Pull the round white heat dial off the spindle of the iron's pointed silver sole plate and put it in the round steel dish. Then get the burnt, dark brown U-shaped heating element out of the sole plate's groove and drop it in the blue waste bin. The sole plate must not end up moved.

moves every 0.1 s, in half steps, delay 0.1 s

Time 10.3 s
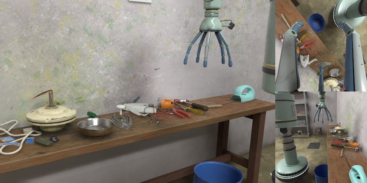C512 R580530551500600500416500445182t500400692i595469692m559581692r441581692l405469692e591401539

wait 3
R500498500e502500498
Re503500496
Re505502495
Re505502495
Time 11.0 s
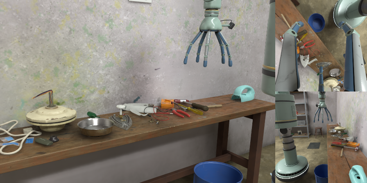C512 R580529551500600500416500445182t500400692i595469692m559581692r441581692l405469692e591401539

Re505504495
Re507504495
Re507504493
Re508504491
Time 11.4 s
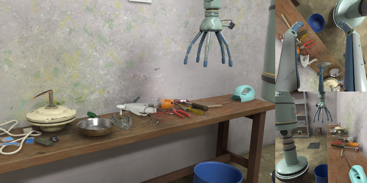C512 R580530551500600500416500445182t500400692i595469692m559581692r441581692l405469692e592402538

Re510504490
Re510506490
Re510508490
Re510508490
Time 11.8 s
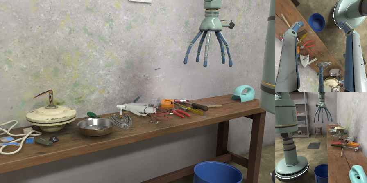C512 R580530551500600500416500445182t500400692i595469692m559581692r441581692l405469692e594402536

Re510506488
Re510508488
Re510510488
Re510510488
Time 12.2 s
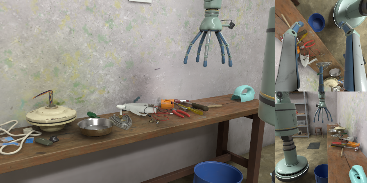C512 R580530551500600500416500445182t500400692i595469692m559581692r441581692l405469692e596404533

Re510510488
Re510510488
Re510512488
Re510514488
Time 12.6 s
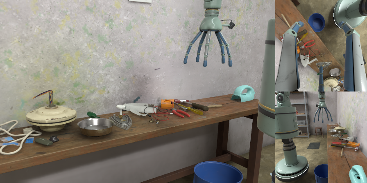C512 R580529551500600500416500445182t500400692i595469692m559581692r441581692l405469692e599406530

Re509514485
Re509514485
Re510516488
Re510516488
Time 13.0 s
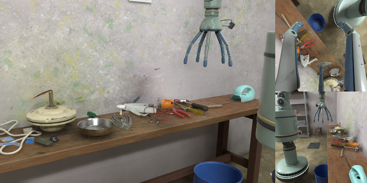C512 R580529551500600500416500445182t500400692i595469692m559581692r441581692l405469692e601409527

Re508516487
Re508516487
Re508516487
Re506514491
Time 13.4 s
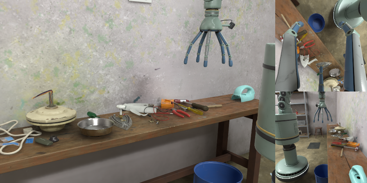C512 R580529551500600500416500445182t500400692i595469692m559581692r441581692l405469692e603412524

R500502500e503512492
Re503512494
hold
Re501508496
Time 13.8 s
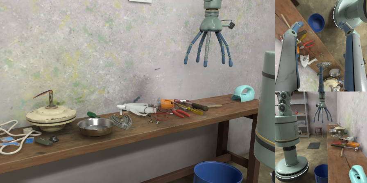C512 R580530551500600500416500445182t500400692i595469692m559581692r441581692l405469692e605415522

hold
R500502500
hold
hold
hold
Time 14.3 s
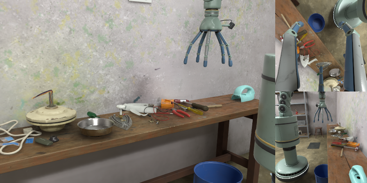C512 R580530551500600500416500445182t500400692i595469692m559581692r441581692l405469692e605416521

hold
Ri505498498l495498498
Ri517494492l483494492
Ri530490484l470490484
Ri530490482l470490482
Ri523493484l477492484
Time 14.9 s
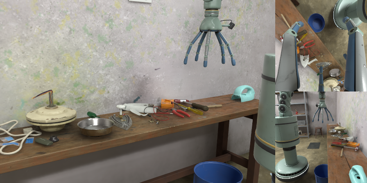C512 R580530551500600500416500445182t500400691i614463683m559581692r441581692l386463683e605416521

Ri513496490l487496490
hold
hold
R486498502502496500500t500502500m499499500r501499500
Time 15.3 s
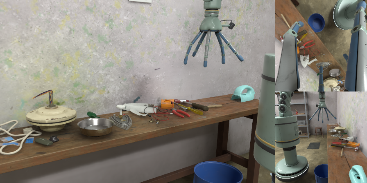C512 R580530551500600500416500445182t500400692i637455666m559581692r441581692l362455666e605416521

R469496503502492500500t500507500m496494500r504494500
R457496503504490501500t500512500m493491500r507491500
R449498503504486501500t500510500m493491500r507491500
R440498504506482503500t500507500m494491500r506491500
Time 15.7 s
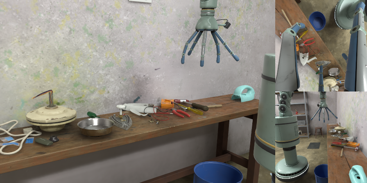C512 R574529552500600502419501441171t500408692i637456667m554574692r446574692l362455666e601416521

R432498506508480503500t500505500m494491500r506491500
R426500505510476502500t500506500m494491500r506491500
R420504506510472502500t500507500m494491500r506491500
R420506506510470502500t500508500m494491500r506491500
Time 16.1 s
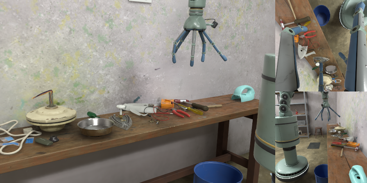C512 R560529553498600506429503430144t500418692i637456667m545562692r455562692l362455666e590417519

R420508506512470502500t500508500m493491500r506491500
R420514506514468502500t500508500m493491500r507491500
R422516505514466502500t500508500m493491500r507491500
R422518507514466500500t500509500m493491500r507491500
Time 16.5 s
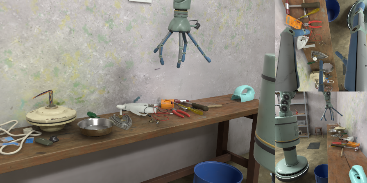C512 R542531554496599513447509416118t500429692i637456667m536550692r463550692l362455666e577421517

R422520507514466500500t500509500m497496500r506492500
R422526507516466499500t500509500m497496500r503496500
R424526505516466499500t500509500m498497500r502498500
R424532505516466499500t500510500
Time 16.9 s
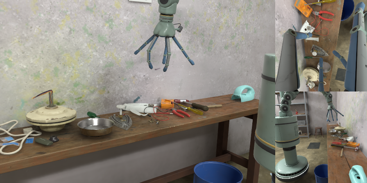C512 R525535556493598521470518406095t500441692i637456667m531542692r471540692l362455666e564428513

R426534505516468499500t500505499i501500499m496495499r504495499l501500500
R428536506515468497500t500518497i498501502m489485497r511485497l504501504
R430540506515468497500t500504500i502499498m498498500r501498500l499500499
R432540506515470497500t500496501m504506501r495506501
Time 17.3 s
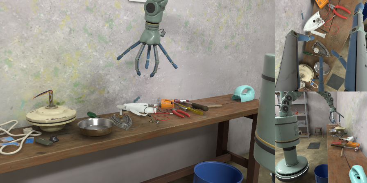C512 R509542557490595528494528404072t500455690i635456669m524534690r476533690l363456667e552437510

R438544503515474497500t500492501
R442542506514476498500l495498495
R450546505513478496500l495498495
R456544507511482498500
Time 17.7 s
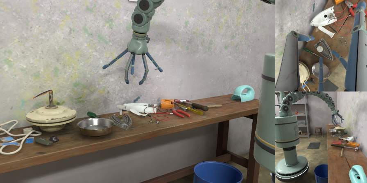C512 R495551559487593535515536408084t500452691i638455666m528539691r472539691l365456669e542449506

R460544505511484498500
R466542506508486499500
R473542505506488499500
R479540504506492499500
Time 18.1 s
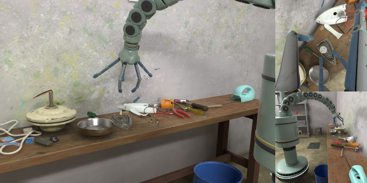C512 R486560560486591539527541413084t500452691i638455666m528539691r472539691l364456667e535461505

R483538503
R487536504504498503500
R491530505502498502500
R496530501
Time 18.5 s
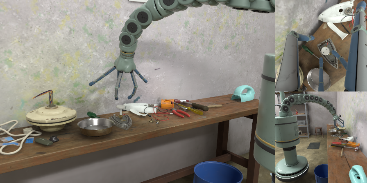C512 R482568560485590541531544415084t500452691i638455666m528539691r472539691l364456667e533471505

R498526500
R498512500
hold
hold
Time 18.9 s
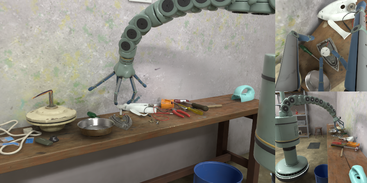C512 R481573560485590541531544416084t500452691i638455666m528539691r472539691l364456667e532475505

R500500500
R500502500t500503500m498498500r502498500l498499498
R501514496496500497500t500508496m495493495r505493495
R502528490490500496500t500508493m496494494r504494494
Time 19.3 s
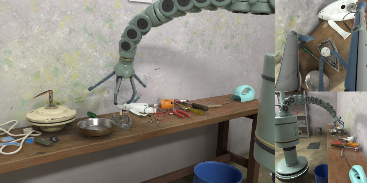C512 R481573560485590541531544416083t500452691i638455666m528539691r472539691l364456667e532475505

R502538490489500496500t500511498i499500501m494492498r506492498l501500500
R504544489487498496500t500502497i500500499m499498496r501498496l499500499
R501544492t500503499m498497499r502497499
R503542494496500499500t500511496i498501502m494492497r506492497l499500499
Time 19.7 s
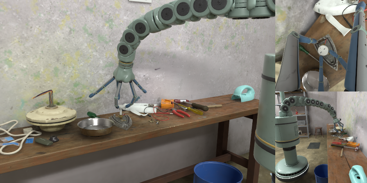C512 R481580558488593534533536413060t500464686i636456667m521529686r479529686l367457670e532484508

R501538494t500500497i505498495m500501498r500501498l496499496
R502532500t500504499i504499496m498497498r502497498l498499498
R502528498t500493498i505498495m503505496r497505496l494498494
R500526498t500502499i504499496m499499499r501499499l496499496
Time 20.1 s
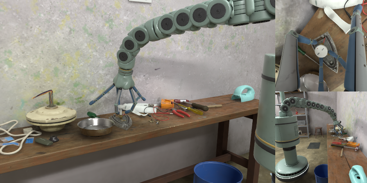C512 R482588557488594532533534412053t500468682i633457670m520527683r480527683l367457670e532492508

R500520500t500510495i500500499m495493497r505493497l501500500
R499516504t500497499i505498495m502502499r498502499l495498495
R497512504i505498495l491497491
R498510502t500493497i509497492m503504495r497504495l492497492
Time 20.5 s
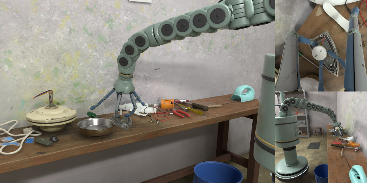C512 R482593557488594532533534412045t500472679i630458673m517524680r483524680l370458673e533497508

R500510500502500500500t500503489m499498490r501498490
R500508502t500505487m498497489r502497489
R498506502504500503500m498497492r502497492
R500506502508500503500m497496496r503496496
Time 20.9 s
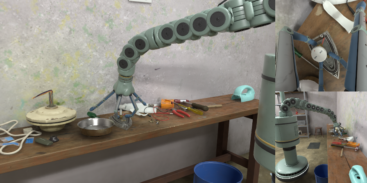C512 R482595557488594533533535412050t500469669i638455666m519526670r481526670l368457671e533500508

R502504500510500502500t500501499
R500504500510500504500m497496500r503496500
R500502500508500503500t500502500m497496500r503496500
R496500497510500504500t500503500m497496500r503496500e492492478
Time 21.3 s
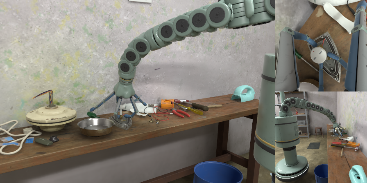C512 R482596558486591538532541414042t500470665i639455665m515521666r485521666l368457671e532497505

R502504498510500502500t500503500m497496500r503496500
R502504498510500504500t500503500m497496500r503496500
R500502500510500504500t500506500m497496500r503496500
R500502498508500501500m497496500r503496500
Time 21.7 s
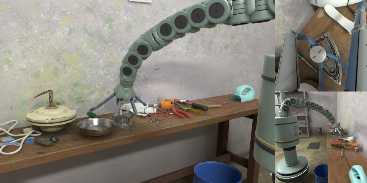C512 R481596558483588544531547417031t500474665i639455665m511516666r489516666l368457671e531496501

R498502500506500503500t500505500m497496500r503496500
R500502502506500503500t500504500m497496500r503496500
Rt500505500m497496500r503496500
R500502500504500501500t500505500m498497501r503496501
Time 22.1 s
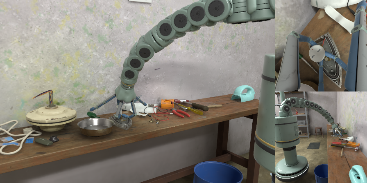C512 R482596558481586548530552420017t500481666i639455665m507510665r493510665l368457671e530496498

Rt500505500m498498501r502498501
Rt500505500m501501501r499501501
Rt500503498i499500500m499498499r502498499l494498494
R500502502t500507494i496501504m495493495r506492495l497499498
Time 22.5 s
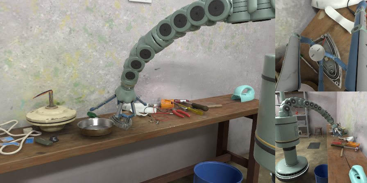C512 R482596558481585549530553421010t500486666i639455665m506508665r494508666l368457671e530496497

Rt500512491i491503508m492489492r509488492l502501502
Rt500514490i491503507m492489492r509488491l507502505
Rt500512492i491503507m493492495r507490494l510503508
R498502502506500501500t500509494i491503507m495494497r506493496l509503507
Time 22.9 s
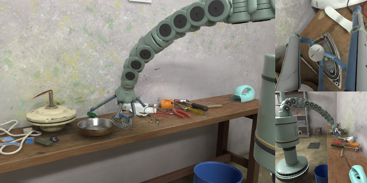C512 R482597558481585549530553421006t500487665i629458673m504506664r495507664l371458674e530496497

R498502500510500504500i491503507l510503507
R498504498511500504500t500510493i490503506m495494496l506502504
R500504498511500504500t500512491i491503505m494493495r506492495l504501502
R503506496511500504500i492503505m494492495r507491494l504501502e503528458
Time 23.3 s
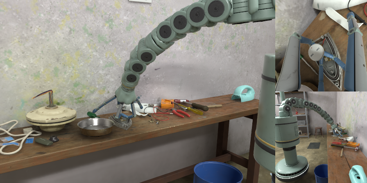C512 R481596559479582553529557423006t500487666i618462682m504506663r495506664l383462683e530498493

R503506496511500504500t500513490i491503505l505502503
R503506496514502502500r507491495l506502503
R503504496514502502500
R503504496513500504500i497501501m495494496l504501502
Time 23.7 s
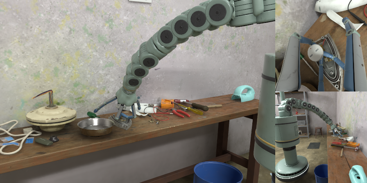C512 R481596559477577559527563428005t500487666i606465688m504505663r496506663l389464686e530501487

R501504496515500505500i497501501m495494497r505492496l505501502
R501504496515502505500e505536462
R501502496513502504500t500510493m495494496l503501501
R500498498510500504500t500510494m495495496l502501501
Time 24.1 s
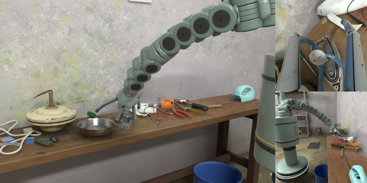C512 R481595558475571565525570433004t500489663i603467689m503505664r496506664l395466688e532506480

R498494500
R498486500502500500500t500509494
R500482500498500498500t500505496i499500500m498498498r503495497l501500500
R500478500492502497500t500505497m498498498e490452523
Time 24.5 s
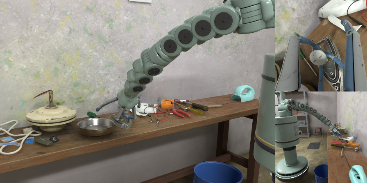C512 R481593558474569568524573436004t500489663i603467689m504505664r496506664l397467689e532506477

R500472500489502496500m498498498
R500464500483500493500t500507497i501500500m496496497r504494496
R500460500477500492500t500508496m495495496r505493495
R501454504475500492500t500510495m495494495r506492494
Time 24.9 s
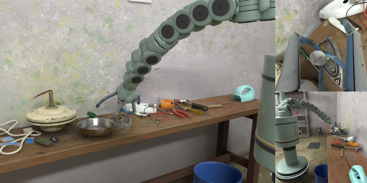C512 R481588557476574563526567431005t500488663i602467689m504505664r496506664l398467689e531495483

R504458503477500490500t500509495m495494495
R504472503485500493500t500511495m493492495r507490494
Rm493493495
R502498500t500509496m494494496r506492495
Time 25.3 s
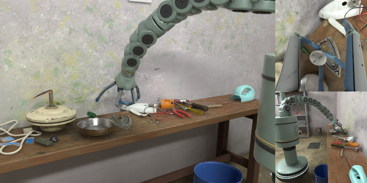C512 R481580557480583552529556422004t500489664i603467689m504505664r496506664l398467689e530480495

Rt500506497i499500500m496496497r504494496
R498496498498500502500t500505498m496497498r504495497
R492484486493506505500m497497498
R484472473486516510500t500504498m497498498
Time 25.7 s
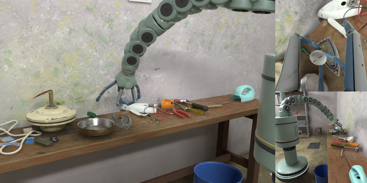C512 R482580557480584551529555421004t500488664i602467689m504505665r496506665l398467689e531480496

R477470459481524515500i501500500m497498498
R475472455476530518500m497498498r503495497
R474476453475532518500m497498498
R473480455473532518500m496498497r504495496
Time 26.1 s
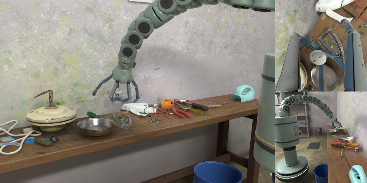C512 R477574549479588543510546412005t500488665i603467689m504505665r496506666l398467689e530473494

R471482454473534518500t500505498m496497497r504494496
R475486455473534516500m496497497
R476488453473534514500m496497497
R471490454473534514500m496497497
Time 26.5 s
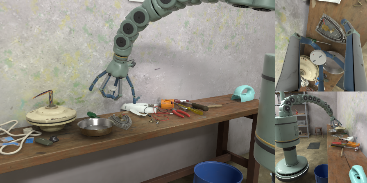C512 R472571538477592531482527405005t500488665i603467689m504505665r496506665l398467689e529470493

R472494452472536511500m496497497
R472500450472536509500m496497497
R469506448474534510500m496497497
R471516446476530508500m496497497
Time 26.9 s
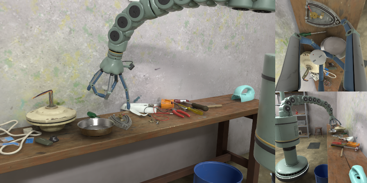C512 R465569527475595518456506411005t500488665i603467689m504505665r496506665l398467689e527471492

R473524455483522505500m496497497e489542484
R480538462489512502500m496497497
R484544475m496497497r504494495
R493548484t500503499m497499498r503495496l499500500
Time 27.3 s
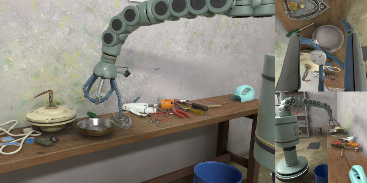C512 R460574517475596510441493419005t500488665i603467689m504505665r496506665l398467689e524480488

R494544491500500502500i502499499m497499498l498499499
R498540498m497499498l497499499
R500536500m497499498l498499499e503522507
R500532500t500504498m497498498l500500499e501522508
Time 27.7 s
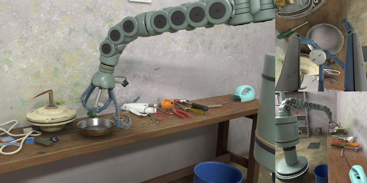C512 R458584514474596509441492420005t500488666i604466689m504505665r496506665l396466689e524490488

R498524498i499500500m497498498r504495496l502501501
R500518500t500503498m497499498r503496497l501500501
R500508502t500501499m499500499r501499499l499500500
Rt500499500i501500500m500501500r500501500
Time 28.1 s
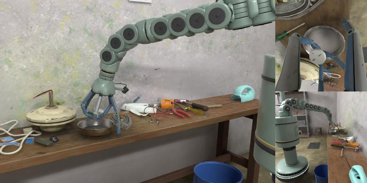C512 R458590514474596509441492420005t500487665i603466689m504505665r496506665l396466689e524495488

Rt500499500m501501500r499501500
Rt500498500m501502500r499502500
Rt500498500m502502500r499502500
Rt500495500i506498497m504506500r496506500l494498497
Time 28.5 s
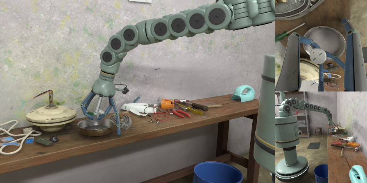C512 R458590514474596509441492420009t500485666i604466689m505507665r494508666l395466688e524495489

Rt500491500i519494489m507510500r493510500l482494489
Rt500487500i520494488m510513500r491513500l477493486
Rt500489502i519494487m508512501r492511500l479493485
Rt500495501i515495488l486496489
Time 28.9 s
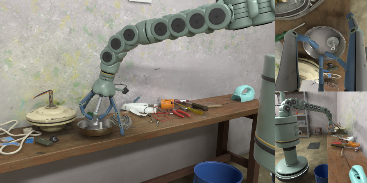C512 R458590514474596509441492420034t500475666i621461679m513517665r487518666l378460678e524495489

Rt500499499i511497491l492497493
Rt500499502m502503505r498503505
R500494500t500498504i503499498l498499498
R500486500t500498504m501502505r499502505
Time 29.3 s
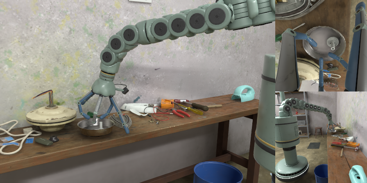C512 R458590514474596509441492420050t500469667i637455667m518525667r482525667l363456667e524495489

R498482500t500499506m502502507r499502507
R500482500t500499504m501501504r499501504
R502482500t500495510m502503509r498503509
R502480500t500499502m501501502r499501502
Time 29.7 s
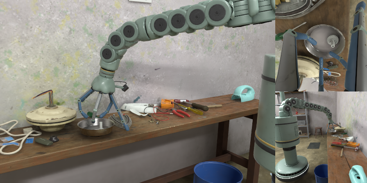C512 R458587514474596509441492420056t500467674i637455667m521528676r479528675l362455666e524491489

R500476500t500497509m503504510r498503510
R498470500t500498502m500501502r500500502
R498462500t500494510m502503509r498503509
R500458500
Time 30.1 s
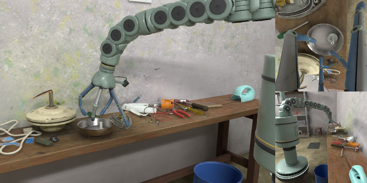C512 R458581514474596510441492420065t500462684i637455667m523532685r477532685l362455666e524485489

R502448500
R500440500
R498434502
R500444500
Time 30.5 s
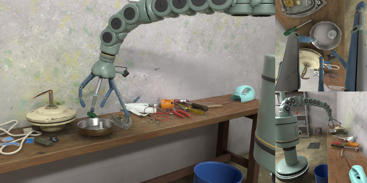C512 R458570514473596510441492420072t500458691i637455667m525534691r475534691l362455666e524475488

R500466500
R500488500
hold
hold
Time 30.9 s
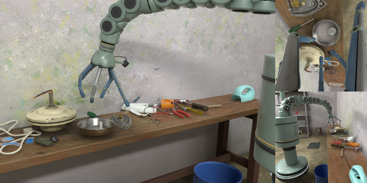C512 R458563514474596509441492420072t500458691i637455667m525534691r475534691l362455666e525470489

hold
hold
Rt500497501m502502501r498502501
Rt500483504m510514504r490514504
Rt500466505m522530504r478530504
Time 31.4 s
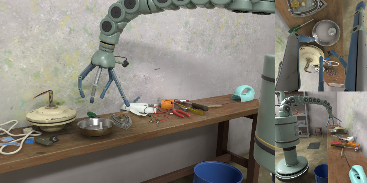C512 R458563514474596509441492420077t500455692i637455667m526536692r474536691l362455666e525470489

Rt500458501m527537500r473537500
Rt500466497m522530496r478530496
Rt500478496
Rt500489497
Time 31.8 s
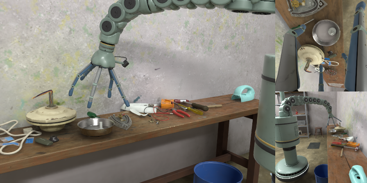C512 R458563514474596509441492420179t500405693i637455667m557578692r443578692l362455666e525470489

hold
Rt500501500
R500498500t500508500m499498500r502498500
R502492500t500514500m495493500r505493500
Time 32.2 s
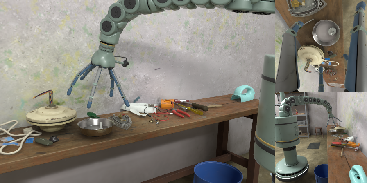C512 R458563514474596509441492420182t500400691i637455667m559581691r441581691l362455666e525470489

R504486503t500511500m493490500r507490500
R507484507500502500500t500508500m493491500r507490500
R512488512500506498500t500505500m493491500r507490500
R515490517498510498500t500504500m493491500r507490500
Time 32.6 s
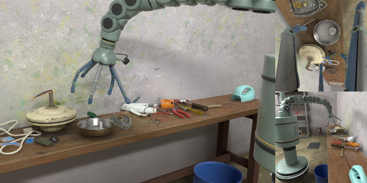C512 R459559515474596510440492420157t500415692i637455667m550569692r451568691l362455666e525467489

R519492520498512498500t500505500m493491500r507490500
R520494524498516498500t500507500m493491500r507490500
R520494526498520498500t500508500m493491500r507490500
R519496528498520498500t500508500m493490500r507490500
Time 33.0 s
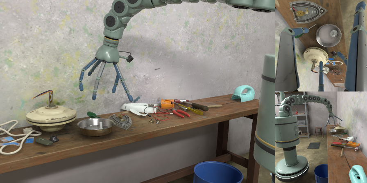C512 R463558520476596511432492427130t500423692i637455667m541556692r460555691l362455666e527464491

R520498526498520498500t500509500m493490500r507490500e505502505
R520502524498520498500t500509500m493490500r507490500e502508500
R520504524498520498500t500509500m493490500r507490500
R519506522498522498500t500510500m493490500r507490500
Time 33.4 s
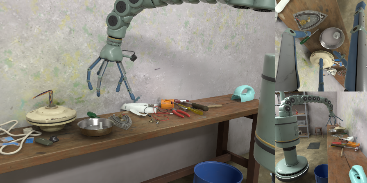C512 R468558526479597513422491438101t500435692i637455667m531543692r470542691l362455666e528465492

R519508522498522498500t500510500m493490500r507490500
R517508519498520498500t500509500m493490500r507490500
R517508521500520498500t500511500m493490500r507491500
R517508521500520498500t500512500m497496500r503496500
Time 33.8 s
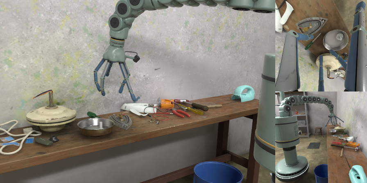C512 R472559530483597514413492452071t500449692i637455667m522530692r479529691l362455666e528467494

R517508521500522500500t500512500m497496500r502497500
R515510521500522500500t500512500
R515512519500520500500t500502499m498498499r502498499
R517514519500520498500t500510497i499500501m494491497r506492497l504501504
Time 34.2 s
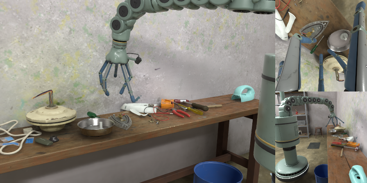C512 R475561535486598517406492466052t500465692i637455667m518525692r482525691l362455666e529469495

R517514519500522498500t500505500i501500499m500499500r500500501l499500500
R515518519500520500500t500502501r498503501
R515520519500520500500t500501500m500501500r500501500l499500499
R513520517500520500500t500500501i503499497m501502500r499501500l498499498
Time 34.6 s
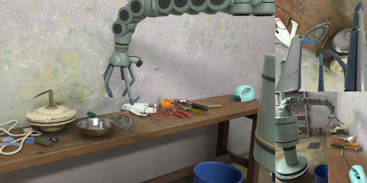C512 R479565539489598518402492481047t500469691i636456668m517523691r483524691l363456667e529473496

R513520517502518500500t500500501
R514520515502516500500m501502501
R510522512502516498500l500500499
R510522514502514500500
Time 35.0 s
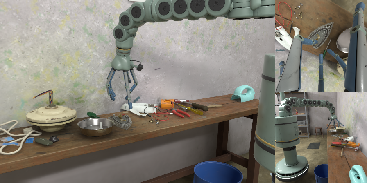C512 R482569542492598520400493494048t500470692i637456667m518524691r483524691l361455665e529478497

R506522511502512500500
R507520507500510500500
R505522505500508500500
R505520505
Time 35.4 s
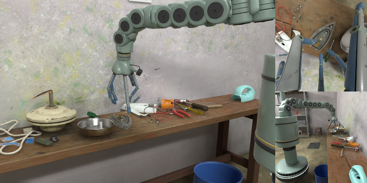C512 R484574545494597521400493503048t500470692i637456667m518524691r483524691l362455665e529484498

R503520505500502500500
R502518502
R500514502e497474516
R500512502
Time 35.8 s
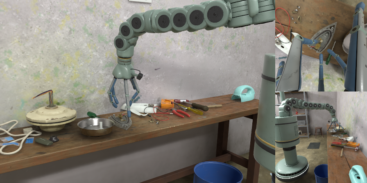C512 R485578545495597522400493505048t500470692i637456667m518524691r483524691l362455665e530488499

R502510500
hold
R502502502
R500500500
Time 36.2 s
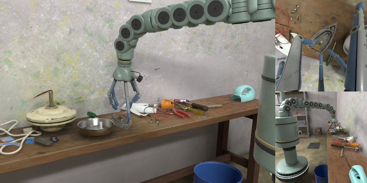C512 R485580546494597522400493505048t500470692i637456667m518524691r483524691l362455665e529485500

hold
R500502500
R500518500
R500536500e501528506
R500544500498500500500e503530515
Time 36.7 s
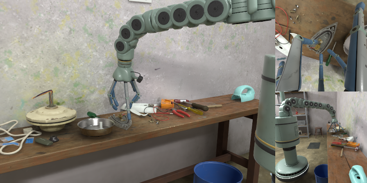C512 R485581546494597522400493505048t500470692i637456667m518524691r483524691l362455665e529487501

R500540502e505528517
R499534504e506520513
R498522502e505514509
R500518500
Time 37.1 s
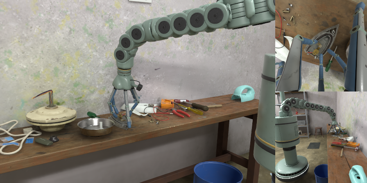C512 R485590546495598521400494505048t500470692i637456667m518524691r483524691l362455665e530494503

R500516500
R500516500
R500514500
R505510497e503490509
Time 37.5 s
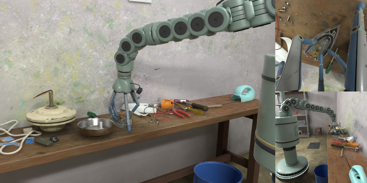C512 R484593546494598521400493505048t500470692i637456667m518524691r483524691l362455665e530498504

R507504493
R514504488498500500500
R515504482496500499500
R519504483t500495501m502502501
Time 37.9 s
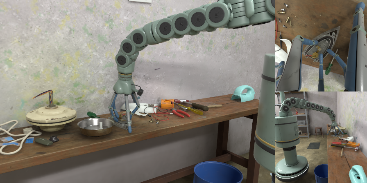C512 R486594545494598521400493505044t500474691i637456667m517523691r483524691l362455665e531494505

R522504479496500497500t500494501
R522502479496500497500t500492502
R522502478496500497500t500492502m502503501
R522504478496500497500t500492502
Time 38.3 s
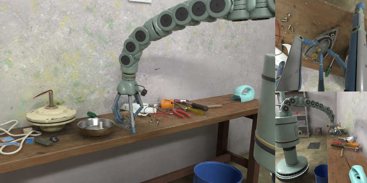C512 R490594541494598519400493505044t500473690i637456667m517523691r483524691l362455665e531487505

R524502478494500497500m503504501
R527504476t500492502
R525504476496500499500t500492502
R522504478496500499500t500492502
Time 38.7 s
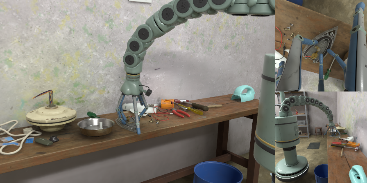C512 R495594536495599517400495505046t500472691i637456667m517523691r483524691l362455665e532482504

R526504478494500497500m503504502
R524504480t500491502m503505502
R522504479496500497500
R520504481496500497500t500492502m504506502
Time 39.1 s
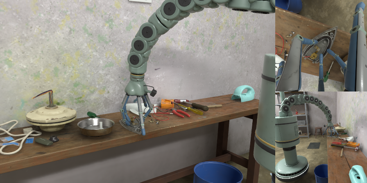C512 R499594532495599514400495504046t500470691i637456667m516523691r483524691l362455665e534478503

R517506483m505507502
R517506487496500497500
R512506488m506508503
R507506493
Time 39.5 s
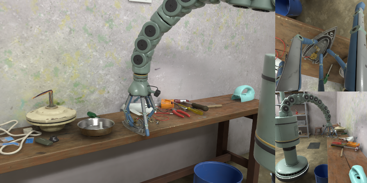C512 R503594528496599512400495504046t500470691i637456667m516522691r483524691l362455665e535475502

Rm506508503
hold
Rm506509503
Rm507509503
R500500498
R500492498m507510503
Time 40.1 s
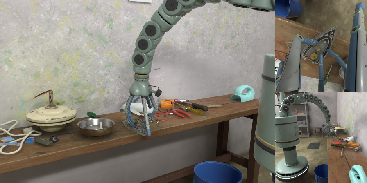C512 R504594528496599512400496505046t500470691i637456667m516523691r483524691l362455665e535475502

R500484500
R498478502m506509501r498502500
R496470511t500498498m502502498r495507500
R494466521t500493498m502503498r492511500
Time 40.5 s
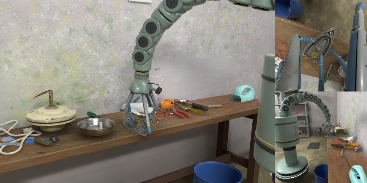C512 R504591527497599512400496505060t500463693i637456667m524533694r482525691l362455665e535472502

R492468535t500490499m504506498r491512500
R488472545t500492500
R485478552m502503500
R487486551
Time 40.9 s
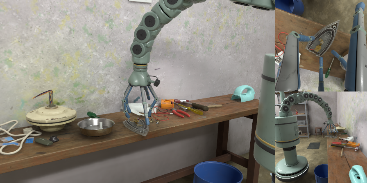C512 R502584534497599512400496504082t500453691i637456667m528538691r473538691l362455665e536469506

R485490552
R487492551
R487494551
R488500547
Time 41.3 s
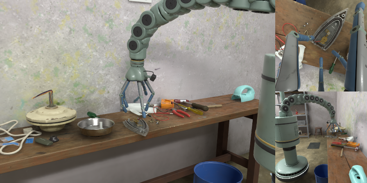C512 R499581545497599511400497505084t500452691i637456667m528539692r472539691l362455665e537473512

R489506539
R493510529
R497510516
hold
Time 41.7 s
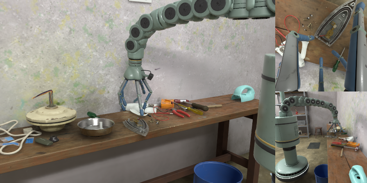C512 R497582553498599511400497505084t500452691i637456667m528539692r472539691l362455665e537482516

hold
hold
R500520502
R497538506500498500500
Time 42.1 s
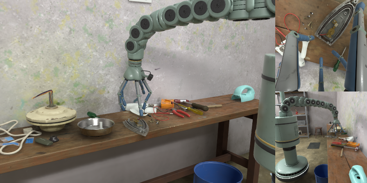C512 R497583554497599512400496505084t500452691i637456667m528539692r472539691l362455665e537482517

R497544506
R497536504502498502500
R500534498
R498522500
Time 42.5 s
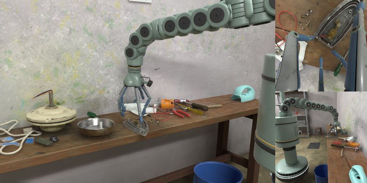C512 R496591555497599512400497503084t500452691i637456667m528539692r472539691l362455665e537493517

R498516502
R500514500
R502512498
R500508498
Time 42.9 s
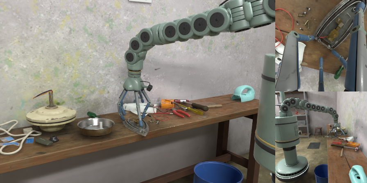C512 R496595555496599512400496503084t500452691i637456667m528539692r472539691l362455665e538497517

hold
Rt500506500i502499498m497495500r503496500
Rt500512500m493491500r506491500
Rt500512500m493490500r507490500
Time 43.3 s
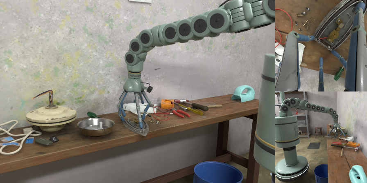C512 R496596555496599512400496503081t500453691i637455667m528538692r472538691l362455665e538498517

Rt500498500m501501500r507490500
Rt500504499i499500500m498497499r502497499l500500501
Rt500512497i496501503m494492498r504495498l503501503
Rt500520496i493502507m490486497r506491497l509503508
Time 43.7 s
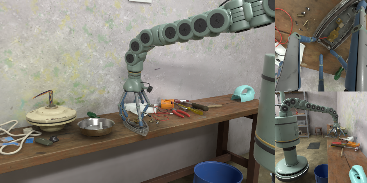C512 R496596555496599512400496503064t500459691i637455667m524533691r481527691l361455665e538498517

Rt500518495i492502506m490486496r507490497l509503508
R500502502500500500500t500512497i491503507m492490497r507491497l509503507
Rt500505500i491503507m496495500r503495500l509503507
R497500504t500488505i505498495m505507504r494508504l490497491
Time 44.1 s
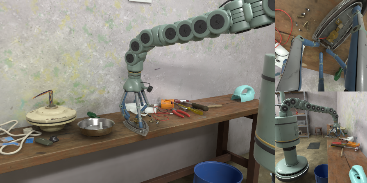C512 R496596555497599511400497503028t500482686i631458672m513518688r488516687l372458674e538499517

Rt500486505m507510504
Ri508497492m506509503
Rt500496501i506498495m501502500
Ri503499498
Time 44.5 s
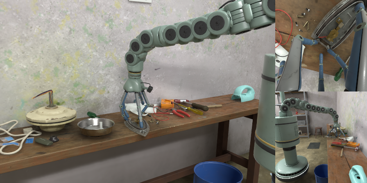C512 R496596555497599511400496503047t500471691i636456667m518525692r483524691l363455666e538500517

R502500500500500500500t500496500m502502500r497504500
R506500501500502500500t500494500m503504500r496505500
R508500501500506500500
R508500499500506500500t500498500
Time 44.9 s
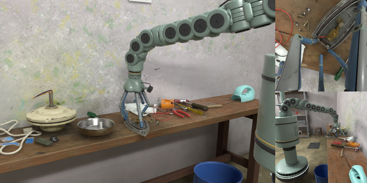C512 R497596555496599512400496504056t500466691i639455665m520528692r480527691l362455665e538498517

R506500501500504500500
R504498501
R503498496500502498500
R501498494
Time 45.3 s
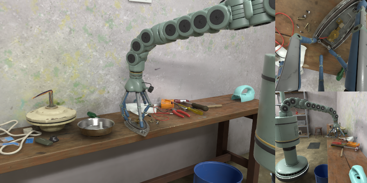C512 R498596555497599512400496507060t500464691i639455665m521529692r479529691l362455665e538495517

R501498494500500500500
hold
R500498500
R499500504
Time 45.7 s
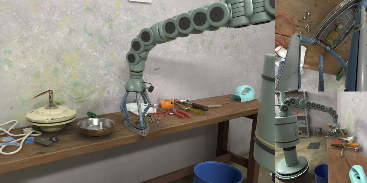C512 R498595554497599512400496507060t500464691i639455665m521529691r479529691l362455665e538493517

R499496506t500497500m502503500r498503500
R499492506
R499486504t500497500m502503500r498503500
R500480502t500494500m504505500r496505500
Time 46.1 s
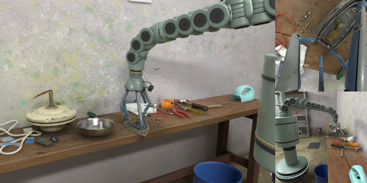C512 R498595555497599512400496507065t500461691i639455665m523531691r477531691l362455665e538494517

R500474498
R501466496
R504458490
R506454477
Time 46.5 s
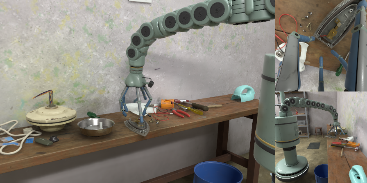C512 R498589555497599512400496507076t500456691i639455665m526536691r474536691l362455665e538487517

R506456465
R508464457
R510476453
R512486453
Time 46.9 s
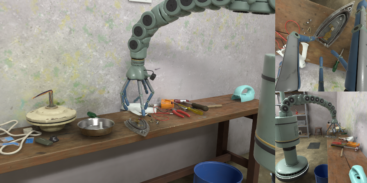C512 R499580548496599513400495507077t500455691i639455665m526536691r474536691l362455665e538472514

R509488459
R506494465
R507498471
R502498486
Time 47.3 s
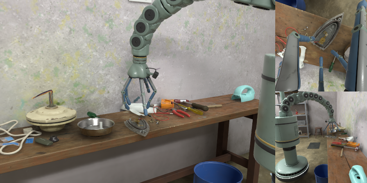C512 R502578539497599512400496507077t500455691i639455665m526536691r474536691l362455665e538465508

hold
hold
hold
Rt500499500m501501500r499501500
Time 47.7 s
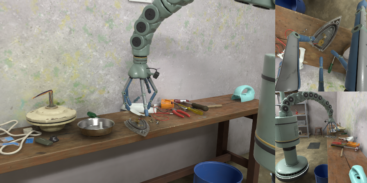C512 R502578537497599512400496507077t500455691i639455665m526536691r474536691l362455665e538464508

Rt500489503m507509503r493509503
Rt500475504m518524504r482524504
Rt500459501m523532501r474536501
Rt500463498m523532497r477532497
Rt500477497m515520496r486519496
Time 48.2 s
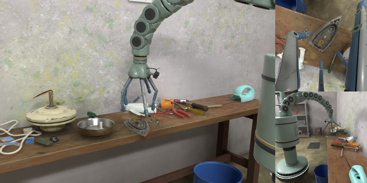C512 R502578537497599512400496507139t500426695i639455665m544561695r455562695l362455665e538465508

Rt500486497
hold
Rt500499500
Rt500504500r500499500
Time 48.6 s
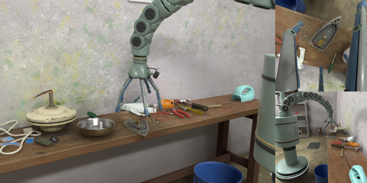C512 R502578537497599512400496507182t500398691i639455665m559581692r441581692l362455665e538465508

R501498496500496500500t500513500m496495500r504495500
R502496490500490498500t500512500m493491500r507491500
R502496486498486498500t500509500m493491500r506491500
R502500486498484498500t500506500m494491500r506491500
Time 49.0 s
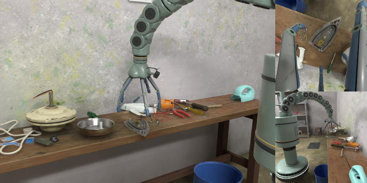C512 R502577537497599512400497504170t500411692i639455665m554575692r446575692l362455665e538464507

R504502487498484498500t500505500m493491500r506491500
R504502487498484498500t500505500m493491500r506492500
R504502489498484498500t500506500m493491500r506491500
R502502490498484498500t500507500m493491500r506491500
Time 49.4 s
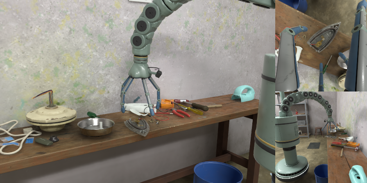C512 R503577533497599511400498492145t500418692i639455665m545562692r454563692l362455665e538463506

R502502490498484498500t500508500m493491500r506491500
R502502490500484498500t500508500m493491500r506491500
R502502488500484498500t500508500m493491500r506491500
R502502488498484498500t500508500m493491500r507491500
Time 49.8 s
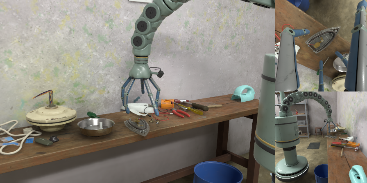C512 R504578531497599510402499480119t500429692i639455665m537550692r462552692l362455665e538462505

R502502490498484498500t500509500m493490500r507491500
R501502492498484498500t500509500m493490500r507490500
R501502492498484498500t500509500m493490492r507490496
R501502492498484498500t500509500m493490483r507490487
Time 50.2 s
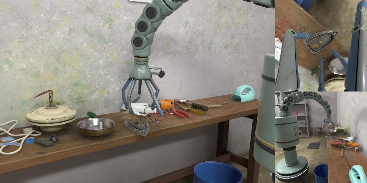C512 R504578529498600509405501468091t500441692i639455665m527538692r471539692l362455665e538462504

R502502490498484500500t500512499m493491476r507491480
R502502490498484500500t500512497m494492483r507491480
R504502490500484498500t500512489m494492493r506492488
R504504490500484498500t500511482m495493499r506492495
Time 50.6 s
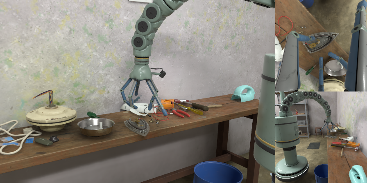C512 R504578527498600508410501457057t500456690i639455665m517523667r482525670l362455665e538462504

R503504492498484498500t500512479
R501504492498484498500t500510486
R502504490498484498500t500507494
R502504490498484498500t500505499r501499500
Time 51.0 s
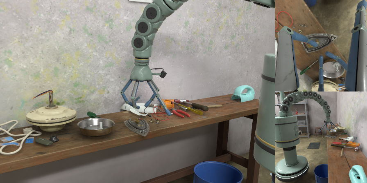C512 R505579525498600507416502446033t500473666i639455665m512517666r488517665l362455665e537462503

R501504492498484500500t500504500
R501502492498484500500t500500501
R503502492498484498500t500503500
R501504492498484498500
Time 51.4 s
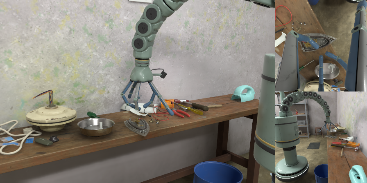C512 R505580523498600506423502436029t500477666i639455665m512516666r488516665l362455665e537462502

R501504492500484500500
R501504492500484500500
R501504492498484500500
R499504492498484500500
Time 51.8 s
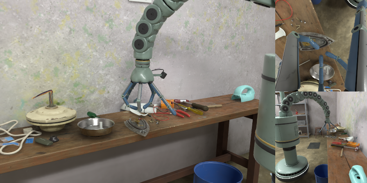C512 R506581521499600505431503427027t500480665i639455665m512516666r488516665l362455665e537463502

R501504492498484498500
R499504492498484498500
R501504492500484500500
R503506492500484500500
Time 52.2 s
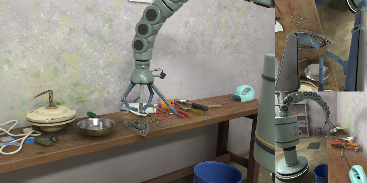C512 R506582520499600504441503420027t500480665i639455665m512516666r488516665l362455665e537463501

R501506492498484500500
R499506494498484500500
R499506492498484500500
R501506492498484500500
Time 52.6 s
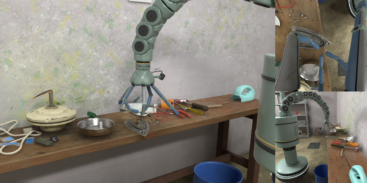C512 R506583518499600503451502413027t500480665i639455665m512516666r488516665l362455665e537464501

R501506492500484500500
R501506492500484500500
R501508494498484500500
R501510494498484500500
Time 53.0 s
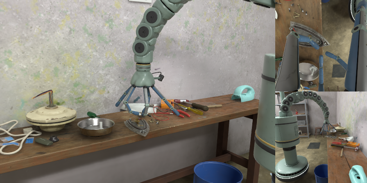C512 R506584516499600502462502408027t500480665i639455665m512516666r488516665l362455665e536464500

R501510492498486500500
R501510492498486498500
R501512494498484498500
R501514496500484500500
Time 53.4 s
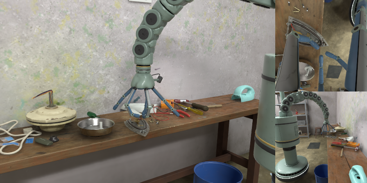C512 R507586514500600501473501404027t500480665i639455665m512516666r488516665l362455665e536466500

R503514496500484502500
R501512496498486500500
R500508498498490500500
hold
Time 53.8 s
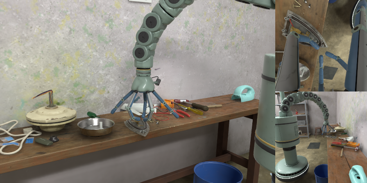C512 R507589513500600500484500401027t500480665i639455665m512516666r488516665l362455665e536469500

hold
hold
R500504500
R500516500
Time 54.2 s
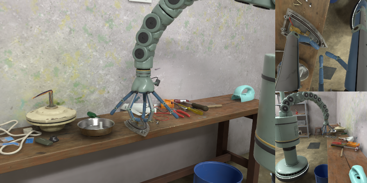C512 R507590513500600500486500401027t500480665i639455665m512516666r488516665l362455665e536469500

R498528500
R500532500
R502532500
R502528498
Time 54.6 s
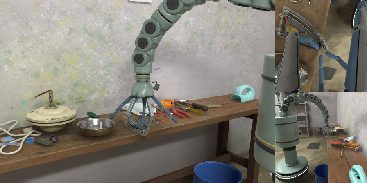C512 R507595514500600500486500401027t500480665i639455665m512516666r488516665l362455665e535473501

R500522498
R500514500
R500512500
R500508500
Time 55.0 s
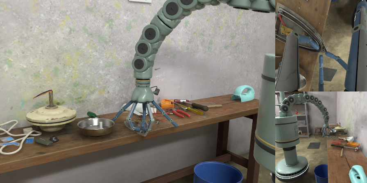C512 R507600513500600500486500401027t500480665i639455665m512516666r488516665l362455665e535478501

R500504500
Rt500502500m498498500r502498500
Rt500504500m497496500r503496500
Rt500504500m497496500r503496500
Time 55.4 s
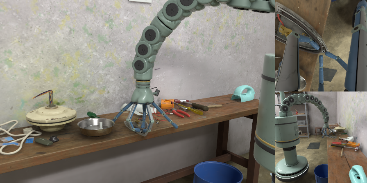C512 R507601513500600500486500401024t500482665i639455665m511515666r489515665l362455665e535479501

R500502500t500503500m497496500r503496500
Rt500503500m499499500r503496500
Rt500503500r503496500
R500500502500498500500t500503500r503496500
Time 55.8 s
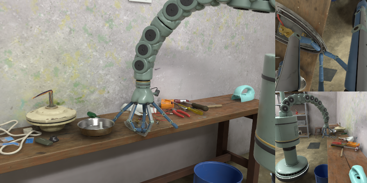C512 R507601513500600500486500401014t500486665i639455665m509512666r493509665l362455665e535479501

Rt500504500r503496500
Rt500504500r501499500
Rt500501498i499500501m498497498r501498498l501500501
R500502500t500505495i495502504m495493495r504495495l505502505
Rt500506495i490503509m494492495r505493495l509503507
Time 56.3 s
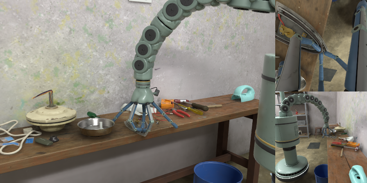C512 R507601513500600500487500401011t500489666i639455665m509513666r495507666l362455666e535479501

Ri491503508m496494497r504495497l509503507
Ri491503507m495494497r504495497l509503507
R500500500i491503507r504495497l509503507
Ri492503506l509503506
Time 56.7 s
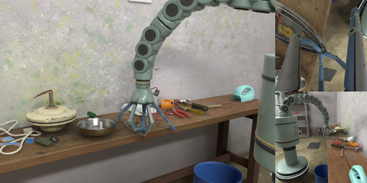C512 R507601513500600500487500401008t500490664i627459676m508511665r496505664l373459675e535479501

Ri491503506l510503506
Ri495502503l510503506
Ri496501502l509503505
Ri495502502l509503505
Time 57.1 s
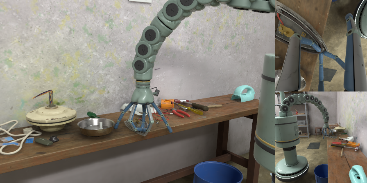C512 R507601513500600500487500401008t500490664i616462683m508511665r496505665l384462682e535479501

R500498500i494502503r504495496l509503505
R500492500i494502503
R500488500i493502503l508503504
R500484500t500506497l508502504
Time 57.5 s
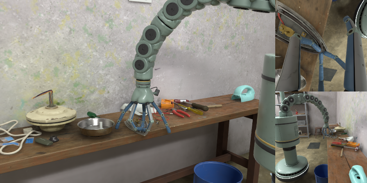C512 R507600513499600500487500401007t500490664i609464686m508511665r496505665l390464685e535478501

R500478500i496501502
R500474500
R502472500t500507497m495493496r504495498
R502470502t500508496m496495497r505494497
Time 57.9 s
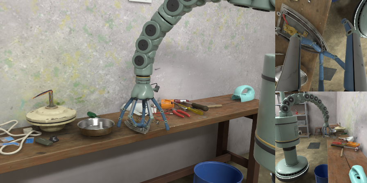C512 R507595514499600500487500401004t500490664i603466689m506508663r497504664l397467689e535474501

R499464508t500509495m496494497r505493496
R496458511t500510493m495494495r506492494
R495452515t500508494i499500500m496495496r505493495
R495448515t500509494m496494496r506492495
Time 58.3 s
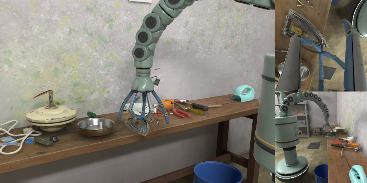C512 R507588515500600500487500401003t500491665i603467689m505507664r497504664l398467689e536468501

R498446514r506492496
R498446512
R496446510
R497446506
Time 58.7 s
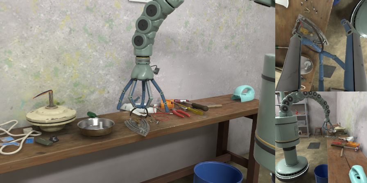C512 R506576518500600500487500401003t500492665i602467689m505507664r497505665l398467689e538459502

R500450500t500510494m495493495r507491495
R500454500
R498464500r507491494
Rt500511493m494492495r507490494
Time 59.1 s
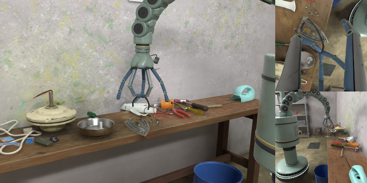C512 R506566518500600500487500401002t500492665i602467689m505507664r497505665l398467689e540451501

R500496500
hold
hold
R516500503500508500500
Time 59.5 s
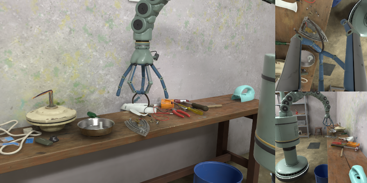C512 R506563518500600500487500401002t500492665i602467689m505507665r497505665l398467689e540449501

R533498506500514500500
R545496510500522500500
R552496513500528498500
R564494517500538498500
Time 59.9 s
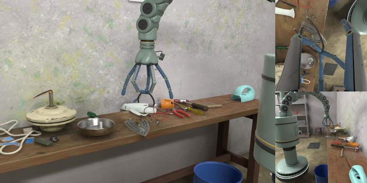C512 R511563520499600500477500403002t500492665i602467689m505507665r497505665l398467689e544447502

R567494522500546500500
R573498521500550498500
R571498523500554498500
R567498522500556498500
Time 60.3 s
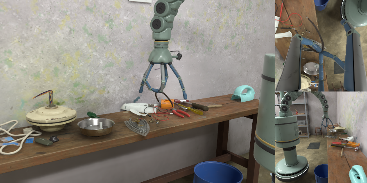C512 R526562524499600500447499415002t500492665i602467689m505507665r497505665l398467689e552441506

R566502520498556498500
R559500521500554498500
R559500521500554498500
R560504517500556498500
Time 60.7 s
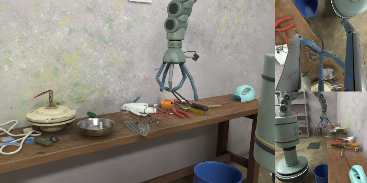C512 R540562529499600500417499444002t500492665i602467689m505507665r497505665l398467689e561439510

R559504521500556498500
R557506520500556498500
R558508516498556498500
R558508516498554498500
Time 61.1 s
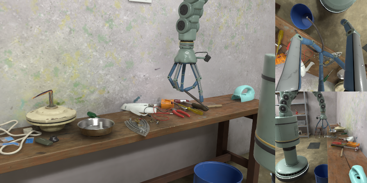C512 R553563533499600500402499482002t500492665i602467689m505507665r497505665l398467689e568438514

R558506518500554498500
R558510518500556498500
R560512519500556498500
R562516519502556500500
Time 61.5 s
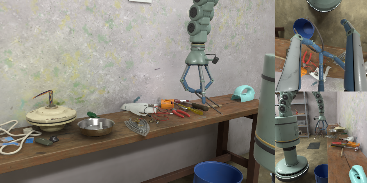C512 R565565536500600500403500524002t500492665i602467689m505507665r497505665l398467689e575438518

R562518517504554503500
R562522517508554503500
R566528518510554504500
R568536516511554506500r508490493
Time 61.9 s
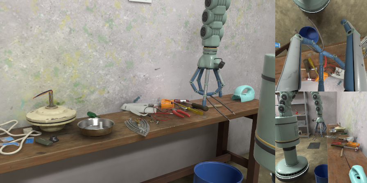C512 R578569541497600502421497561002t500492665i602467689m505507665r497505665l398467689e585440524

R570544518515552509500
R573558513519546509500
R571570514523536508500
R563584511523520506500r508490493
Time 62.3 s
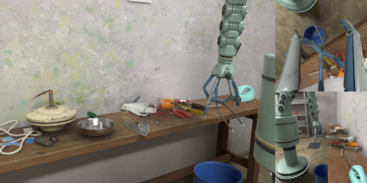C512 R593579546493599514450484585002t500492665i602467689m505507665r497505665l398467689e603449532

R550592515528506503500r509491493
R537600511528500503500r509491493
R525600510528500503500r509491493
R516598513526500503500r509491493
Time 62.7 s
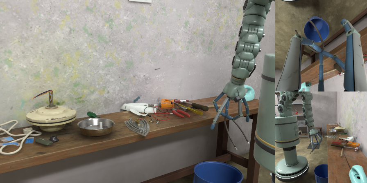C512 R604598550491594532459468585002t500492665i602467689m505506665r497505665l398467689e624475539

R508594514524500502500r509491493
R501588516520500503500r509491493
R497580520516498503500r509491493
R491574517510498502500r509491494
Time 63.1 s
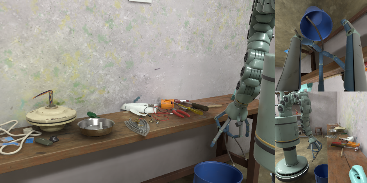C512 R607618554489588547461453579002t500492665i602467689m505506665r497505665l398467689e627501537

R490566521508498499500r509491494
R488558520r509491494
R488554520r509491493
R488544524r509491493
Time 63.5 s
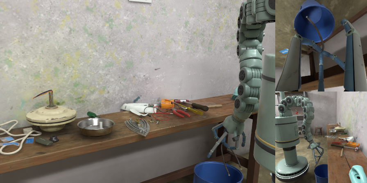C512 R606632559488585551461448576002t500492665i602467689m505506665r497505665l398467689e616516535

R489540518500500500500r509491493
R488532520r509491493
R491526515r509491493
R495514507r509491493
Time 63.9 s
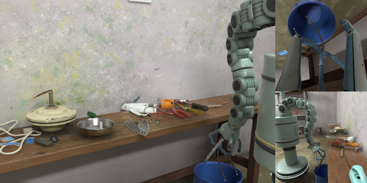C512 R603641564487585552461448576002t500492665i602467689m505506665r497505665l398467689e608524535

Rr509491493
Rr509491493
Rr509491493
Rt500508495m496494496r507493495
Rt500503498m499498498r502497498
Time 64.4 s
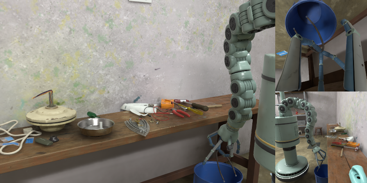C512 R603643565487585552461448576002t500492665i602467689m505506665r497505665l398467689e606525534

Rt500499500m500501500r500501500
Rt500499500m501501500r499501500
Rt500498500m501502500r499501500
Rt500498500m502502500r499502500
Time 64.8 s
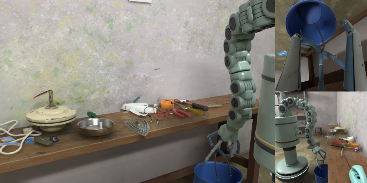C512 R603643565488585552461448576005t500490666i602467689m506508665r496506666l398467689e606525534

Rt500495500i510497495m503504500r496506500l490497495
Rt500490500i520494489m506508500r493510500l480494489
Rt500487500i520494488m508510500r492512499l480494488
Rt500492500i519494487m505507500r494508500l482494487
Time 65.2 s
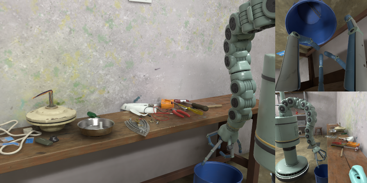C512 R603643565488585552461448576024t500481666i617462681m511515665r490514666l382462681e606525534

Ri515495489l486495489
Ri511496491l490497492
Ri506498495l494498495
Ri503499497l496499497
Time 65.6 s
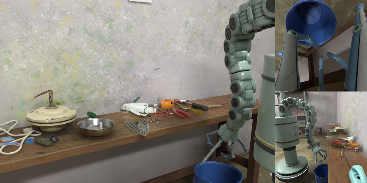C512 R603643565488585552461448576036t500476666i636456668m514520665r486520666l365456668e606525534

Rl497499498
hold
Ri505499496
Ri505498495
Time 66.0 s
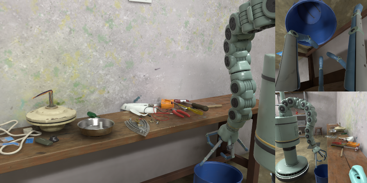C512 R603643565488585552461448576036t500476666i634456669m514520665r486520666l361455665e606525534

Ri503499497
Rt500499500
Rt500491509m505507509r495507509
Rt500469523m519526523r481525523
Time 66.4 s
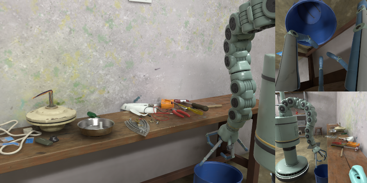C512 R603643565488585552461448576038t500475666i639455665m515520666r485520666l362455666e606525534

Rt500449524m529540524r471540524
Rt500442513m532544514r468544514
Rt500461501
Rt500481498m513518499r487517498
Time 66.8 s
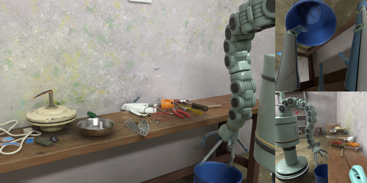C512 R603643565488585552461448576163t500410693i639455665m551570693r449570694l362455666e606525534

hold
Rm503504499
hold
R503496492t500514500m497496500r503495500
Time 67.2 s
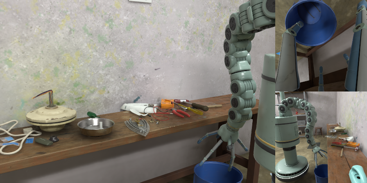C512 R603643565488585552461448576182t500399691i639455665m559581692r441581691l362455666e606525534

R508490479m493491500r507491500
R511480470498500500500t500510500m494491500r507491500
R514470464t500505500m494492500r507491500
R515460462494500499500t500504500m494492500r507491500
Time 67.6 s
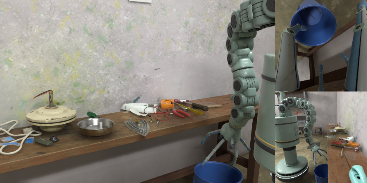C512 R604639560488585551461449576161t500414692i639455665m552571692r449570692l362455666e608523534

R510448465490500498500t500504500m494492500r507491500
R506436465484498497500t500506500m494492500r507491500
R499424469480498497500t500507500m494492500r507491500
R493420472476498498500t500508500m494492500r507491500
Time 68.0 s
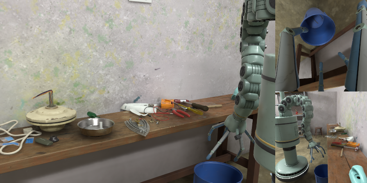C512 R607627551490589544460456580137t500422692i639455665m544560692r458558692l362455666e620511535

R486418475474498497500t500508500m494491500r507491500
R481416480474500497500t500508500m494491500r507491500
R473416481474500497500t500508500m494491500r507490500
R466418484474496495500t500509500m493491500r507490500
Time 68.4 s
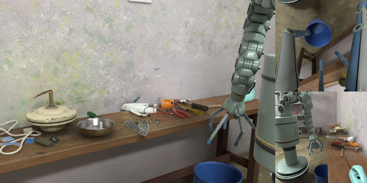C512 R603610545493596527459472587110t500433692i639455665m535549692r467546692l362455666e624489539

R460422487477490494500t500509500m493491500r507490500
R453426488479484494500t500509500m493490500r507490500
R448428487483478493500t500509500m493490500r507490500
R439432489489474494500t500511500m493490500r507490500
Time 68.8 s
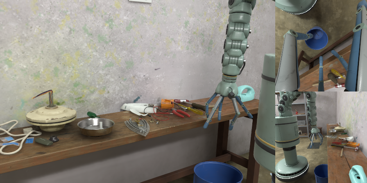C512 R595594541495599512450487586081t500445692i639455665m526536692r476532692l362455666e606466538

R435438489494472497500t500512500m492489500r503496500
R431442490498470500500t500512500m496495500r503496500
R425448489498468500500t500513500m497495500
R421454490500466498500t500504499m499498499r501499499
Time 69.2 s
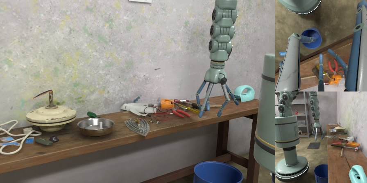C512 R581581537496600508433491573055t500461692i639455665m519526692r482525692l362455666e588451528

R419458490500464498500t500512497i497501503m492489497r507490497l502501502
R419466488500464498500t500503500i499500500m500499500r500499500l500500499
R417470489502464500500t500503501l500500499
R413476489502464500500
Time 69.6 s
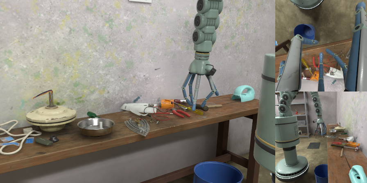C512 R563572535496600508416492553041t500470691i637456667m515521691r485520691l363456667e573444516

R413480489502464498500
R413486489502466498500i501500500l499500500
R412490491502468498500
R412496491502472498500
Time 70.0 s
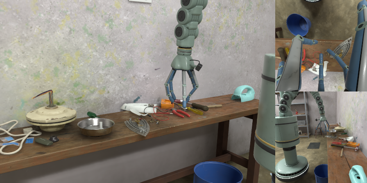C512 R545568532496600509405494530045t500471691i639455665m517523692r483523691l361455665e561442507

R412500491502474498500
R414504495502476500500
R422510494500480500500
R428514495502488500500
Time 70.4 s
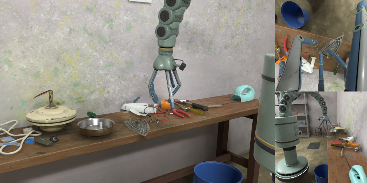C512 R526569530497599511401496511045t500471691i638455665m517523692r483523691l361455665e551447500

R434514496502494502500
R438520497
R447524499500500502500
R455526500
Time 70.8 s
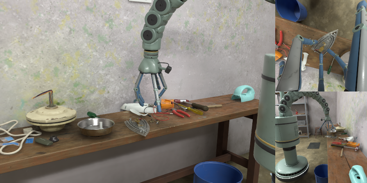C512 R512572529498599512400497506045t500471691i638455666m517523692r483523691l361455665e545455500

R463528502
R473530503
R486532502
R492522501
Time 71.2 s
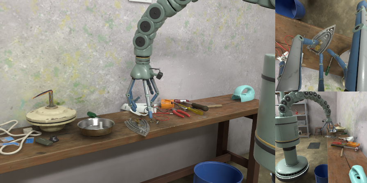C512 R505578529498599511400497507045t500471691i638455666m517523692r483523691l361455665e542464504

hold
hold
R500500500
hold
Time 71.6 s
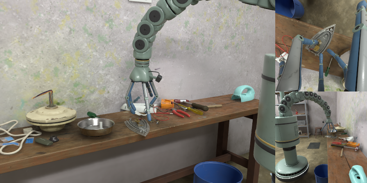C512 R504580529497599511400497507045t500471691i638455666m517523692r483523691l361455665e542466505

R500510500
R500528500
R502542502
R502542502
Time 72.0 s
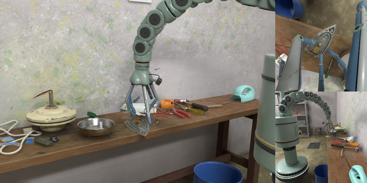C512 R505584529498599511400497507045t500471691i638455666m517523692r483523691l361455665e542469505

R500536500
R500530498
R502522500
R502518500
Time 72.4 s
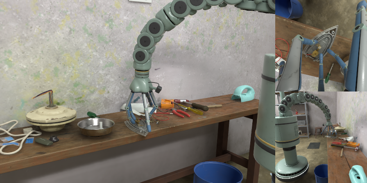C512 R505592529497599511400497507045t500471691i638455666m517523692r483523691l361455665e541475507

R500516500
R500518500
R500516502
R497510506502500500500
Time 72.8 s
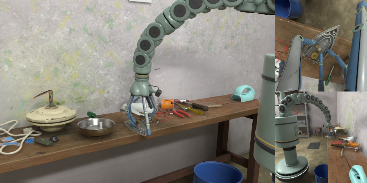C512 R504595529497599511400496507044t500471691i638455666m516522691r483523691l361455665e541479507

R490508508
R486508512504500501500m502503501
R481508515
R478508519504500503500t500501500m503504502
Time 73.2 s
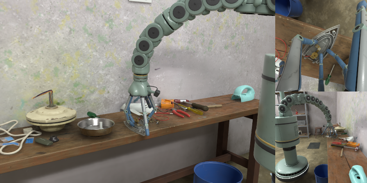C512 R503595531497599513400496507044t500470691i638455666m515521690r483523691l361455665e540480508

R476506522506500503500
R478506522t500502500m504505502
R476508522506500503500m504505502
R474508522506498503500m504506503
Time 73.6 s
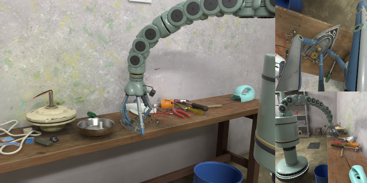C512 R498595535496599515400495507044t500471691i638455666m516522690r483523691l361455665e539483509

R472506521506498501500t500501501
R471506525506500501500m505506503
R474508522506500503500
R473508524506498503500t500501500m505507503
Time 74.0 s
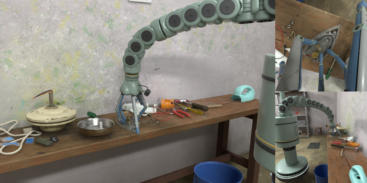C512 R493594539496598518400495506044t500471692i638455666m516522691r483523691l361455665e538489510

R476508520506498501500e481524491
R476508520e483524491
R478508519506500501500e490526490
R483508517e492530490
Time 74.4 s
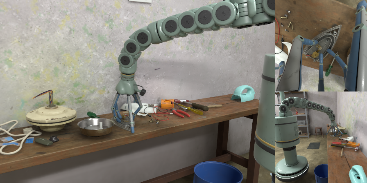C512 R488594544494598520400493505044t500472692i638455666m516523691r483523691l361455665e535493510

R481508515506500501500m505507502e492530488
R488510512e492528488
R490510510t500499500e496522489
Re497514491
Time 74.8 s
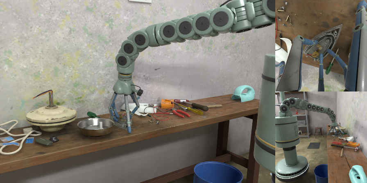C512 R485594546494597522400492504044t500472692i638455666m517523691r483523691l361455665e533498508

hold
R500508502t500499500
hold
R500504500t500498500
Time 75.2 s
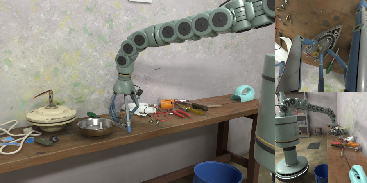C512 R484594547494597523400492504045t500472691i638455666m517524691r483523691l361455665e533499508

R500498500
R500490500
R498480500e493472495
R500470498t500494500m506508500r496506500
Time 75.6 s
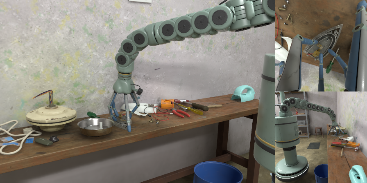C512 R484593547494597523400492504050t500470691i638455666m521528693r483523691l361455665e533497508

R505460495t500489500m504506499r493510500
R513450494t500485500m505507498r491513500
R524442490t500484500m506509499r490513500
R536438490t500484500m508512499r490514500
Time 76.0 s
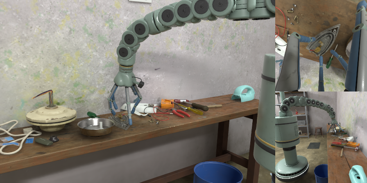C512 R486584546493597524400492504076t500455691i638455666m527537692r475535691l361455665e532484507

R545436486t500484500m509513500r490514500
R551438485t500484500m510513500r490514500
R556444483498500498500t500484500m510514500r490514500
R556450483t500486500m509512500r491512500
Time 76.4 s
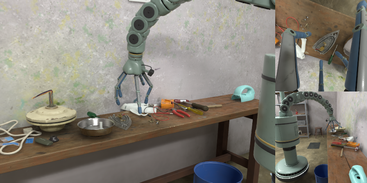C512 R496571543492597524400491504120t500433691i638455666m539553692r461554692l361455665e537463505

R558456484
R553462485
R547466486
R541470489
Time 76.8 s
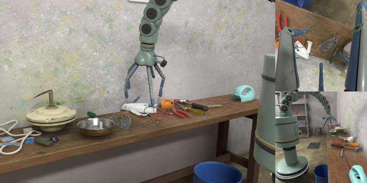C512 R508562539492597524400491504143t500422691i638455666m546563692r454563692l361455665e544448501

R538476490
R534480492
R530482491
R521488494
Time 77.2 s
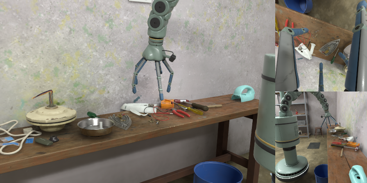C512 R516556537493597523400492504143t500422691i638455666m546563692r454563692l361455665e549440499

hold
hold
hold
hold
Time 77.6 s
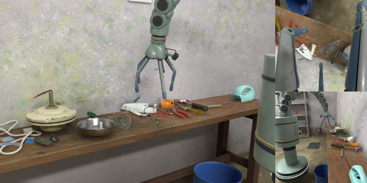C512 R518555536493597523400492504143t500422691i638455666m546563692r454563692l361455665e551438499

hold
hold
hold
hold
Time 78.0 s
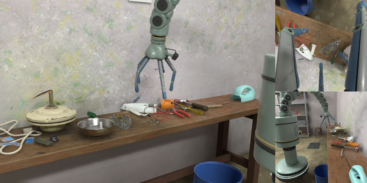C512 R518555536493597523400492504143t500422691i638455666m546563692r454563692l361455665e550438499

hold
hold
hold
hold
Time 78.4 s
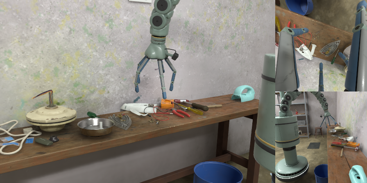C512 R518555536493597523400492504143t500422691i638455666m546563692r454563692l361455665e550438499

done
